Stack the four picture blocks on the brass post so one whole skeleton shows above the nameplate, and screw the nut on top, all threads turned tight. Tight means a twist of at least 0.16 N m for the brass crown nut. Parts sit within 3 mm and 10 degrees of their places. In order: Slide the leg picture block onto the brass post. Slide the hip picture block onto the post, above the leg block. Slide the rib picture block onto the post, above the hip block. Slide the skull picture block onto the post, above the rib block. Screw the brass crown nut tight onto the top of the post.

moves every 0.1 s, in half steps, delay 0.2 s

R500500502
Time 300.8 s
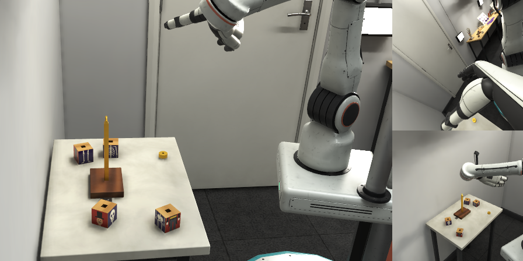C526 R507582590440544567579516560136t521485675i530648677m506649678r482650673l460647646e601546587

hold
Ri501500500m501500500r500485502l500497502
R502498502i503500500m502500500r501441491l502469509
Ri503500500m503500500r502416458l509424494
Rr503430424l510414454
Rr502468435l506445436
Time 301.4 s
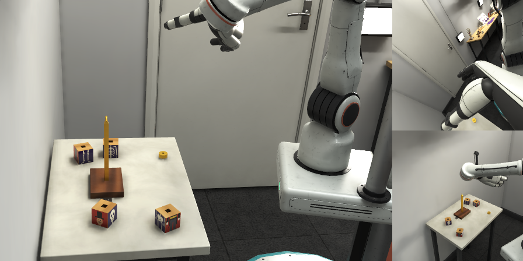C526 R507582590440544567579516560136t521485675i532648677m508649678r483588661l464609655e601546587

Rr501494470l501486451
Ri501500500r501500496l500501478
Ri501498501r501501496l501502491
R492508505500494498500t500506501i500491501m500494500
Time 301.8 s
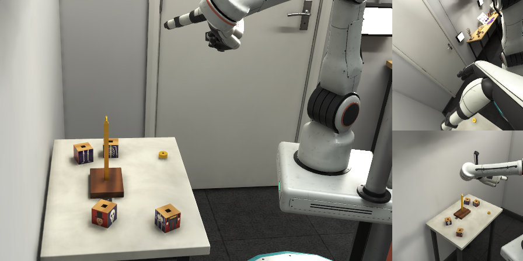C526 R507582590440544567579516560136t521484675i534648677m509649678r486556599l469555588e601546587

R479522508499488492500t500511502i500486501m500488500
R465538511499480488500t500512501i500488500m500488500
R453550513496472484500t500513500i500490499m500488500
R447556513496468482500t500510500i500489500m500488500
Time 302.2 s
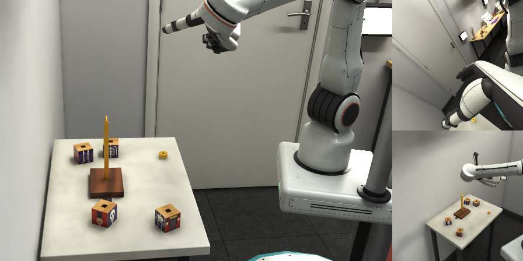C526 R503587591437547562574512566120t521495677i534634678m509638678r486557594l470556584e601546587

R447558513496466480500t500511500i500488500m500488500
R443560514494464480500t500512500i500487500m500488500
R445558513494464480500t500511500i500488500m500488500
R445558513496464480500t500510500i500495500m500488500
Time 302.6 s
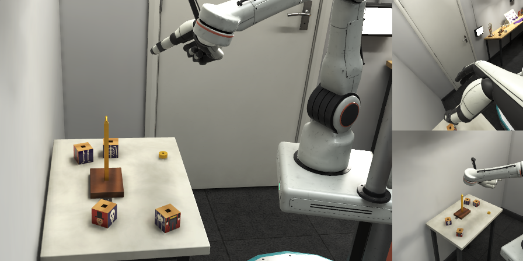C526 R489600592431557545557504582091t522509677i533620678m509624678r486557594l470556584e601545588

R443558514496466480500t500509500i500495500m500495500
R443558514496466480500t500503500m500496500
R441560516496464480500t500503500
R441558516496464480500t500502500i500498500m500497500r500500499
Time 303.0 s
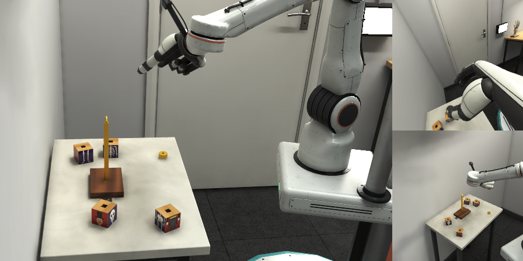C526 R476614594432568526535499594071t522520677i533612678m509613678r486557594l470556584e600546588

R441556514496466480500t500512499i500494500m500494499r500500496l500500497
R441558514496466480500t500502500i500499500m500498500r500500499l501500500
R441558514496466482500t500499500i500502500m500501500r500500501l500500501
R441558514496466482500
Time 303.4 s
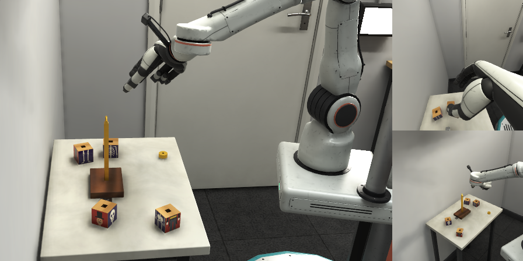C526 R463628595438578508510498599059t522527676i533607678m509608677r486557592l470556583e594546587

R439558514496466482500t500497500
R439558514496466482500
R437558514498466482500
R437558514498466484500
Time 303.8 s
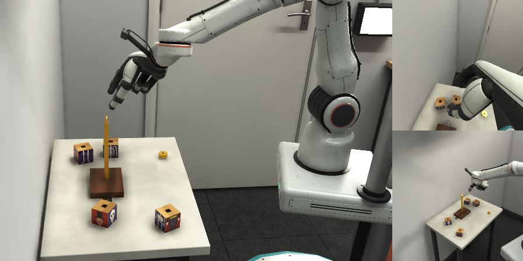C526 R448644597453587489481502598068t521522677i533611678m509611678r486557594l470556585e584549587

R437560514496466484500
R441556514496468484500
R443552512499470486500
R453542511499474488500
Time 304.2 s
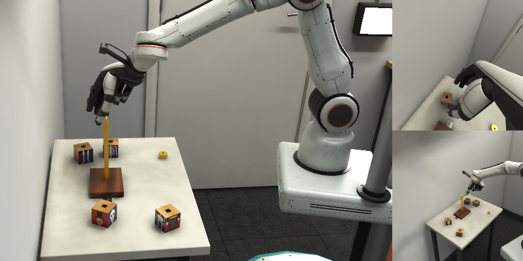C526 R436656599467592479460507592068t521522677i533611678m509611678r486557594l470556585e569554589

R465532507499480492500
R478516506500488496500
R492506503
hold
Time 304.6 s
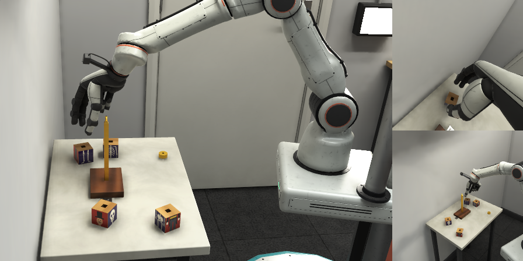C526 R428664600478594474447511584068t521522677i533611678m509611678r486557594l470556585e558560592

hold
hold
R502498502
hold
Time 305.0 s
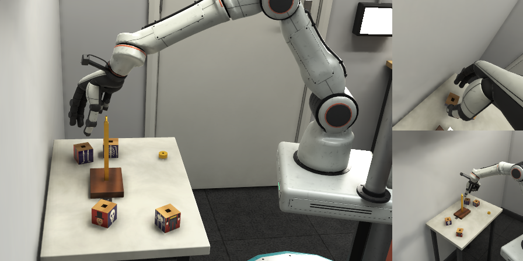C526 R428664600478594474447511584068t521522677i533611678m509611678r486557594l470556585e558560592

hold
R504496502
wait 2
R502498502
hold
R502502502t500501500
R502520500t500506500i500497500m500498500r500500499l501500499
R504538500t500502500i500498500r499500500l501500500
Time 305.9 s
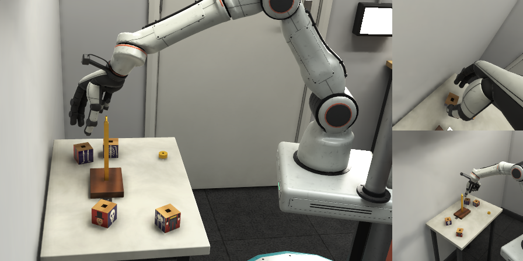C526 R429663600478594474447511584068t521522677i533611678m509611678r486557594l470556585e559560592

R504550500t500507499i500497499m500497499r500500499l500500499
R502550502t500499500i501500500m501500500r499500500l500500501
R502552502t500498500i500501500
R504550500m500501501
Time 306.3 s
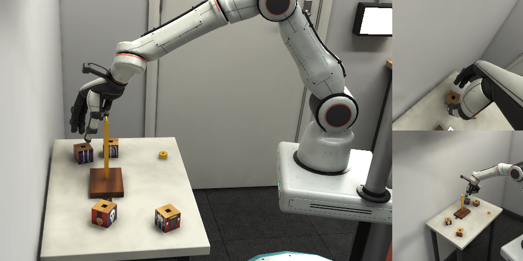C526 R429674600478594474447511584060t522527676i534608677m509608677r486557593l470556584e555563592

R504542500
R502532500r501500500
R502516502
hold
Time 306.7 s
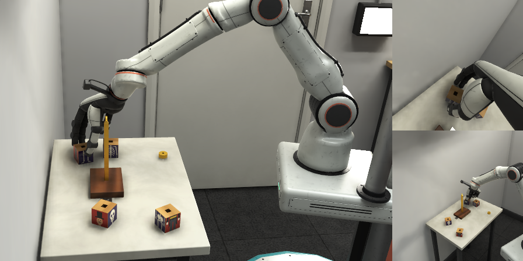C526 R429683600478594474447511584064t521524677i533609678m509610678r485557594l470556585e551566592

hold
hold
hold
Rt500503500i500497500m500496500
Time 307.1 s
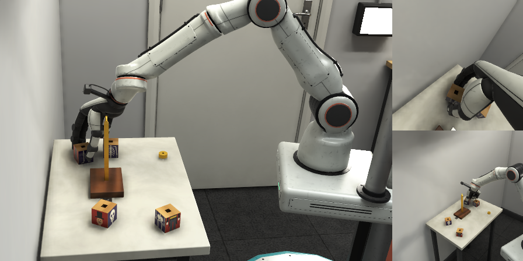C526 R429684600478594474447511584064t521524677i533609678m509609678r486557594l470556585e551566592

Rt500509500i500492500m500490500
Rt500512500i500488500m500487500
Rt500511500i500489500m500487500
Rt500509500i500490500m500494500
Rt500500499i500501500m500499499
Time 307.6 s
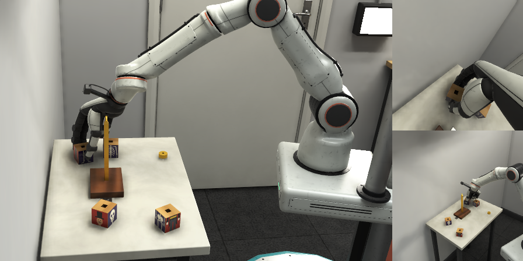C526 R429684600478594474447511584043t521533677i534598678m509597679r486557594l470556585e551566592

Rt500507498i500500499m500497498r500500498l500500498
Rt501513497i499497499m500494497r500500496l501500496
R502492500t501515497i499494498m500492497
R502472500r499500496l501501496
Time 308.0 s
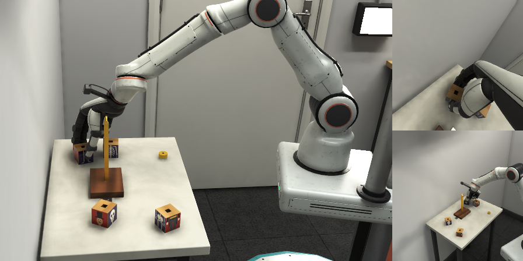C526 R429684600478594474447511584043t522534676i534598678m509597678r486557592l470556583e551566592

R502446498500496500500t501514497i499493498m500491497r499500496l501501496
R505426491500484500500r500500496
R509420487498474498500r500501496l500501497
R510428483498468498500i500493499r500501496l500501497
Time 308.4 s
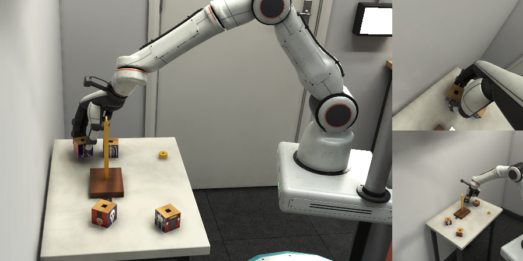C526 R429675599479594473443511582042t522534676i533598677m509597678r486557587l470557578e556562592

R512442481498464500500
R512450479498462500500r500501496l500501497
R512452481498464500500
R510450479498464500500
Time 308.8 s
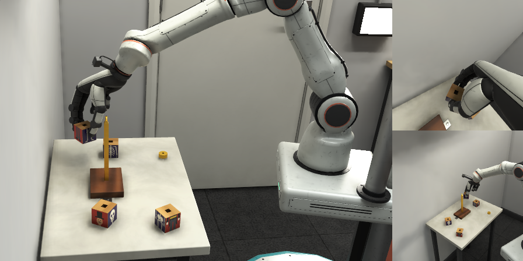C526 R432661594487594469424511564042t522534676i534597678m510597678r486558583l469558575e563558594

R512450479498464500500r499502498l500501498
R512450481498466500500
R512450481498466500500
R510450479498464500500
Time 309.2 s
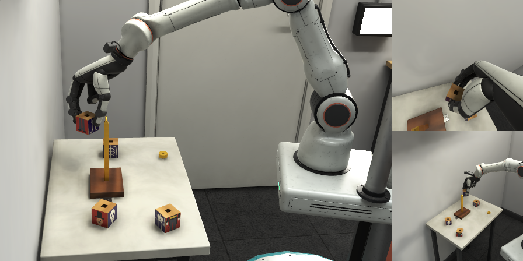C526 R435651589496594467410511542042t522534676i534597678m510597678r486560580l469559572e567555595

R510450477498464500500
R512452479498464500500
R512452479496464500500
R512452479496464500500
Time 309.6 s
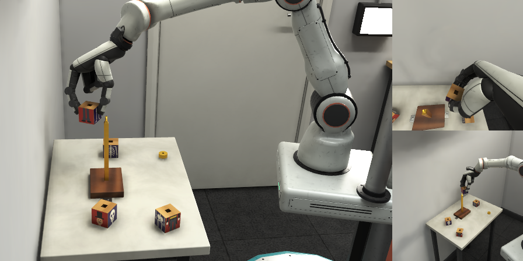C526 R438640584505594467402511516042t522534676i534597678m510597678r486560579l469560572e568555596

R512452477498464498500
R510454479498468498500
R510460481498470500500
R509470485498476500500
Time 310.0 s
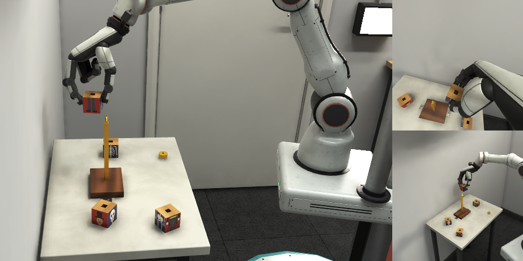C526 R440630579513594469401511490042t522534676i534597678m510597678r486560579l469560572e566556597

R507478489498486498500
R504488496498494498500
hold
hold
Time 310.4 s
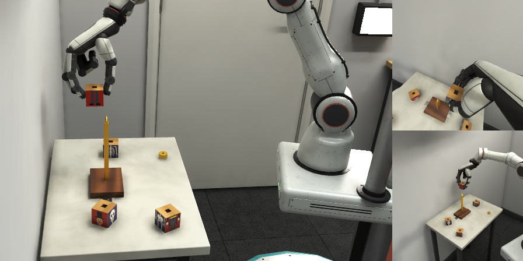C526 R442626577517594471403511477042t522534676i534597678m510597678r486560579l469560572e564557597

hold
hold
R520500482
R538502462500498502500
R546500453500498504500
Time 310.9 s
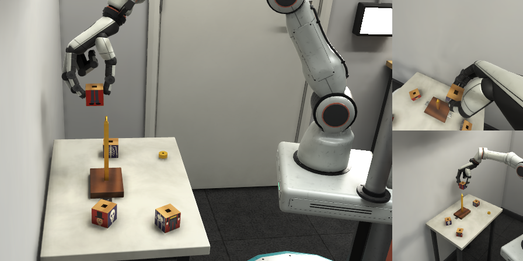C526 R442626577518594470403511478042t522534676i534597678m510597678r486560579l469560572e565557597

R542504458
R528514473
R511524489498498500500
R504530500
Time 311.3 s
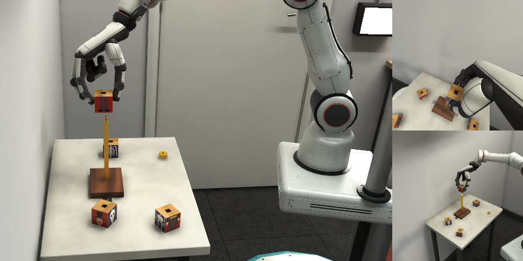C526 R451627567516594470403509477042t522534676i534597678m510597678r486560579l469560572e573552594

R502530502
R504530502
R504534502
R502548502
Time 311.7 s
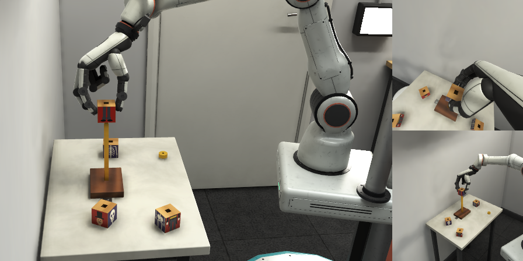C526 R451635566516594470403509476042t522534676i534597678m510597678r486560579l469560572e572553594

R502566502500498500500
R504578502500496500500
R504584502500496500500
R504588502
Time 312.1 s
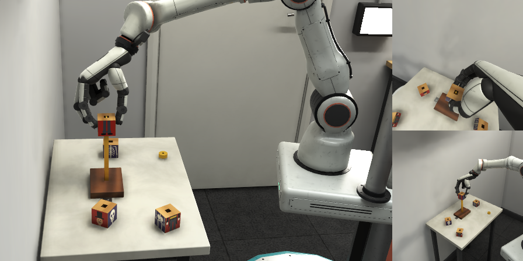C526 R451647567517594470404509475042t522534676i534597678m510597678r486560579l469560572e568555594

R504588502500498502500
R506586501500496502500
R506582501500496500500
R504568502
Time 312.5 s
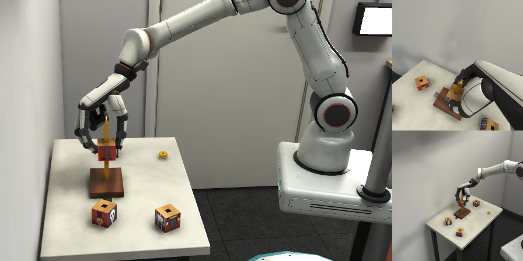C526 R451666566517594471404509472041t522535676i534598678m510597678r486560579l469560572e561559595

R506548501500498500500
R506524501
hold
hold
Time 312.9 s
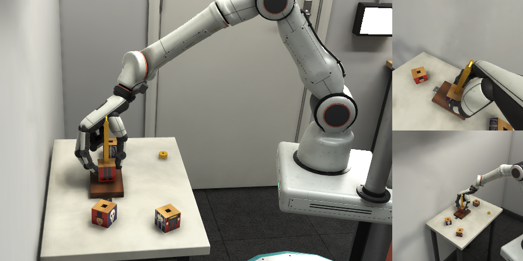C526 R451679567518594471405509470041t522535676i534598678m510598678r486560579l469560572e556562595

hold
Rt500507499i499496499m499495499
Rt500501500i500499500m500499500
R504498502t500499500i500501500m500501500
R504496502t500498500i500501500m500501500
Rt500498500i500502500m500502500
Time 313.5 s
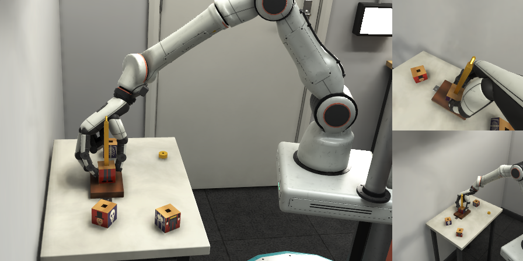C526 R451679567518594471405509470044t522534676i534600678m509599678r486560579l469560572e556562595

Rt500497500i500502500m500502500
Rt500492500i500508500m500510499r500500504l501498505
R502498500t499490500i500512499m500512499r500498505l500498504
Ri500508500m500508500r500498510l501497508
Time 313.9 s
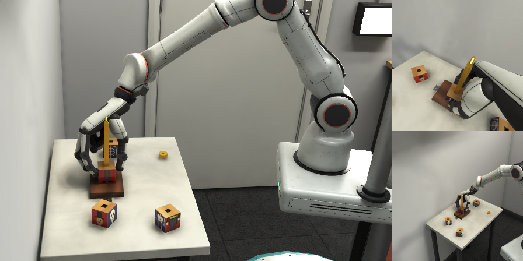C526 R451679567518594471405509470052t522530676i534604678m509603678r486560580l469559573e556562595

Rl500499505
Rl500500504
R500498500r500500503l501500502
Rr500500503l501500502
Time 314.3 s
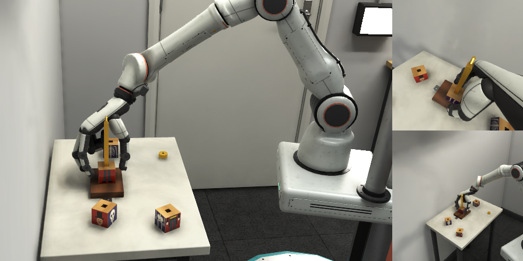C526 R451679567518594471405509470068t521522676i534612678m509612678r486558590l469557580e556562595

Rl501500502
Rr500499502l500500502
hold
R502484500l501499501
R502460500l501499501
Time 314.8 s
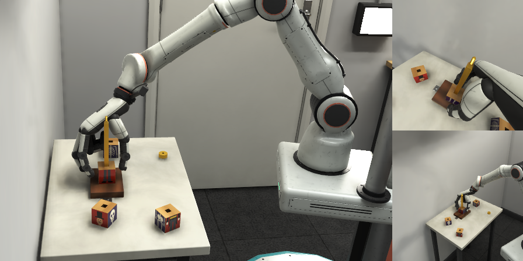C526 R451679566518594471405509470068t521522676i534612678m509612678r486557593l469556583e556562595

R499432506
R492412517
R491402513
R498400496498496498500
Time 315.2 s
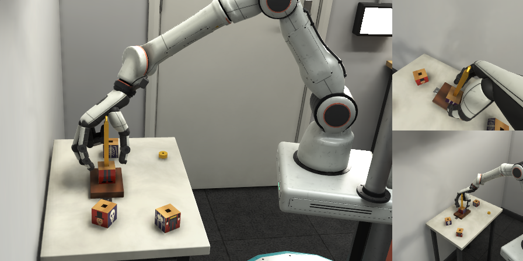C526 R450669567518594471405509470068t521522676i534612678m509612678r486557594l470555584e561559595

R507402473494492499500
R517410452492490499500
R524418437492490497500
R528426435490490497500
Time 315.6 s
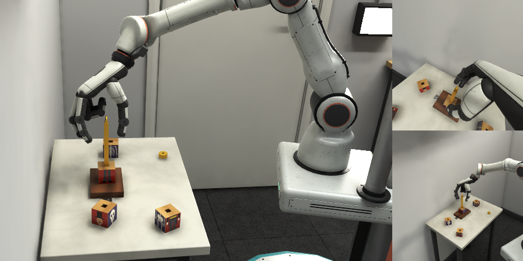C526 R451648564519593469406508467068t521522676i534612678m509612678r486557594l470555584e567555594

R540442432488486497500
R555474430486484497500
R564514435483484496500
R567546447485486495500
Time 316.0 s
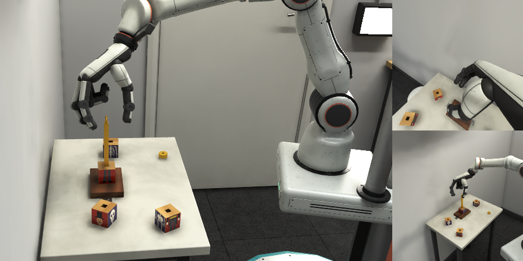C526 R458634549523591464410507458068t521522676i534612678m509612678r486557594l470555584e572553591

R566568459485486495500
R563578470488488497500
R560584476488490497500
R558588478490490497500
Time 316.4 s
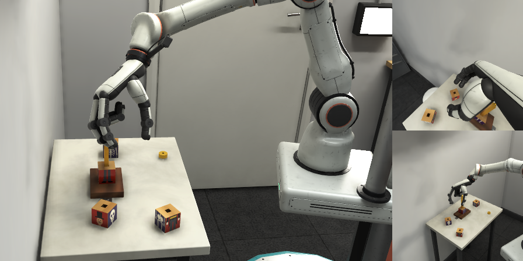C526 R473644538530586459415504448068t521522676i534612678m509612678r486557594l470555584e574552590

R554586481490490497500
R553584483492490497500
R545568488494494499500
R533550491494496499500
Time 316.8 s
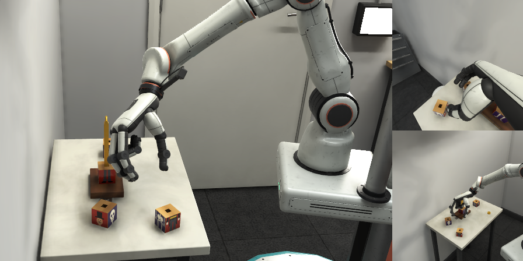C526 R485663532535582455419501441068t521522676i534612678m509612678r486557594l470555584e569554590

R520526496
R510510499
hold
hold
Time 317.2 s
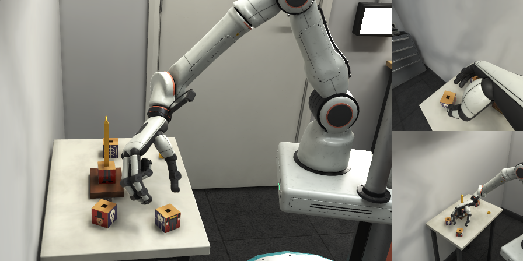C526 R491673530537580453421500438068t521522676i534612678m509611678r486557594l470555584e566556589

hold
hold
R507514493500498500500t500502500i499499500m499498499
R515532487t501506500i499496500m499496499r500501498l500500499
R518544480t500502500i500499500m500498500r500501500l501500500
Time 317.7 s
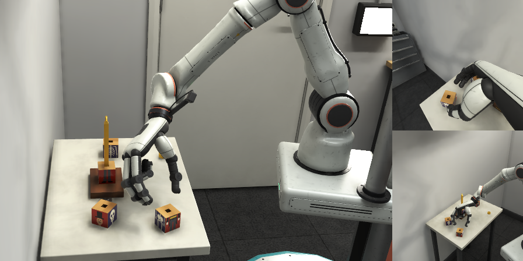C526 R491673530537581453421500438068t521522676i534612678m509611678r486557594l470555584e566556589

R518544480t500507500i500496500m500496500r500500498l500500498
R518536482t500498500i501500500m500501500r500500501l500500501
R515528488m500501500l500500501
R508514495i500501500
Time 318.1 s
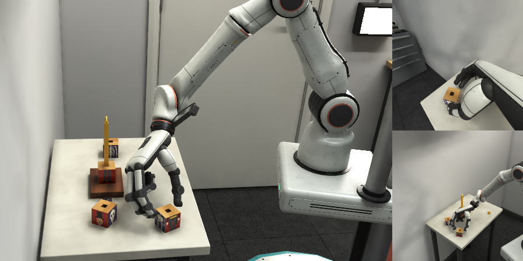C526 R495684525537580454422500438058t521528676i534608678m509607678r486557592l470555583e561559587

hold
hold
hold
hold
Rt500506500i500494500m500495500
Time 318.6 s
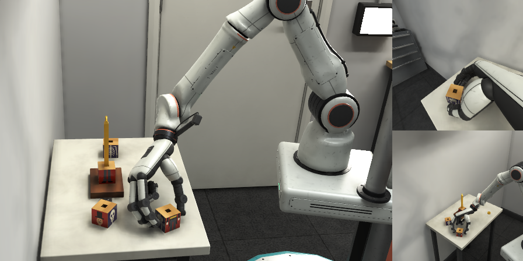C526 R495686524537580454422500438064t521524676i534609678m509609678r486557594l470555585e561559586

Rt500511500i500488500m500489500
Rt500512500i500488500m500488500
Rt500510500i500489500m500488500
Rt500497500i500499500m500495500
Rt500503499i499497499m500499499r500500499l500500499
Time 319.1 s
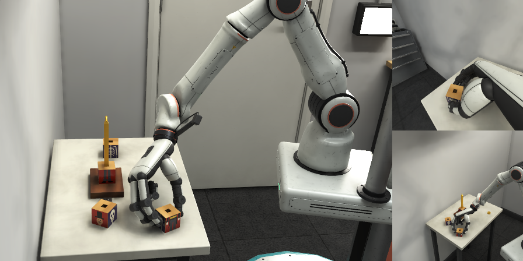C526 R495686524537580454422500438043t521534677i534598678m509598678r486557594l470555585e561559586

Rt501511497i499496498m500498498r500500496l501500496
Rt501517497i499493498m500497498
R502484502t501515497m500495498r500500496l501501496
R500460502i499492498m500493498r500500496l501501496
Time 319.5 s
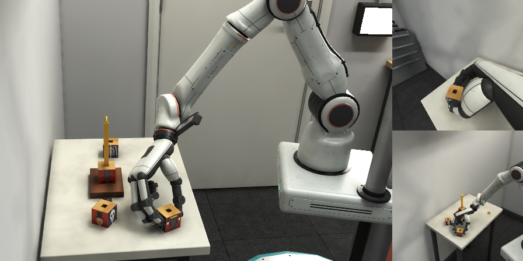C526 R495686524537580454422500438042t521534676i534597678m509597678r486557591l470556582e561559586

R495432513500504500500i499491498r500500496
R487412527500508500500r500501496l501501497
R478408544500510500500r500501496l500501497
R469412557500512500500
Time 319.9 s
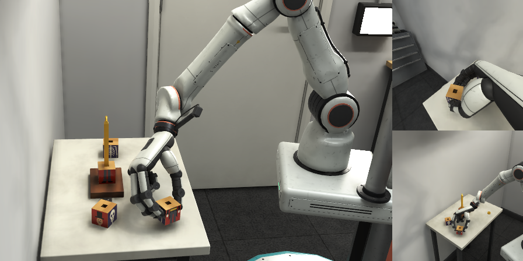C526 R494676526536580453420500440041t521534676i534596678m509597678r486557586l470557578e569554588

R466416564498516500500r499501496l500501497
R466418566498516500500
R464416566500516500500
R462418564500516500500m499494498r500502498l500501498
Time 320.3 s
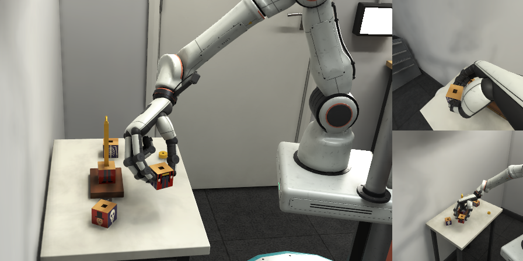C526 R488657538530580448414499449041t521534676i534596678m509597678r486558582l470558574e580550592

R458422564500516500500
R454426563500516498500
R444432562500518500500
R433438559500520500500
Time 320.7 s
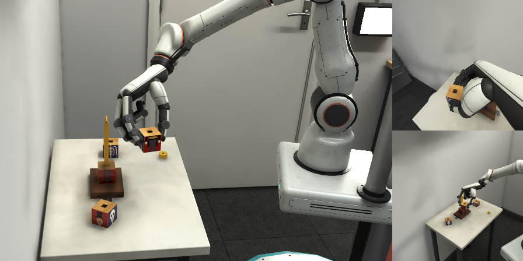C526 R478640552523580445408499460041t521534676i534596678m509597678r486560580l469559572e585548595

R425452552500518500500
R418470542500518500500
R426488529500516502500
R443498518500512502500
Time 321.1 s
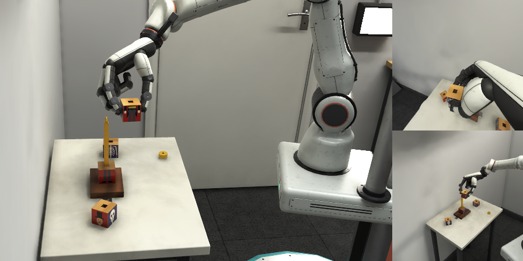C526 R463627564516580442404500473041t521534676i534596678m509597677r486560580l469559572e579550597

R465502509500508502500
hold
hold
hold
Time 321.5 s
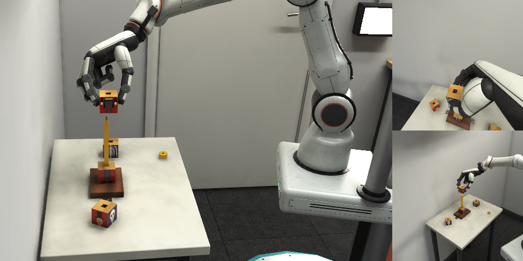C526 R451627567512580441402500481041t521534676i534596678m509597677r486560580l469559572e573552598

hold
hold
R502498500
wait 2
R500510500500500498500
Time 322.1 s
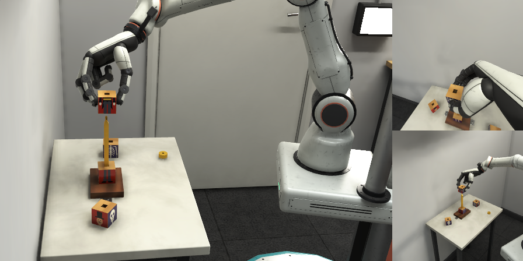C526 R452627567511580441402499481041t521534676i534596678m509597677r486560580l469559572e574552598

R500524500
R500532500500500498500
R502530500
R504528500
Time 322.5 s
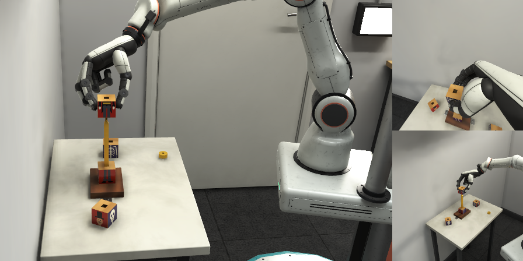C526 R451632567512580441402501481041t521534676i534596678m509597677r486560580l469559572e572553598

R504532502
R502544502
R502560502500498500500
R504574500500496500500
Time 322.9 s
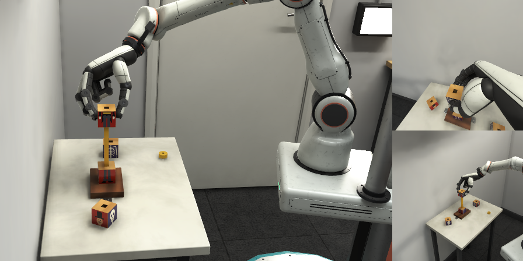C526 R451640567512580441402500481041t521534676i534596678m509597678r486560580l469559572e569554599

R504582500500496500500
R504586502500496500500
R504584502500496500500
R504568502500496500500
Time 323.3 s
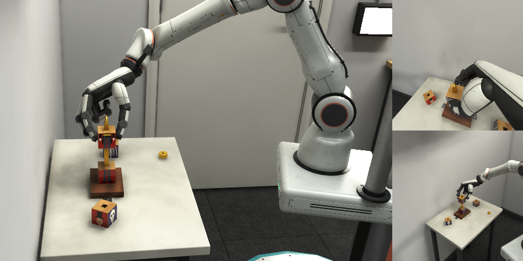C526 R451660567514580441403501477041t521535676i534597678m509597678r486560580l469559572e561559600

R504548502
R504524502
hold
hold
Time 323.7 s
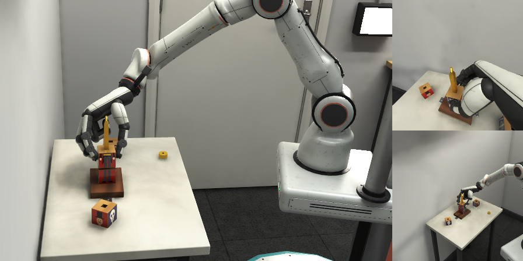C526 R451669567515579441403501476041t521535676i534597678m509597678r486560580l469559572e556563602

hold
R504496500500498500500t501507499i500496499m500496499
Rt500499500i500499500m500499500
R504496502i500501500m500501500
R504494502t500498500i500501500m500502500
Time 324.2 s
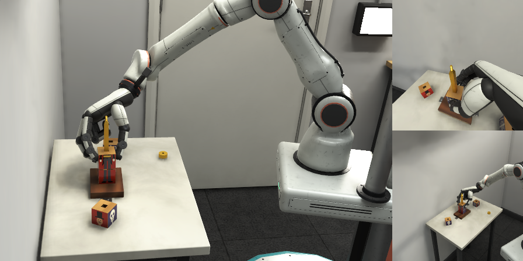C526 R451669567515580441403501475042t521534676i534598678m509598678r486560580l469559572e556563602

Rt500498500i500502500m500502500
Rt500497500i500502500m500502500
Rt500492500i500509499m500509499r500500504l501498505
Rt500490501i500512500m500511500r500498505l500498504
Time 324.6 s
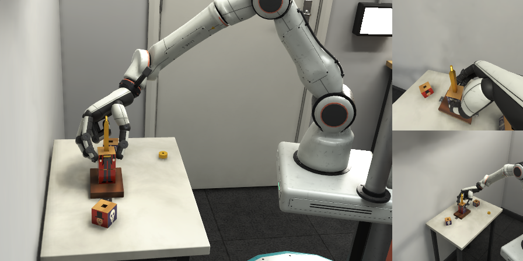C526 R451668567516580441403501475049t521531676i534601678m509602678r486560580l469559572e556563602

Ri500509500m500508500r500496506l501497508
Rt500496500r500498507l500499504
R502496502r500499506
R499480514r500501505l500500502
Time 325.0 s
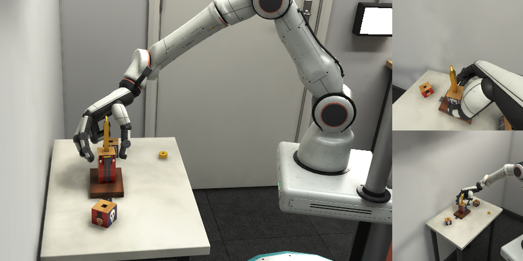C526 R451668567516580441403501475068t521522677i534611678m509611678r486557587l469556579e556563602

R495462529r500500503l501500502
R489444547r500500503l501500502
R488442561500502500500l501500502
R491468577498504500500l500500502
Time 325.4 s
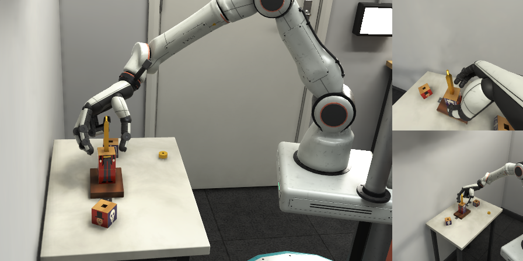C526 R450661572515580442403501475068t521522676i534611678m509611678r486557592l470556581e558562603

R494502587498504500500l500500502
R497528593498506500500l500499502
R499540593498506500500
R501544588498506500500
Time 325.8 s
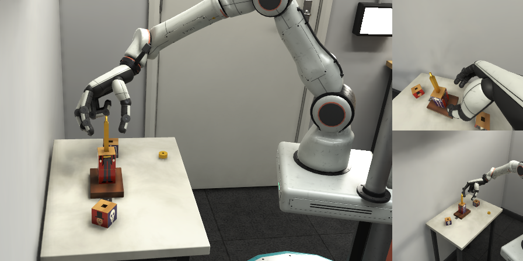C526 R448660591513579440402500479068t521522676i534612678m509611678r486557594l469556584e556564610

R500544584498508500500
R502542582498508500500
R501536574500506500500
R502528558500504500500
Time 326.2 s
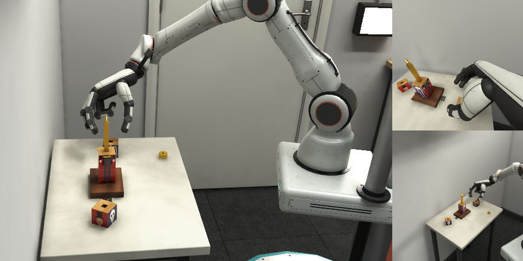C526 R447670612510578438401500484068t521522676i534612678m509611678r486557594l469555585e552571620

R502518538500504500500
R502508518
hold
hold
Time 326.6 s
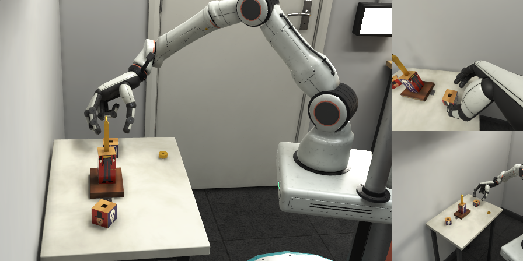C526 R447674619508577437401500487068t521522676i534612678m509611678r486557594l469555585e551575625

hold
hold
R499514488
R496530478500498500500t500502500i500498500m500498500
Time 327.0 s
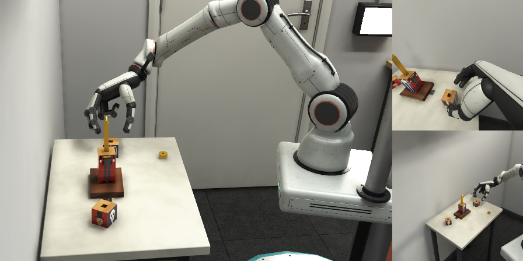C526 R447674619508578438401500487068t521522676i534612678m509611678r486557594l469555585e551575625

R499540472t501504500l501500499
R503536474t500501500l501500500
R506532475t500504500i500497500m500498500r500500499l500500499
R504526482t500499500i500499500m501500500r500500501l500500501
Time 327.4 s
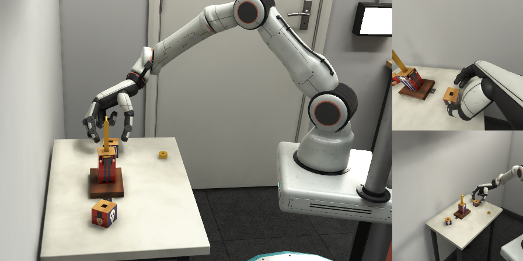C526 R447683614509578438401500486064t521525676i534610678m509609678r486557594l470555584e548577624

R503514490m500501500
Rm500501500r500500501
hold
hold
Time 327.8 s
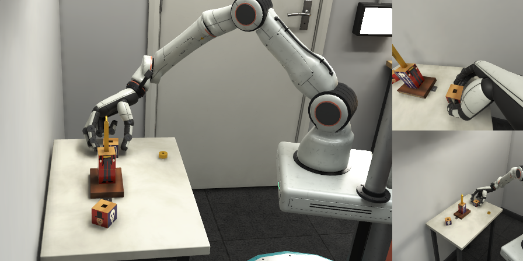C526 R447686612509578438401500486064t521524676i534609678m509609678r486557594l470555585e547578623

hold
Rt500505500i500494500m500495500
Rt500511500i500489500m500489500
Rt500512500i500488500m500488500
Rt500510500i500489500m500488500
Rt500499500i500499500m500495500
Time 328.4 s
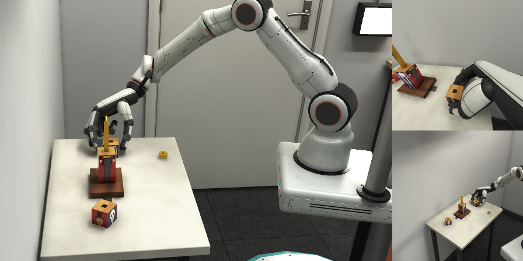C526 R447686612509578438401500486045t521533676i534599678m509600678r486557594l470555585e547578623

Rt500502499i499499499m500500499r500500499l500500499
Rt501509498i499497499m500499498r500500496l501501497
Rt501515497i499493498m500496498l501501496
R502484500t501514497m500494498r500500496l501501496
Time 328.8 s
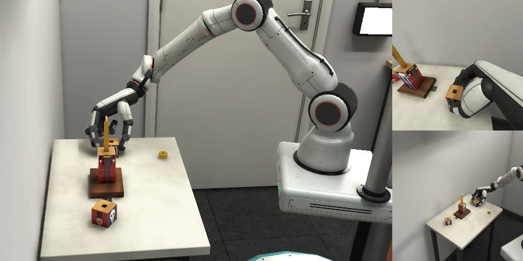C526 R447686612509578438401500486043t521533676i534597678m509598678r486557593l470555584e547578623

R502460500t501514497i499491498m499493498r500500496l501501496
R502432498500506500500r500500496
R502410496502516500500r500500496l500501497
R503398492502524500500r500501496l500500497
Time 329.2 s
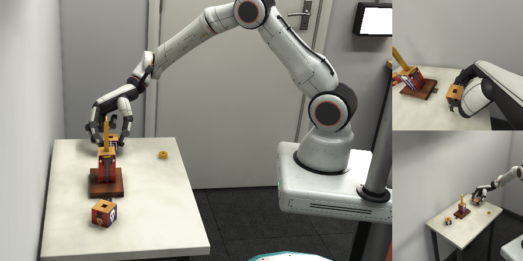C526 R447676611507578437401500490041t521534676i534596678m509597677r486557587l470557578e550574622

R505402489500530500500
R505408487500534500500r499501496l500501497
R505406485500536500500
R505406485500534500500
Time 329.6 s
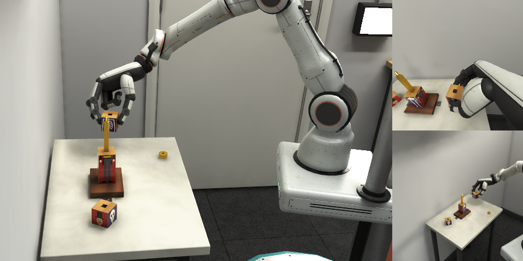C526 R447654609491578438401500514041t521534676i534596678m508597677r486558582l470558575e565559612

R503406488502534500500r500502498l500501498
R503410486502534500500
R504414483500536500500
R506424483500532500500r499502499
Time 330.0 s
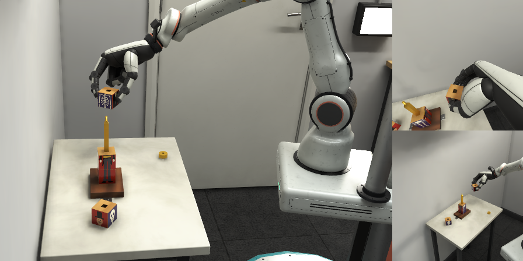C526 R447637607476578442407500537041t521534676i534596678m508597677r486559580l469559573e582550602

R506438483502528500500
R504452483502526498500
R504462483500524498500
R504468483500522500500
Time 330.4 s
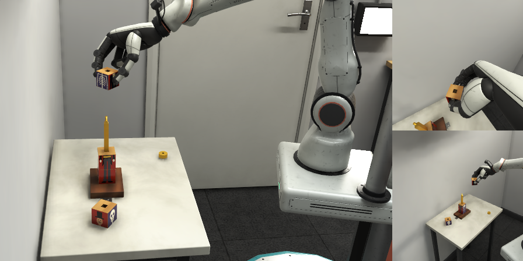C526 R447623603463578449419500558041t521534676i534596678m508597677r485561580l469559572e595546596

R504476483500520500500
R504478482500518500500
R504482482500518500500
R504486480500520498500
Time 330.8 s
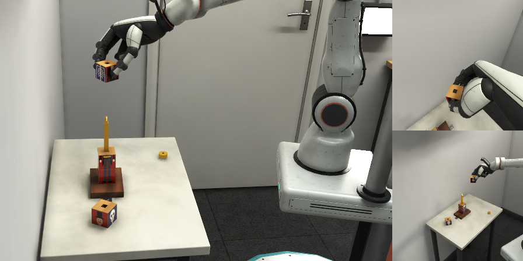C526 R447617600455577455429500570041t521534676i534596678m508597677r485561580l469559572e601545593

R504488480500520498500
R506492477500520500500
R507500473500524500500
R507504471500528500500
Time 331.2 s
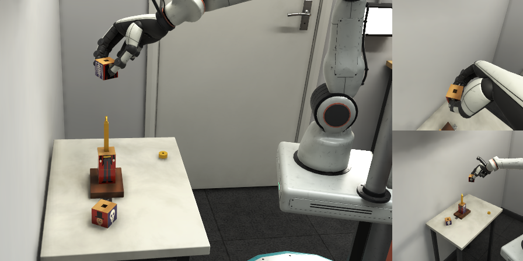C526 R448615595449577463442500582041t521534676i534596678m508597677r485561580l469559572e603545592

R508512463500530500500
R510524455500534500500
R509536451500534500500
R509544451500532500500
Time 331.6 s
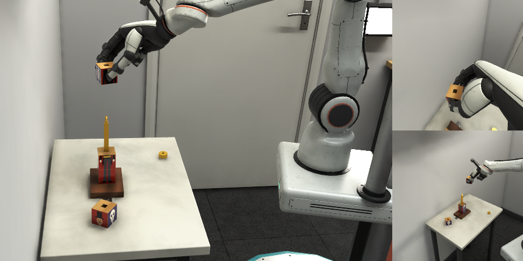C526 R449618588442577474460501592041t521534676i534596678m508597677r485561580l469559572e601545591

R508542459500526500500
R507536469500518500500
R507522485500510498500
hold
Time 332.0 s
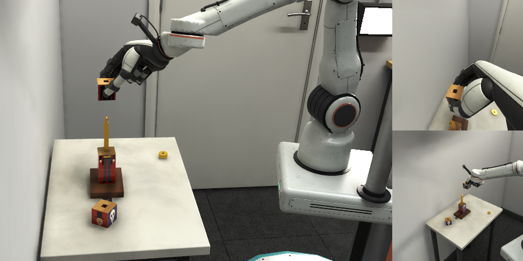C526 R450626580437577487480500598041t521534676i534596678m508597677r485561580l469559572e593547587

R502500502
hold
hold
hold
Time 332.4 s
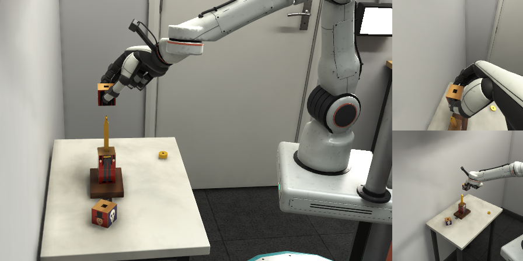C526 R451628579438577488481500598041t521534676i534596678m508597677r485561580l469559572e592547586

R506500477
R509502453
R510502441498500502500
R509504445
R507514465
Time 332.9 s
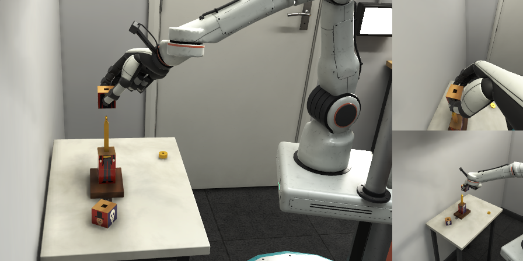C526 R452628572437577488481501598041t521534676i534596678m508597677r485561580l469559572e591547585

R505524487
R502526500
R502526504
R502528504
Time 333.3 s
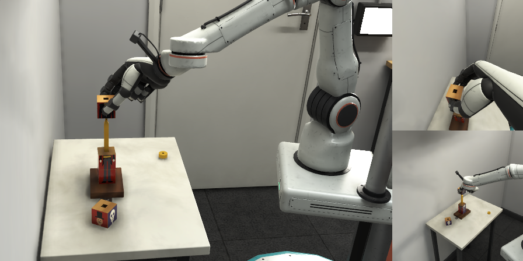C526 R453632566437577487481501598041t521534676i534596678m508597677r485561580l469559572e589548583

R502530502
R502542502500498500500
R504556502500496500500
R502568502500494500500
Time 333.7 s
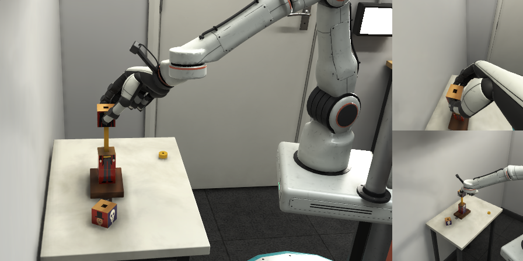C526 R452639566437576487481501598041t521534676i534596678m508597677r485561580l469559572e586549582

R504574502500492500500
R504560502498494500500
R504542502498496500500
R504520502
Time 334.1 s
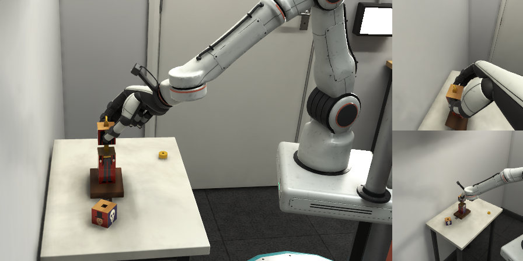C526 R452655566437576484476501597041t521535676i534597678m508597677r485561580l469559572e581550580

hold
hold
R502498500t500507499i500496499m500497499
Rt499500500i500499500m500499500
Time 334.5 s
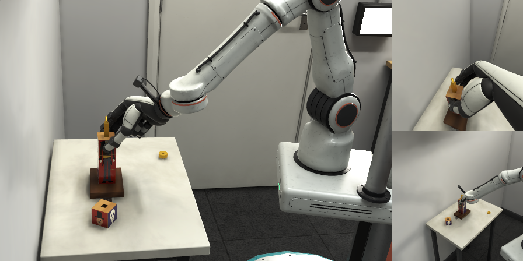C526 R452658566438576483475501597041t522534676i534597678m509597677r485561580l469559572e580551579

R502496500t500499500i500501500m500501500
R502494502500500500500t500498500i500501500m500501500
Rt500498500i500502500m500502500
Rt500497500i500502500m500503500
Rt500492500i500510500m500509500r500499502l501498503
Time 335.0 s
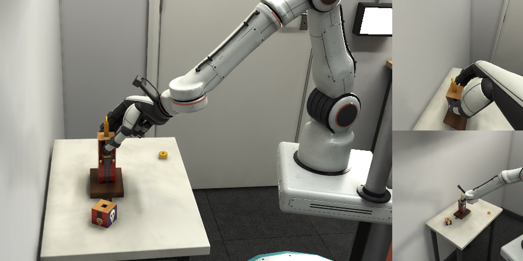C526 R453658566438576483475501597046t521532676i534599678m509599678r485561580l469559572e580551579

Rt500491500i500511500m500511500r500497509l501496505
Rm500508500r500499507l500499506
Rt500496500r500499504l500499504
Rr500500503l501500502
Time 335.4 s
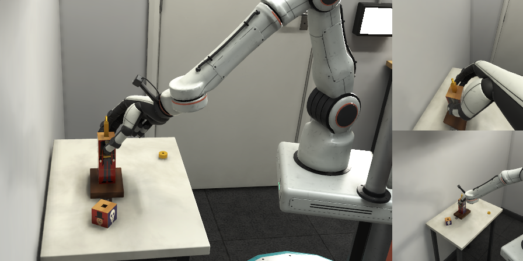C526 R453657566438576483475501597065t521524676i534610678m509610678r486558587l469556577e580551579

Rl501500502
Rr500500503l501500502
Rr500500503l501500502
Rr500500503l501500502
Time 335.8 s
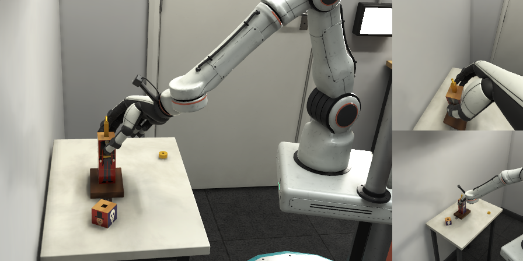C526 R453657566438576483475501597067t521522676i534611678m509611678r486558590l469556581e580551579

Rl500500502
R511490505r500499502l500500503
R523472508
R539452508500502500500r500499501
R553438503500504500500
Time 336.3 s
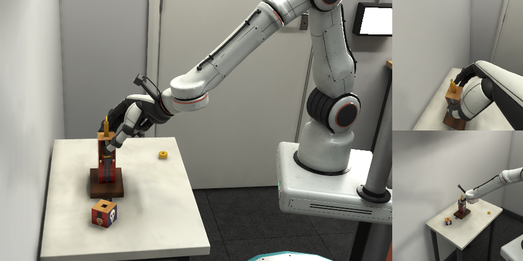C526 R456653567438576483476501597067t521522676i534611678m509611678r486557593l469556584e583550581

R552446477500510500500
R542472438502520498500
R525500409502526498500
R514522400502528500500
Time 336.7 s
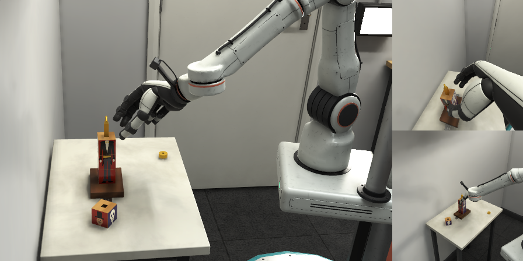C526 R466644559436577491487501599068t521522676i534611678m509611678r486557594l469556585e591547582

R509538405500530500500
R505550407500530500500
R498560414500530498500
R494570422500530498500
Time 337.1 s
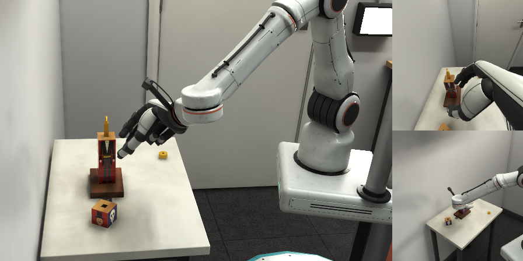C526 R467651541436577505507500600068t521522676i534611678m509611678r486557594l469556585e577556564

R493572430500526500500
R492572436498524500500
R493562450498520500500
R495546466498516500500
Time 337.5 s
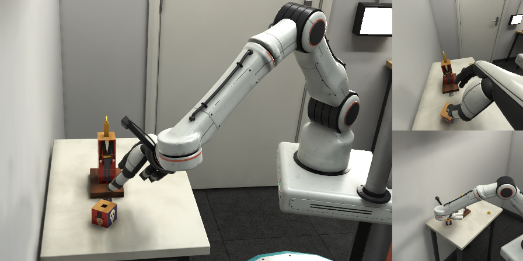C526 R466668524440577520531499595068t521522676i534611678m509611678r486557594l469556585e563573546

R496528480498508500500
hold
hold
hold
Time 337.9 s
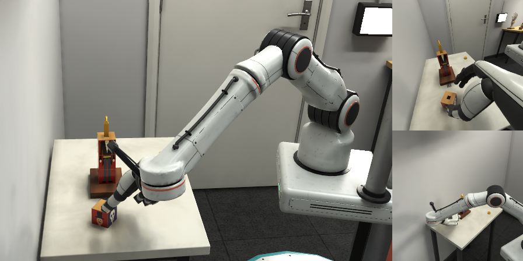C526 R465673521441577524537499593068t521522676i534611678m509611678r486557594l469556585e558582540

hold
hold
R492514505t500502500i500499500m500499500
R483532508t500507500i499496500m500497500r500500498l501500498
R477542510t500502500i500498500m500499500r501500500l501500500
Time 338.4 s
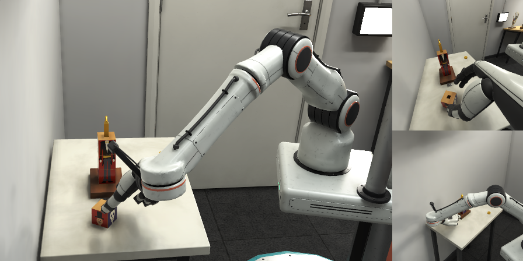C526 R464674521441578523536500593067t521522676i534611678m509611678r486557594l469556585e558582540

R477542512500500502500t500507499i499496499m500496499r500500498l501500498
R481536512t500498500i500501500m500501500r500500501l500500501
R485528508m500501500
R492514505
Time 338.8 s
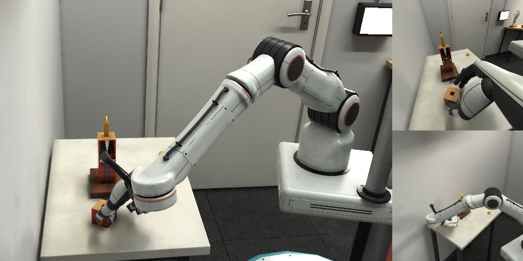C526 R460683523441577524537499593058t521528676i533607678m509608677r486557592l470556583e553589539

hold
hold
hold
hold
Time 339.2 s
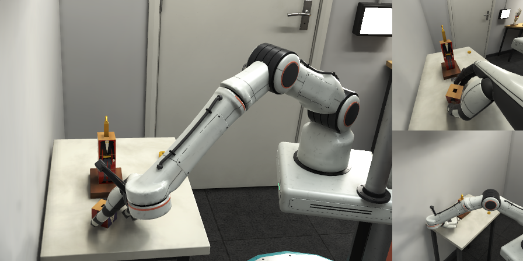C526 R458686524441577523536500593063t521525676i533609678m509609678r486557594l469556584e552590538

Rt500505500i500494500m500495500
Rt500511500i500489500m500489500
Rt500511500i500488500m500489500
Rt500510500i500489500m500488500
Rt500498500i500499500m500495500
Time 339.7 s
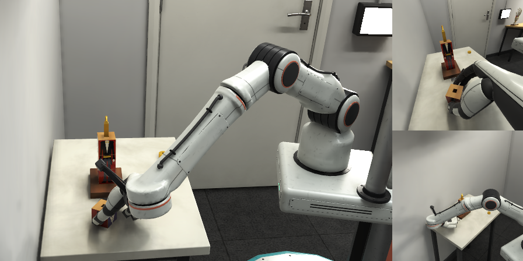C526 R458686523441577523536500593045t521533676i534599678m509600678r486557594l469556584e552590538

Rt500501499i500498499m500500499
Rt501509498i499497499m500499499r500500497l501500497
Rt501515497i499493498m500497498r500500496
R502484502t501515497m500495498r500500496l501501496
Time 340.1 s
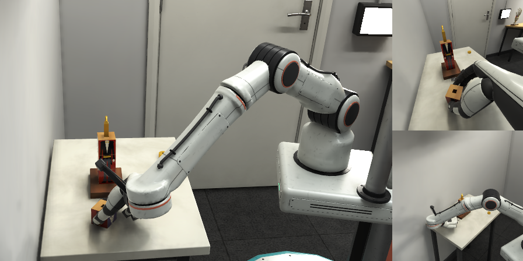C526 R458686523441577523536500593043t521533676i534597678m509598678r486557593l470556584e552590538

R500460502i499491498m500493498r500500496l501501496
R501430510500496500500r500500496
R500410522500492500500r500501496l500501497
R500400536500486500500r500501496l500501497
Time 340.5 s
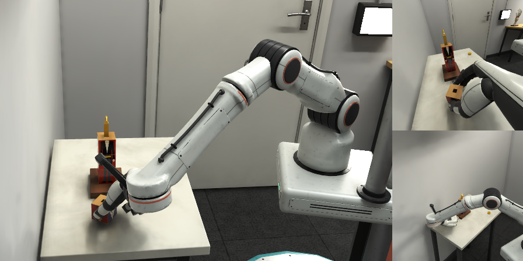C526 R458678524440577522535500594041t521534676i533597678m509597677r486557587l470557579e554585541

R497400547500482500500
R497404551500480500500t502514497r499501496l500501497
R497404555500480500500
R497406555500480502500r499501497l500501497
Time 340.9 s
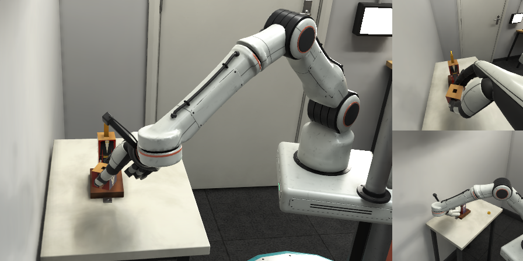C526 R457657533438577513522500598041t521534676i533596678m509597677r486558583l470558575e563568553

R495406557500478502500
R494410561500478500500r500502498
R495412569500476500500
R493430577500474502500
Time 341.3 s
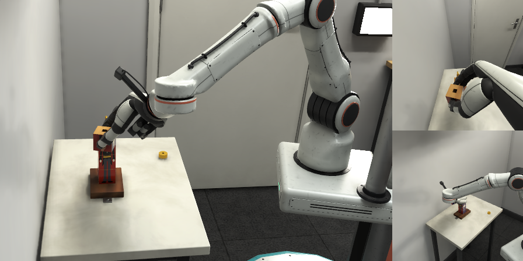C526 R455634547436577500501501600041t521534676i533597678m509597677r486559580l469559573e576555568

R492452587500474502500
R494478581500478500500
R496502561500484500500
R499512534502492502500
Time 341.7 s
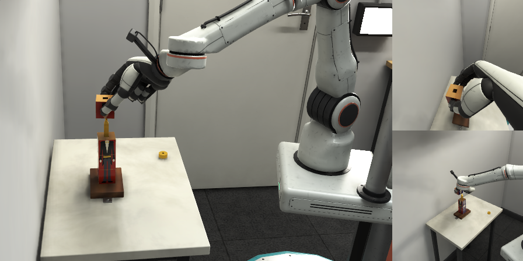C526 R453626563437577488482501598041t521534676i533597678m509597677r486560580l469559572e589548582

R501506514
hold
R500500500500502500500
hold
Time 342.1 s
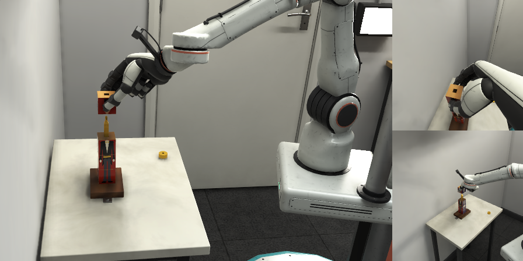C526 R453627566437576487480500598041t521534676i533597678m509597677r486560580l469559572e591547584

hold
hold
R502510502500502500500
R502522504502502500500
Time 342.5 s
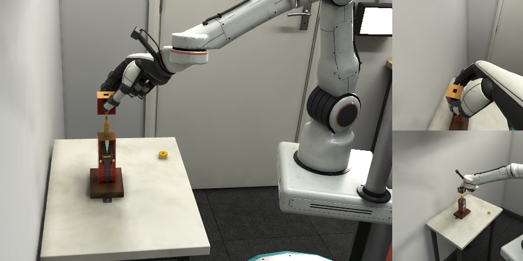C526 R453628566437577487481500598041t521534676i533597678m509597677r486560580l469559572e591547584

R502528504
R502526502
R502526502
R502528502
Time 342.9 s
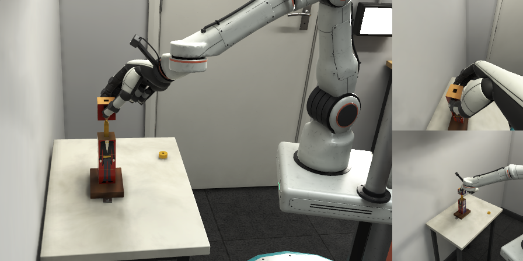C526 R453634566437577489481499598041t521534676i533597678m509597677r486560580l469559572e588548582

R502534504500498500500
R502540504500494500500
R502540504500492500500
R502534504500492500500
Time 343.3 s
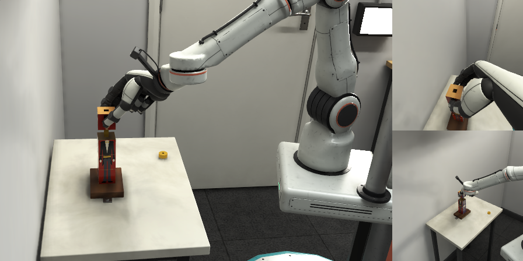C526 R453643566437577487479499598041t521534676i533597678m509597677r486560580l469559572e586549581

R502520502
hold
hold
hold
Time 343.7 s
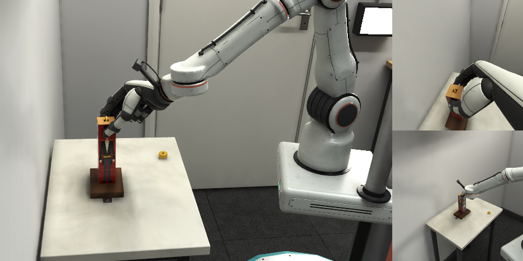C526 R453647566438577485476499597041t522534676i534597678m509597677r486560580l469559572e585549581

Rt501511498i500494499m500496499r500501500
R502496502t500504500i500498500m500499500
Rt500499500i500501500m500501500r500499500
R502496502t500499500m500501500r500499500
Rt500498500i500502500m500502500
R502496502t500498500i500502500m500502500
Rt500494500i500507500m500506500r500500502l500499502
Rt500490500i500512500m500511500r500497504
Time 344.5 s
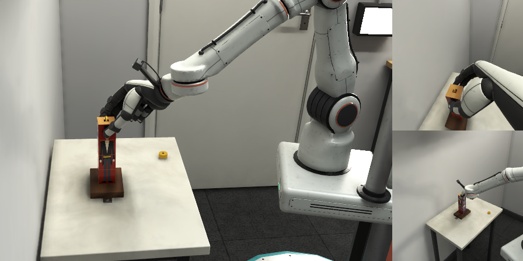C526 R453646566438577485476499597046t521532676i534599678m509599678r486560580l469559572e585549581

Rr500498508l501497507
Rm500506500l501498505
Rr500500504
R506492503r500500503l501498504
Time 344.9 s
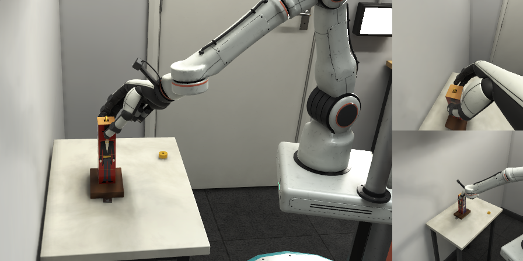C526 R453646566438577485476499597067t521522676i534611678m509610678r486557587l469556578e585549581

R521474506r500500503
R535454513500498500500r500500503l501499503
R548434521502494500500r500500503l500500502
R550426535504488498500t500504500i500496500m500496500r500500503l500501502
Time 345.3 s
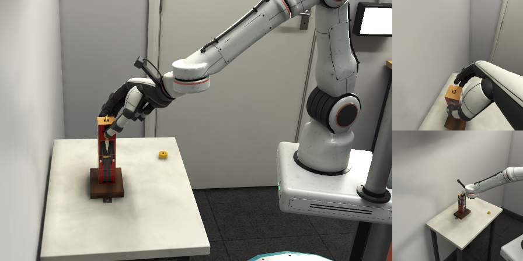C526 R456642567438577485476499597068t521522676i534611678m509611678r486557590l470554582e591547584

R531432553508478495500t500510500i500490500m500490500l500501502
R513446567511470493500t500512500i500487500m500488500
R501458568513468491500t500511500i500488500m500489500
R500466564515468490500t500508500i500494500m500495500
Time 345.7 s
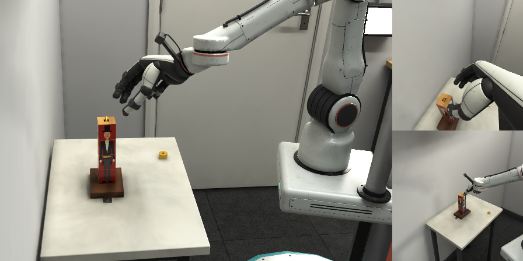C526 R464627577443580480460494592051t521530676i534602678m509602678r486557594l470555585e608545592

R501480556515468492500t500502500i500497500m500497500
R505494552513468493500t500502500
R510508545513468493500i500497499m500497499r500500499l500500499
R512514537514468495500t500499500i500500499m500499500r499500500l501500500
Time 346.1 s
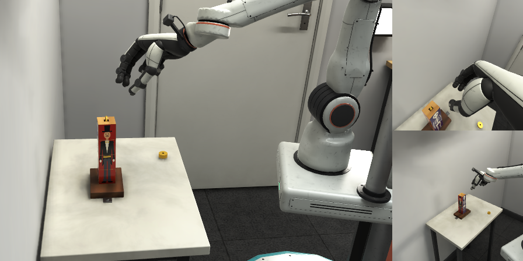C526 R465623590454586476438489578038t521536677i534595678m509596678r486557594l470555585e616545593

R513520531514472495500t500501500
R513524527512474495500i500501500
R512526521510476495500i500500501
R512526519510478495500
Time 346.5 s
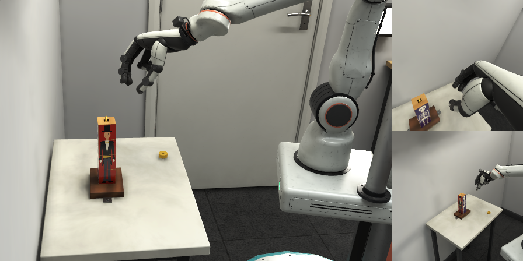C526 R468628596464590475422485560037t521537677i534595677m509595678r486557594l470555585e617546592

R513526515510480495500
R513526515508480495500
R513528515508480497500
R513530515510480497500
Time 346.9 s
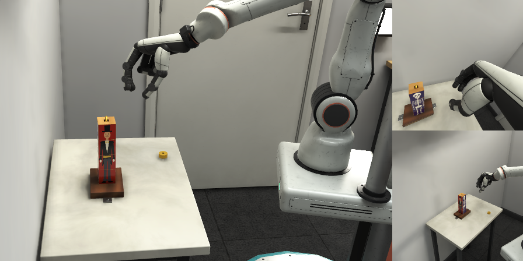C526 R470633599470593476413484548036t521538677i534595678m509595678r485557594l470555585e615545591

R515532513510480495500
R517538512509476493500
R517542512510474495500
R519546514512472495500
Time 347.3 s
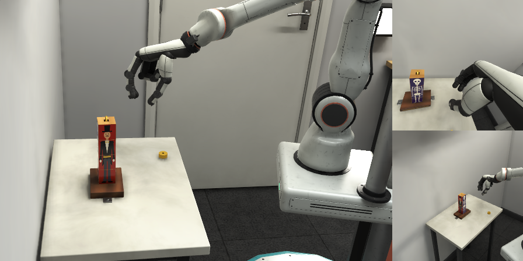C526 R474642603478595479406485530036t521538677i534595678m509595678r485557594l470555585e612545591

R521552514512470495500
R523560514513468493500
R525564514513466493500
R525562512513466493500
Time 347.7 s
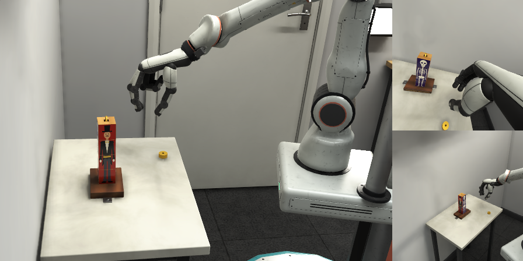C526 R478652606485598484401487510036t521538677i534595678m509595678r485557594l470555585e605545593

R527564513515466492500
R525562512513468493500
R525560512511468493500
R521552510511472493500
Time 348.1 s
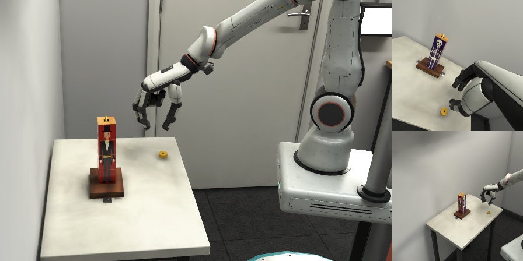C526 R484666609495600492402493483036t521538677i534595678m509595678r485557594l470555585e596546596

R517538508510480495500
R513522505506488497500
R506508501
hold
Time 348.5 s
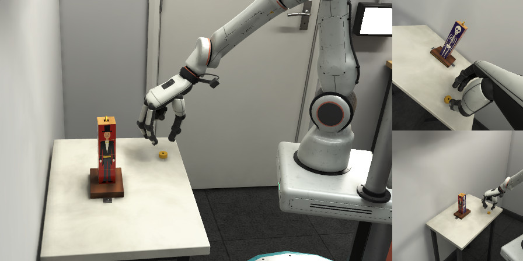C526 R488677611500600499406499465036t521538677i534595678m509595678r485557594l470555585e590547599

hold
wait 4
R500500500
hold
hold
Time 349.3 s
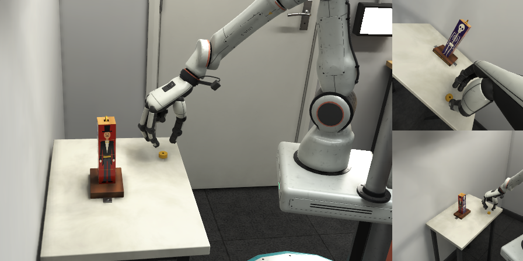C526 R488677611500600500407500464036t521538677i534595678m509595678r485557594l470555585e590547599

R502498500
hold
R502502500
R502518500
R504534502
R504538500
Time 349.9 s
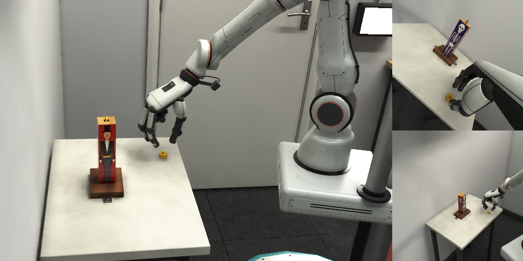C526 R488679611500600500407500464036t521538677i534595678m509595678r485557594l470555585e589548600

R502532500
R502528500
R502524500
R502514500
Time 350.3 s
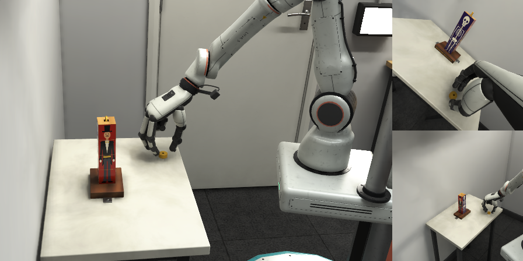C526 R488687611500600500407500464036t521538677i534595678m509595678r485557594l470555585e584549602

hold
hold
hold
hold
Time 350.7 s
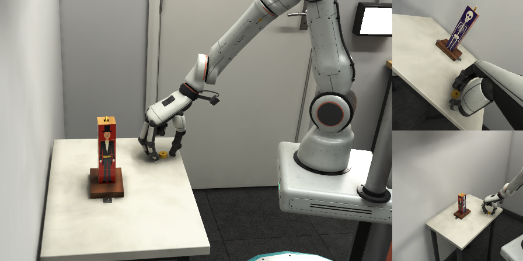C526 R489689611500600500407500464036t521538677i534595678m509595678r485557594l470555585e582550602

Rt500505500i500494500m500495500
hold
Rt500505500i500494500m500495500
R500500502t500504500i500494500m500495500
Rt500504500i500494500m500495500
Rt500504500i500493500m500495500
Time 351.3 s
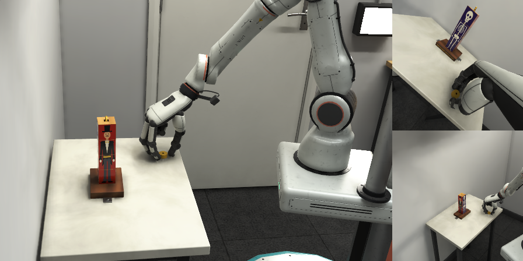C526 R488689611500600500407500464024t522543677i534588679m509589678r485557594l470555585e582550602

R502500500t500501499i499497499m500499499
Rt500507498i499497498m500497498r500500498l500500499
Rt501512497i499496498m499495498r500500496l500500496
Rt501510498m499496499r500500496l501500496
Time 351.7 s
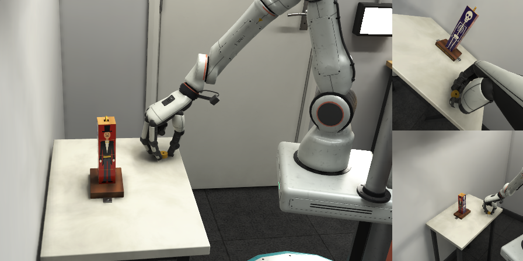C526 R488689611500600500407500464021t522543677i534584679m509587678r485557594l470555585e582550602

R502490500r500500496l501501496
R500470498m500496498r500500496l501501496
R495450494500496500500t500508498r500501496
R487440487500494500500m500495498r500501496l501501497
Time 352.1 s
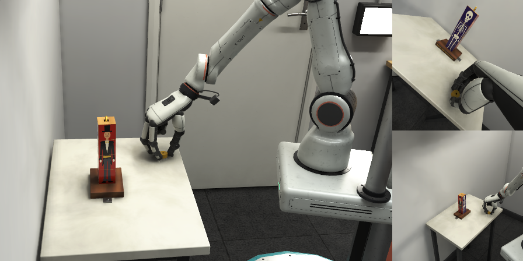C526 R488686611500600500407500464019t522545677i534584678m508587678r486557588l470556579e584549602

R478434476500490500500t500510497i499495498r500501496l500501497
R466422463500484500500t501511497i499494498m500494498r500501496l500501497
R458414456500480498500r500501496l500501497
R455412452500478498500t501511497
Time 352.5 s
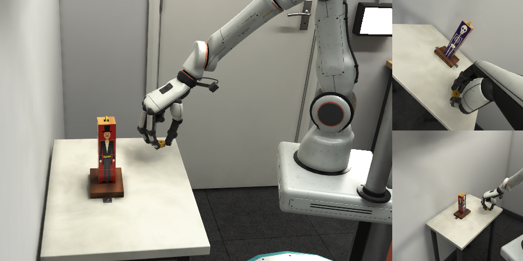C526 R484672606499600500410500457019t521545676i534584678m509587678r486558583l470558575e590547598

R457412452498478500500r500502498l500501498
R455410452498478500500l500501499
R453412450498478500500
R451416447498478500500r499502499
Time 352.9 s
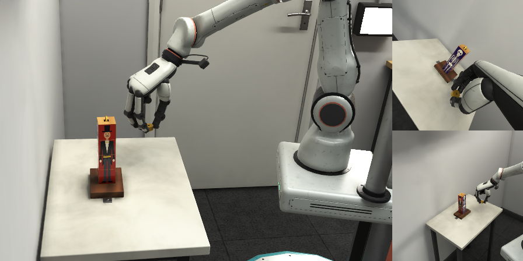C526 R475655596500600501417500444019t521545676i534584678m509587678r486559580l469559573e589547596

R450424445498478500500
R446428439498476500500
R441442435498476500500
R439458434498478500500
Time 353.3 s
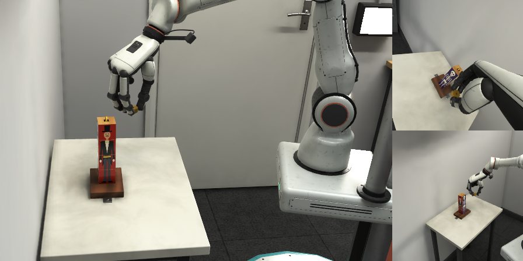C526 R464637584500600501428501431019t521545676i534584678m509587678r486561580l469559572e581549596

R444476439498480502500
R457492454498486502500
R477500472496492502500
R491500489
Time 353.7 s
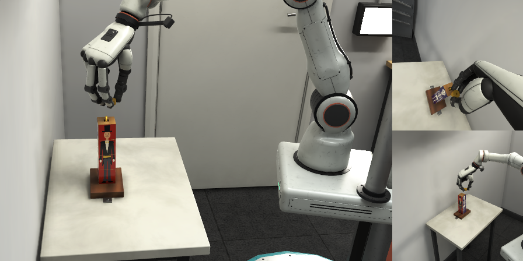C526 R451629570501600501441501420019t521545676i534584678m509587678r486561580l469559572e567555594

hold
hold
hold
hold
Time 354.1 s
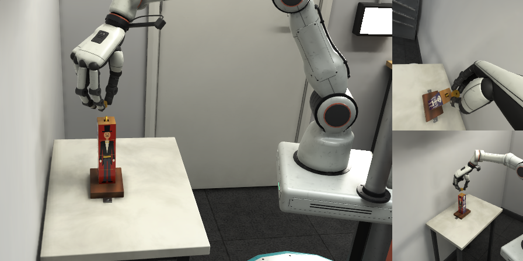C526 R449629568500600500442500418019t521545676i534584678m509587678r486561580l469559572e566556594

Rt502511497m500493497
hold
R504498504
hold
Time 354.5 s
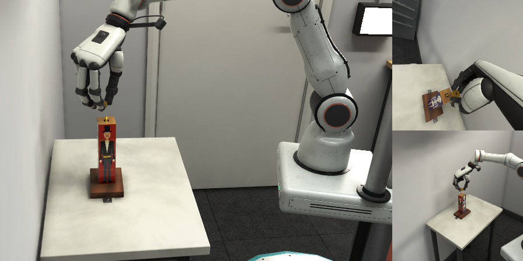C526 R449629568500600500442500418019t522545676i534584678m509587678r486561580l469559572e566556594

hold
hold
R512506495
R519514488
R517516488
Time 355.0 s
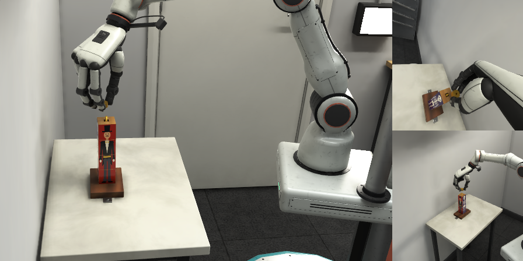C526 R449630568500600500442500418019t522545676i534584678m509587678r486561580l469559572e567555594

R512512495
R506508499
hold
Rt501508498i499497499m500495498
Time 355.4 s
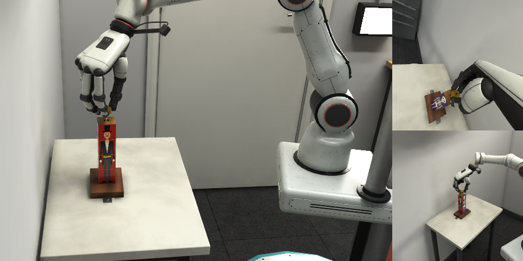C526 R452633566500600500442500418019t522545676i534584678m509587678r486561580l469559572e569554593

hold
hold
hold
R504500502
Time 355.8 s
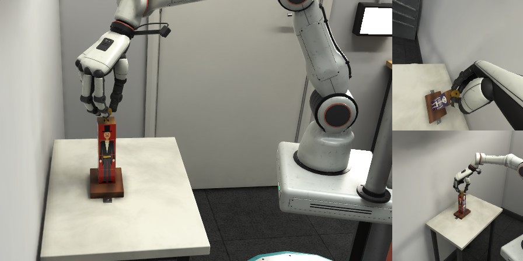C526 R452634566500600500442500418019t522545676i534584678m509587678r486561580l469559572e568554593

R504504502
R502504500
R502504500
R502506502
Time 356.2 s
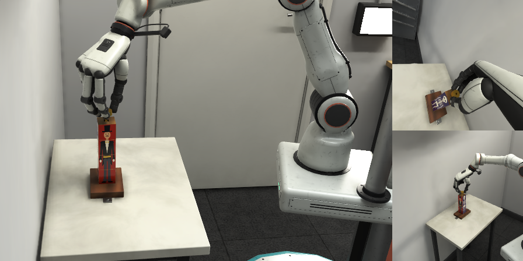C526 R452634566500600500442500418019t522545676i534584678m509587678r486561580l469559572e569554593

R504506502
R504504502t500509498i499495499
R504502502t501511497m500494498
Ri498494498m500493497
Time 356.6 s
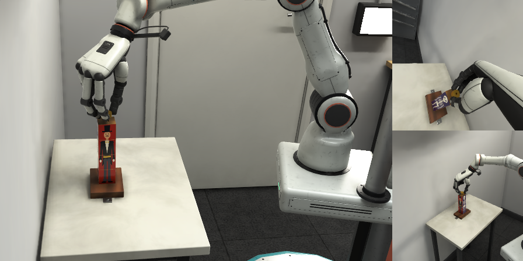C526 R452636566500600500442500418019t522545676i534584678m509587678r486561580l469559572e568555593

R502500502t501511497
hold
hold
hold
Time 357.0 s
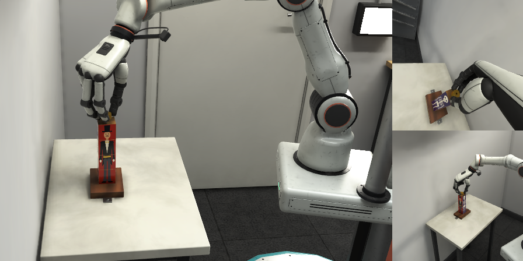C526 R452636566500600500442500418019t522546676i534585678m509587678r486561580l469559572e568555593

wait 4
R502500502
R502504502500502500500
R504504502500516500500
R504504502500530500500
R504502502500536500500
R502502502502538500500
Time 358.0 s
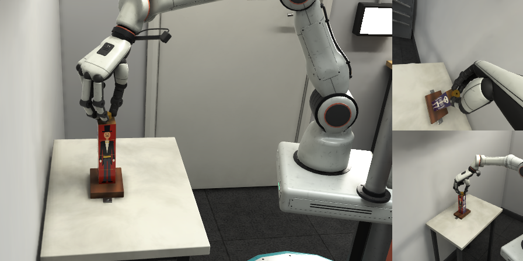C526 R452637565500600499433499425018t521546676i534584678m509587678r486561580l469559572e571553593

R502502502502540502500
R504502502502540502500
R504502502500538502500
R502502502500534500500
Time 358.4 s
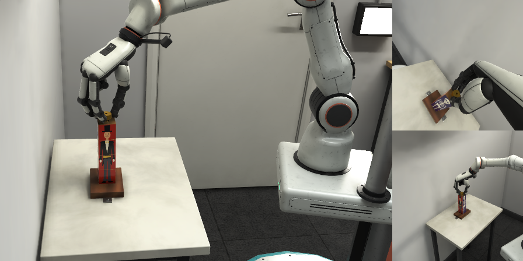C526 R452637565500600500415499448018t522546676i534584678m509587677r486561580l469559572e578550591

R502502502502522500500
hold
hold
hold
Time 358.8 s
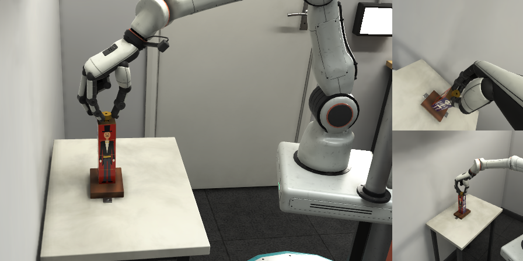C526 R452637565499600500407499462018t522546676i534584678m509587677r486561580l469559572e581549590

hold
Rt500506499i500498500m500496499
R504500504t499500500i500499500m500499500
R504498504t500499500i500501500m500501500
Rt500498500i499502500m500501500
R502496502t500498500i499502500m500502500
R504496504t500497500i500502500m500502500
R508496519t500495500i500508499m500507499r500497504l501498503
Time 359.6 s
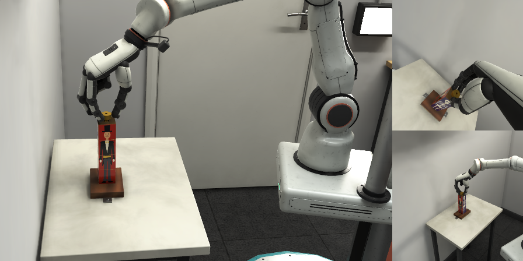C526 R452636565499600500407500462024t521544676i533587678m509590678r486561580l469559572e581549590

R512496537i500509499m500506500r500496505l501496505
R511496547t500497500i499507499m500504500r500498509l501497507
R500496542i499500499m499500500r500499506
R468498505t500499500i499494498
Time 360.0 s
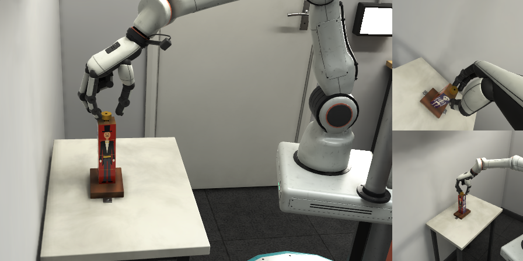C526 R453636571499600500407499462039t521539676i534603679m509596678r486557585l469556577e583549591

R443498467i499494499m500499500r500500503l501500502
R466500459i500496500r500500503l501500502
R507498467i500498501r500500503l501500502
R523494472r500500503l500500503
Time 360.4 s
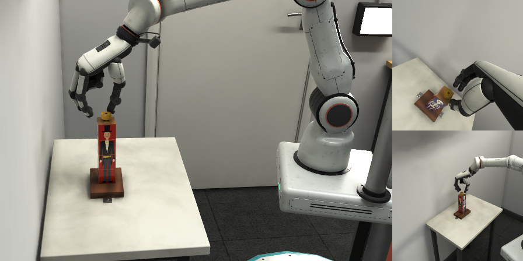C526 R446636568500600500407501462037t518537676i533596677m509595678r486557591l470556582e575552590

R521498464t505501500
R508498459t506504500
R506498463t507507499
R541496484t504509499
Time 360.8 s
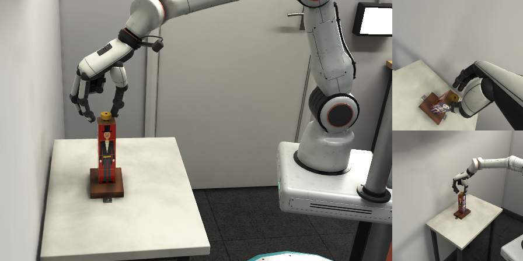C526 R449636560500600500407500462042t521532677i533595678m509595678r486558593l469555584e578551589

R575496507t502506499
R548494523t499500500
R497498534t498498500
R473502549
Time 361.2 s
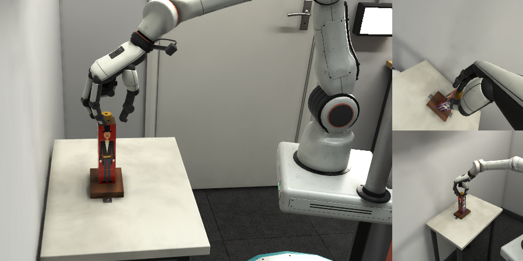C526 R459636561499600500407499462036t524540676i533595678m510598679r486558593l469555584e587548590

R478500560m498494498
R490498559m498492498
R493500547i499495499
R467500509i499490498m501500500
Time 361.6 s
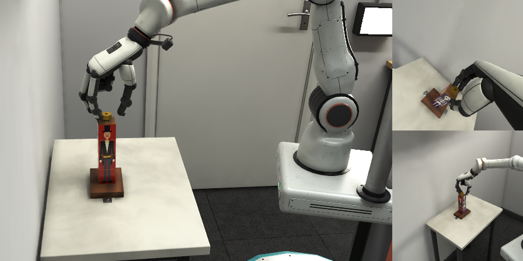C526 R453636572499600500407499462039t522538676i534603679m508594677r486558593l469555584e583549591

R443498467i499491498
R466500459i500498500
R505500467i500501500
R523496472i500502501
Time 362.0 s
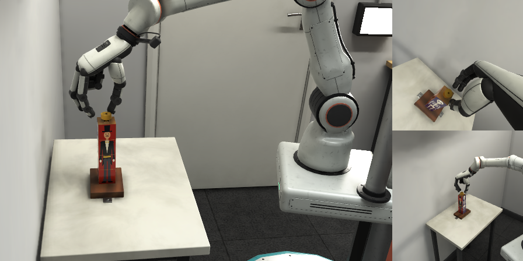C526 R446637568501600500407501462036t520537676i533593677m509595677r486558593l469555584e575552590

R521498464
R508498461t506505500
R506498463t506508500
R539496484t504509500
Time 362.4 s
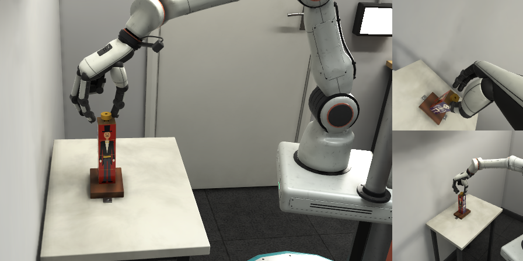C526 R449636561500600500407500462042t520532677i533595678m509595677r486558593l469555584e578551589

R573496509t500504500
R547496526t498499500
R497498534
R473502549m498496499
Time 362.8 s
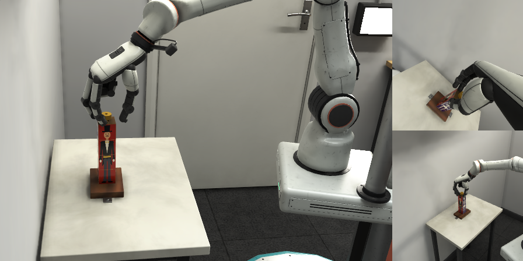C526 R459636561498600500407499462036t523540677i533595678m510598679r486558593l469555584e587548590

R476502561t499499500
R490500559m498492498
R493498549
R467500509i499491498m501500500
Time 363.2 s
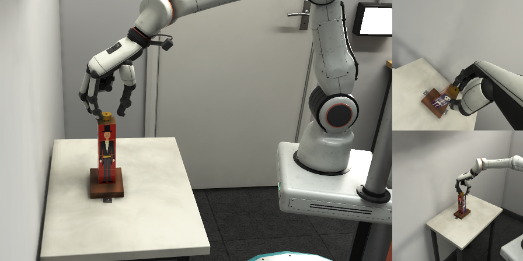C526 R453636572499600500407499462039t521538677i534603680m508594677r486558593l469555584e583549591

R443500467i499491498
R466502459i500498500
R507498471i500501500
R537494486
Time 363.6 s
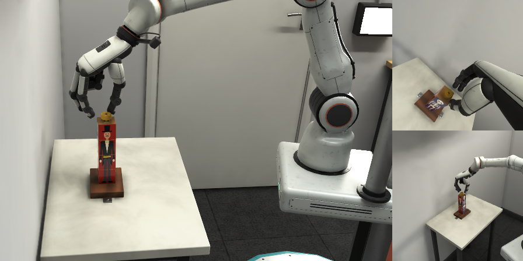C526 R446637568500600500407501462036t518537677i533594678m509595678r486558593l469555584e575552590

R543498492t504501500
R526498497
hold
R502500502
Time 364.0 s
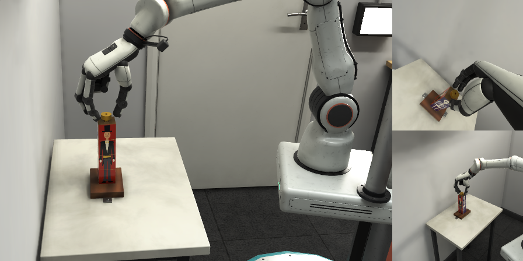C526 R452636566499600500407499462036t521538677i533595678m509595678r486558593l469555584e581549590

hold
hold
hold
R508498517
R511498533
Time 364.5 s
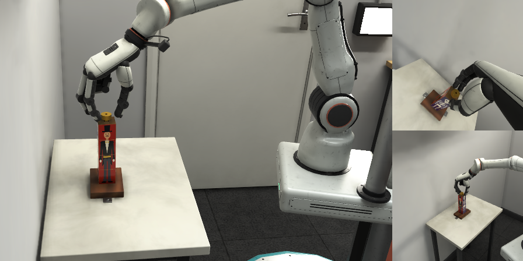C526 R452636566499600500407500463036t521538677i533595678m509595678r486558593l469555584e581549590

R508496543
R500498542
R469500507i499491499
R443500467i499491499
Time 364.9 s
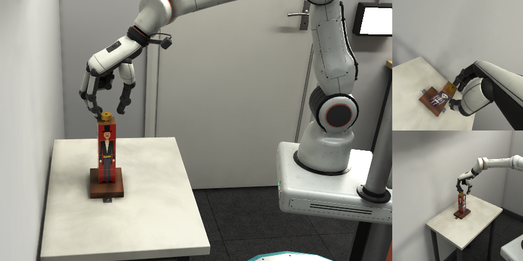C526 R453636573499600500407499463039t521538677i534601679m509595678r486558593l469555584e582549592

R465500455i500498500
R507498467i500501500
R523494472
R521496464
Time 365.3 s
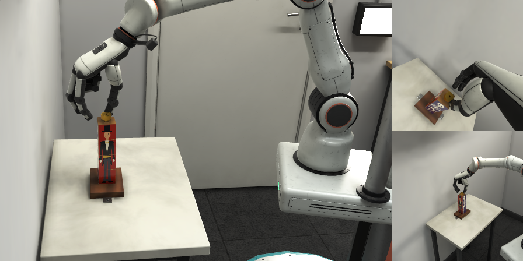C526 R446637567500600500407500462036t517537677i533594678m509595678r486558593l469555584e576551590

R508498461t506504499i500501500
R506498463t506508499
R541496484t504510498
R573496507
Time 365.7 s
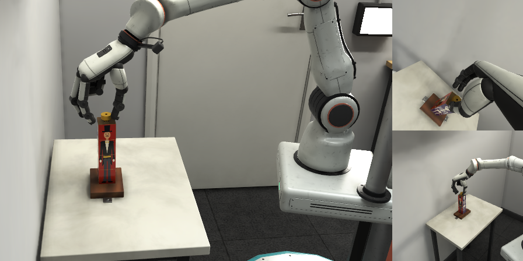C526 R449637559500600500407500463038t522535677i533595678m509595678r486558593l469555584e578551588

R548496523t499500500
R497498534500500498500t498498501
R473502549t498497501m499497499
R476502561m498494498
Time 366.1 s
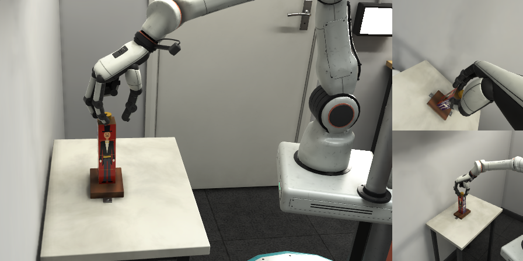C526 R457636562499600500407499462037t522539676i533595678m511600679r486558593l469555584e585548590

R489498557m498492498
R495498547
R469500509i499491499m500500501
R443500467i499491499
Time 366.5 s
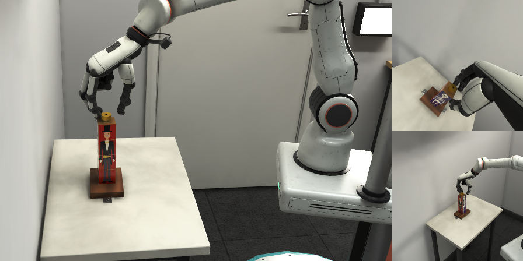C526 R453636573500600500407500462038t522538677i534601679m508594677r486558593l469555584e582549592

R464500457i500497500
R505498467i500501500
R523494472
R519498466t504502500
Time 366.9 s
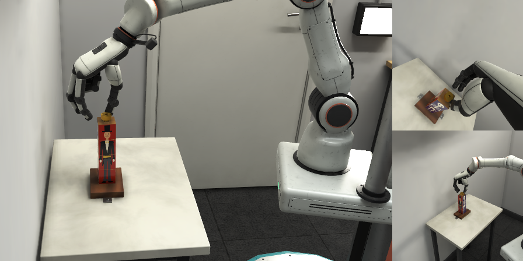C526 R447637567501600501407501463037t517536677i533593678m509595678r486558593l469555584e575551590

R508498461t506505499
R506498463t506508499
R541498484t504509499
R573498509t501504499
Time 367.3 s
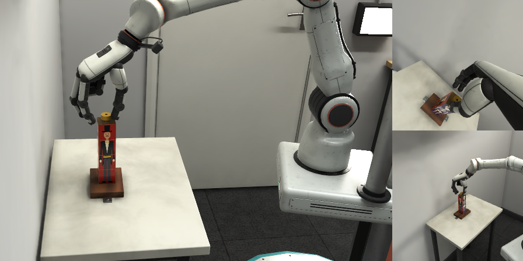C526 R449637559500600500407500463037t522536677i533595678m509595678r486558593l469555584e577551588

R549494525t499500500
R495496535t498498500
R473502549m499495498
R478502560m499493497
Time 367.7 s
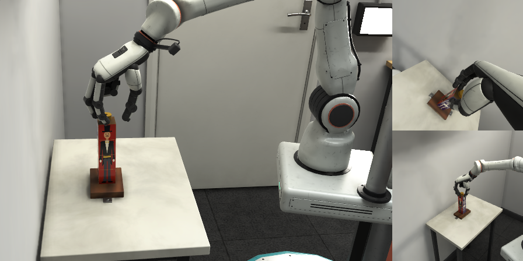C526 R457636562499600500407499462037t522539676i533595678m510601680r486558593l469555584e585548590

R490498559m499492497
R493498549
R467500509i498490498m500501500
R443500467i499491498
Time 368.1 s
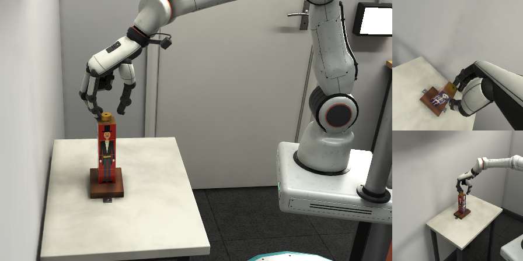C526 R452636574500600500407500463036t522538676i534598679m508593677r486558593l469555584e582549592

R466502459i500498500
R505498469i500501500
R523494472
R519498464t504501500i500501500
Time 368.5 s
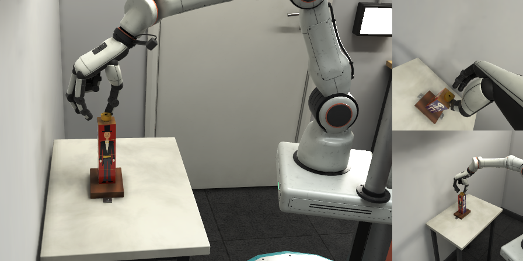C526 R447637567501600501407501463037t517536676i533594678m509595677r486558593l469555584e575551590

R506498461t506504500m500500501
R506498463t506507500
R541498484t504509499
R573498509t501505499
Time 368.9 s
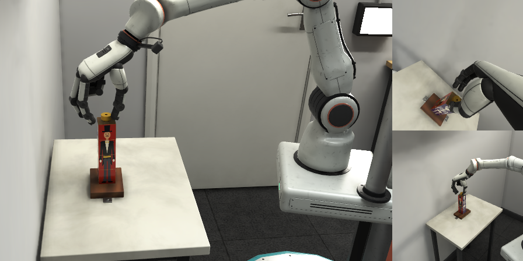C526 R449637559500600500407500463038t522535677i533595678m509595678r486558593l469555584e577551588

R547494526t499500500
R495498531t498498500
R467502533m500495498
R469500529m499493497
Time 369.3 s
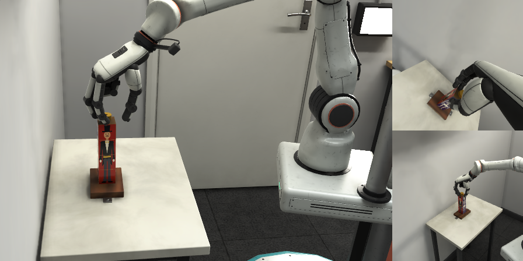C526 R457636562499600500407499462037t523539677i533595678m510600680r486558593l469555584e585548590

R482498518
R495498507m500499499
Rm500501501
hold
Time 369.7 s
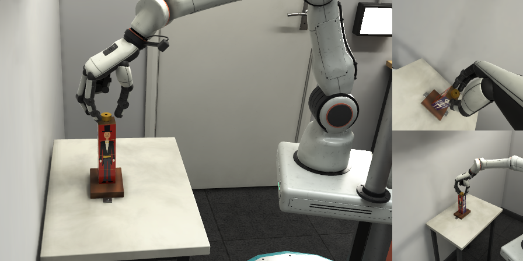C526 R452637566500600500407500463035t522538676i533595678m509594677r486558593l469555584e581550590

hold
R508498515
R511498533
R508498543
R500498542
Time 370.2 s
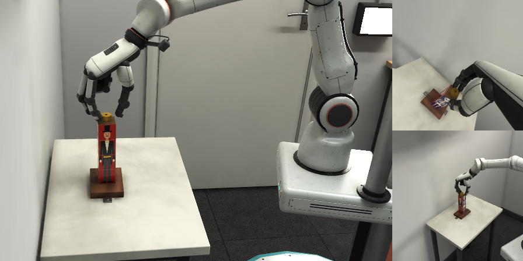C526 R453637569500600500407500463038t522538676i534599679m509595678r486558593l469555584e582549591

R468500505i499492499
R443498467i499492499
R466500457500500500500i500498500
R507498467i500501500
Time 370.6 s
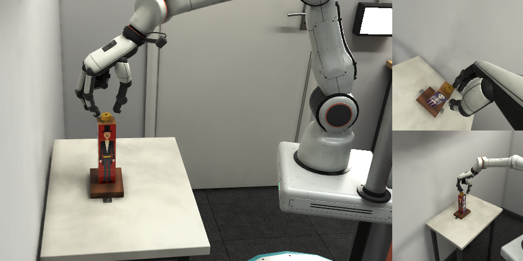C526 R447637570501600500407500463036t522538676i533594678m509595678r486558593l469555584e575551591

R523494472
R521498464t505502500
R508498459t506505500
R506498463t507508500
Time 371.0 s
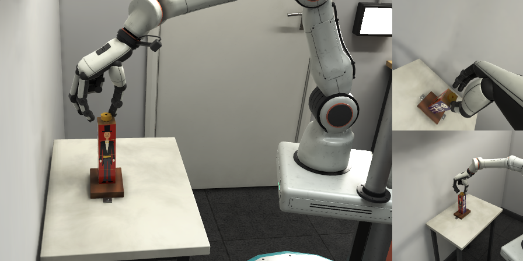C526 R449637563500600500407500463042t518531677i533595678m509595678r486558593l469555584e577551589

R541496484t504510499
R573496507
R547496524t499500500
R499498534t498498500
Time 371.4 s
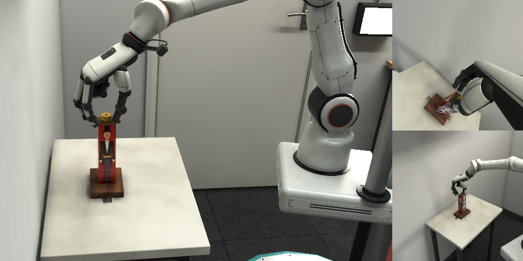C526 R456637560500600500407500463033t524540677i533595678m509595678r486558593l469555584e585548589

R475502549
R478502560m499494498
R489500557t499499500m499492497
R493498547i499495499m500497499
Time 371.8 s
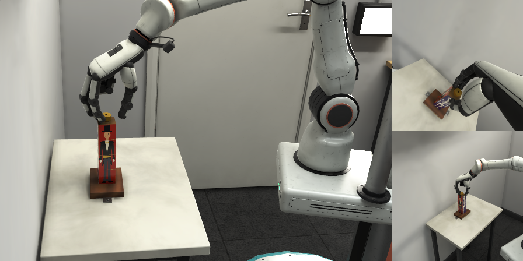C526 R453637569500600500407500462039t522538677i535601679m509595678r486558593l469555584e583549591

R467498507i499491498m500500501
R443500467i499491499
R466502459i500498500
R505498469i500501501m500501500
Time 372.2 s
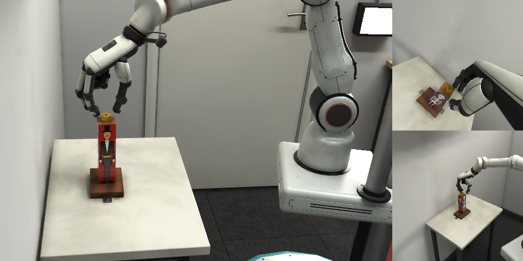C526 R445637569501600500407500463035t521538677i533593678m509595678r486558594l469555584e576551591

R523494472i500502500
R521496464t505502500
R508498459t506504500
R504498463t507508499
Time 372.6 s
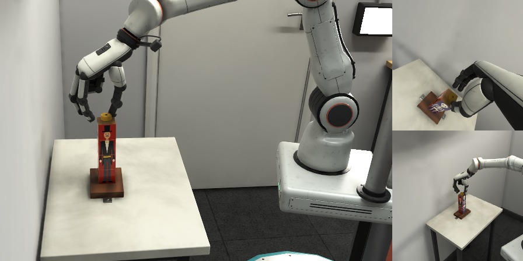C526 R449637564500600500407500463042t517532677i533595678m509595678r486558593l469555584e577551589

R539498484t504510498
R573496509t501506499
R551494525t498500500
R497498534t498498501
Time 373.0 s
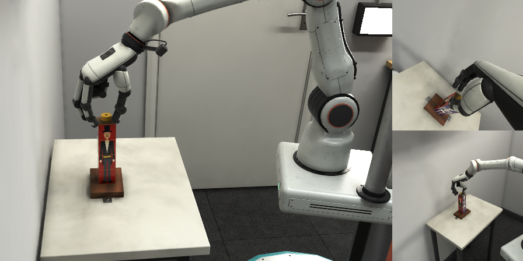C526 R457637560500600500407500463034t524540676i533595678m509596678r486558593l469555584e585548589

R472504547m499495498
R476502561t499498500m499493498
R489498557m499492498
R495498547m500497499
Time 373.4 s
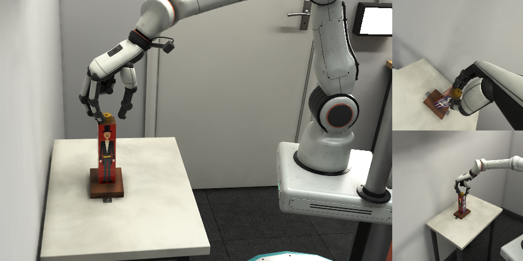C526 R453637569500600500407500462039t522538677i535601679m509595678r486558593l469555584e583549591

R469498509i499491499m500501500
R443500469i499491498
R464502457i500497499
R507500471i500501500
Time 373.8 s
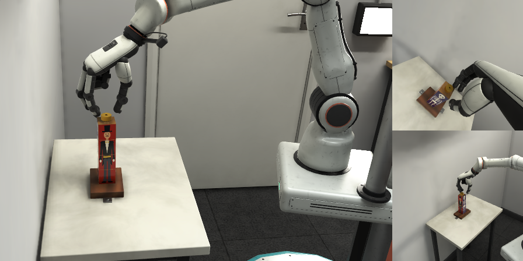C526 R446637569501600500407500463035t521537676i533593677m509595678r486558594l469555584e576551591

R535494487
R541496492t504502500
R528498497t503503500
Rt501501500
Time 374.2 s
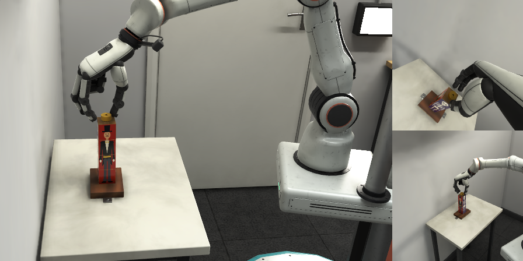C526 R451637566500600500407500463036t521537676i533595678m509595678r486558593l469555584e580550590

hold
Rt499499500
hold
hold
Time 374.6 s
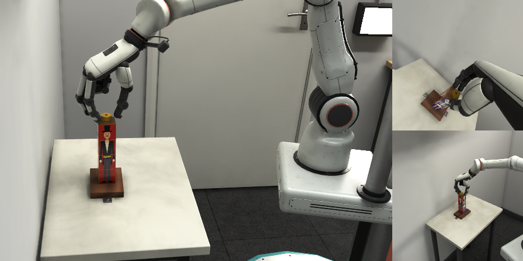C526 R452637566500600500407500463036t521538676i533595678m509595678r486558593l469555584e581549590

Rt500505500i500496500m500496500
hold
Ri500496500m500496500
Rt500504500i500496500m500496500
Ri500496500m500496500
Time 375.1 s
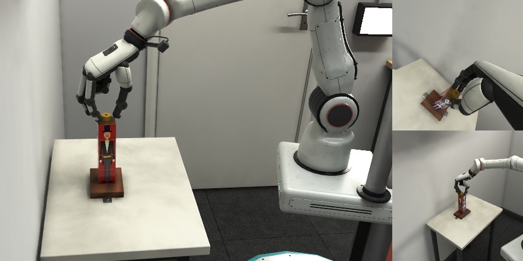C526 R452637566500600500407500463027t521542676i533591678m509591678r486558593l469555584e581550590

Rt500504500i500496500m500496500
Rt500504500i500501500m501500500
Rt500504499i500498499m500498499
Rt501515495i499492497m500493497r500500497l501500498
Rt502525491i498486496m499487495r500500496l501501496
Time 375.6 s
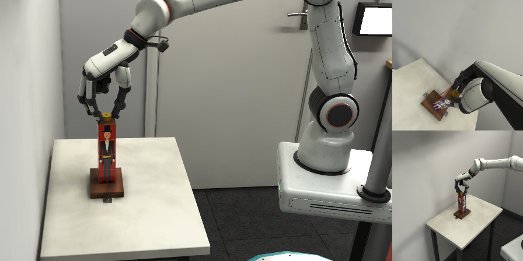C526 R452637566500600500407500463021t522546677i534589678m509589678r486558593l469555584e581550590

R502498500500508500500t502519494i498489497m499490496r500500496
R502496500500522500500t502519494m499490496r500500496l501501496
R502496500500532500500r500500496l501501497
R502498500502534502500t503521493i498489497m500490496r500501496l501501497
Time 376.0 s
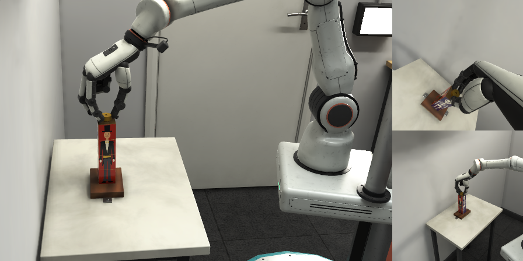C526 R452637566500600499405500470018t521547676i534587678m508587677r486558589l470557580e582549590

R502498502502534502500t505524492i498488496m500488495r500501496l500501497
R502496502502534500500t506527491i497487496m500487495r500501496l500501497
R502496502502534500500t506528490i497487495m499486494r500501496l500501497
R502498500502534500500r499501496l500501497
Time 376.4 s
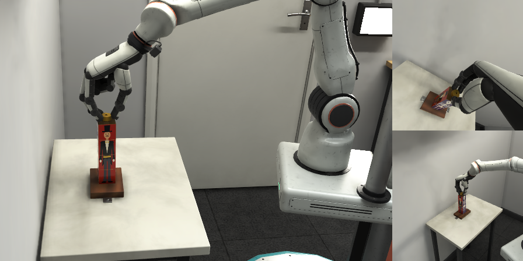C526 R452637565500600500400500499017t519548676i534586678m509587677r486559583l470558575e584549588

R502498502500534500500t507527490r499501497
R502496502500536500500
R502496502502536500500t509527490r500502499
R502496500502534500500
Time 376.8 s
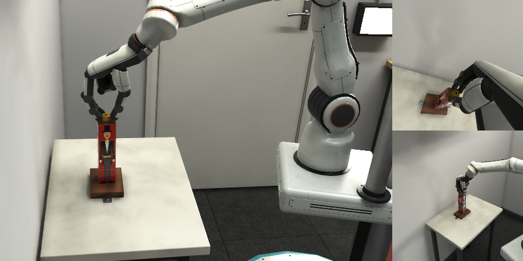C526 R452637565500600499402500521016t517548675i534586677m508587677r486559580l469559573e583549586

R502496500502526500500
R502496500502514500500t511527490i497486495
hold
hold
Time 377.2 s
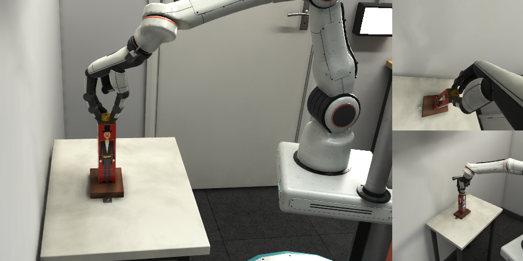C526 R452637565500600500408499539016t517549675i534586677m508586677r486561580l469559573e581550584

Rt513527490
hold
hold
R500496502500518500500
R500496502500532500500
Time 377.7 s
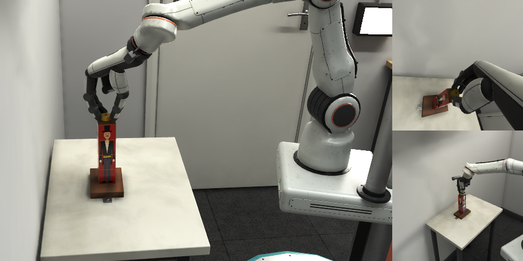C526 R452637565500600500408500539016t518549675i534586677m508586677r486561580l469559573e581550584

R500496500500522500500
hold
R502496502500504500500t513528490i496485495
hold
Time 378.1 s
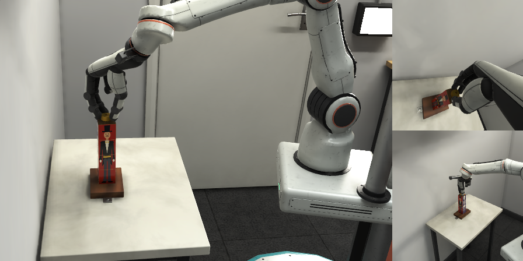C526 R452637565500600500414500551016t518549675i534586677m508586677r486561580l469559573e579551583

hold
hold
Rt514528490
Rt507514496i498492498m500494498
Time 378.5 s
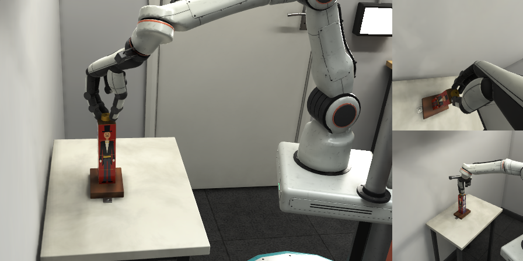C526 R452637565500600500415500552016t519549676i534586678m508586677r486561580l469559573e579551583

Rt499500500i500499500m500499500
Rt500499500i500501500m500501500
Rt500499500i500502500m500502500
Rt501499499i500502499m500502499
R502498500500500500500t501498500i500502500m500503500
Rt502492500i499507500m500508500r500499502l500499502
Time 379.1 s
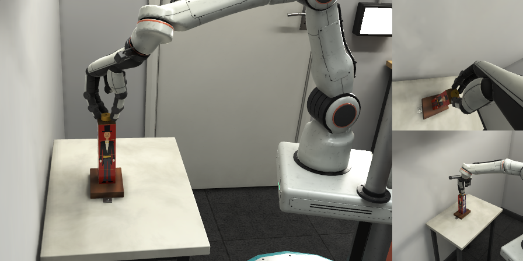C526 R452637565500600500415500553021t518546676i534589678m508588678r486561580l469559573e579551583

Rt503492501m501507501r500497509l501497508
Ri500504500m501504500r500499507l500499506
Rt501498500r500499504l500499503
Rr500500503l500500502
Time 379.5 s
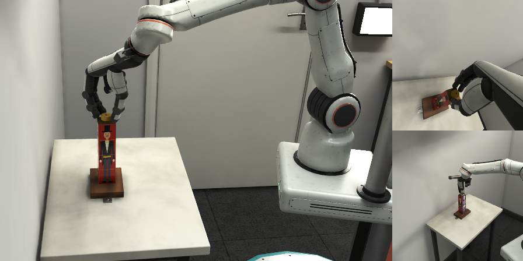C526 R452637565500600500415500552036t521538676i534596678m508595678r486558587l469557579e579551583

hold
Rr500500503l501500502
R502496502r500500503l501500502
Rr500500503l501500502
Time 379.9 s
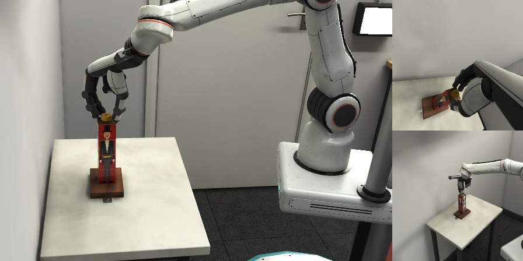C526 R452637565500600500415500552036t521538676i534595678m508595677r486558590l469557581e579551583

Rl500500502
Rr500499502l500499502
hold
Rl501499501
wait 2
R502476502t500495500i499505500m500505500
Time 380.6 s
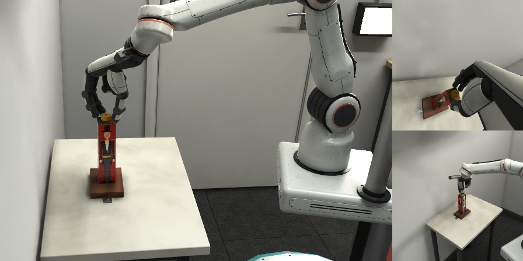C526 R452637565500600500415500552036t521538676i534595678m508595677r486557594l470555584e579551583

R504452504
R517432514494500505500
R533428529487500507500i500501500
R553438547479500512500
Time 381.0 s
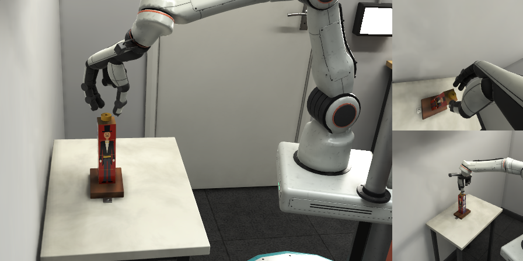C526 R454626567498600497415500552046t521533676i533600678m509600677r486557594l470555584e582549584

R566456558473500515500
R568466558473500517500
R559470552475502514500
R546478540481502510500
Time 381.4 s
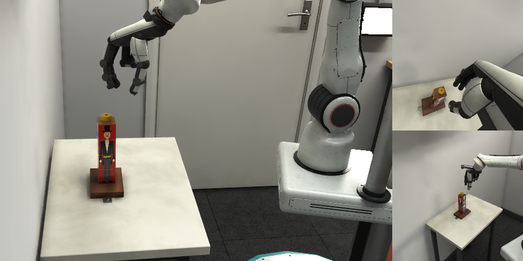C526 R467617577486597479415499552046t521533676i533600678m509600677r486557594l470555584e605545591

R531486529489500507500
R515492513494500503500
hold
hold
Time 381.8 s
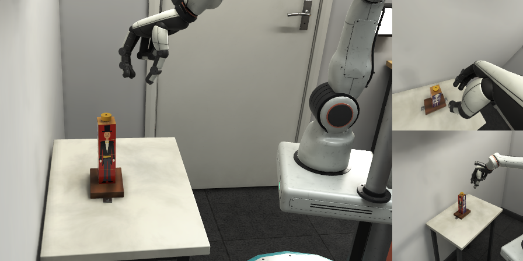C526 R472614581481594470415500553046t521533676i533600678m509600677r486557594l470555584e617546592

hold
hold
hold
hold
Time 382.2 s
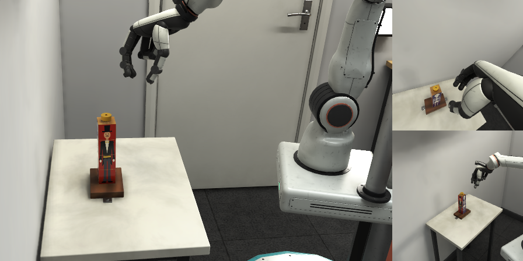C526 R472614581482594471415500553046t521533676i533600678m509600677r486557594l470555584e617545592

hold
R500500502
hold
hold
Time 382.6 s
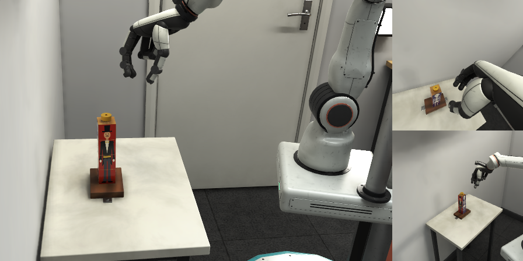C526 R472614581482594471415500553046t521533676i533600678m509600677r486557594l470555584e616545592

hold
hold
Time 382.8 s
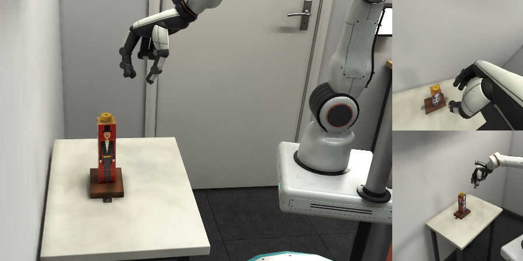C526 R472614581482594471415500553046t521533676i533600678m509600677r486557594l470555584e616545592

hold
hold
hold
hold
hold
hold
hold
hold
hold
hold
R502500500
done
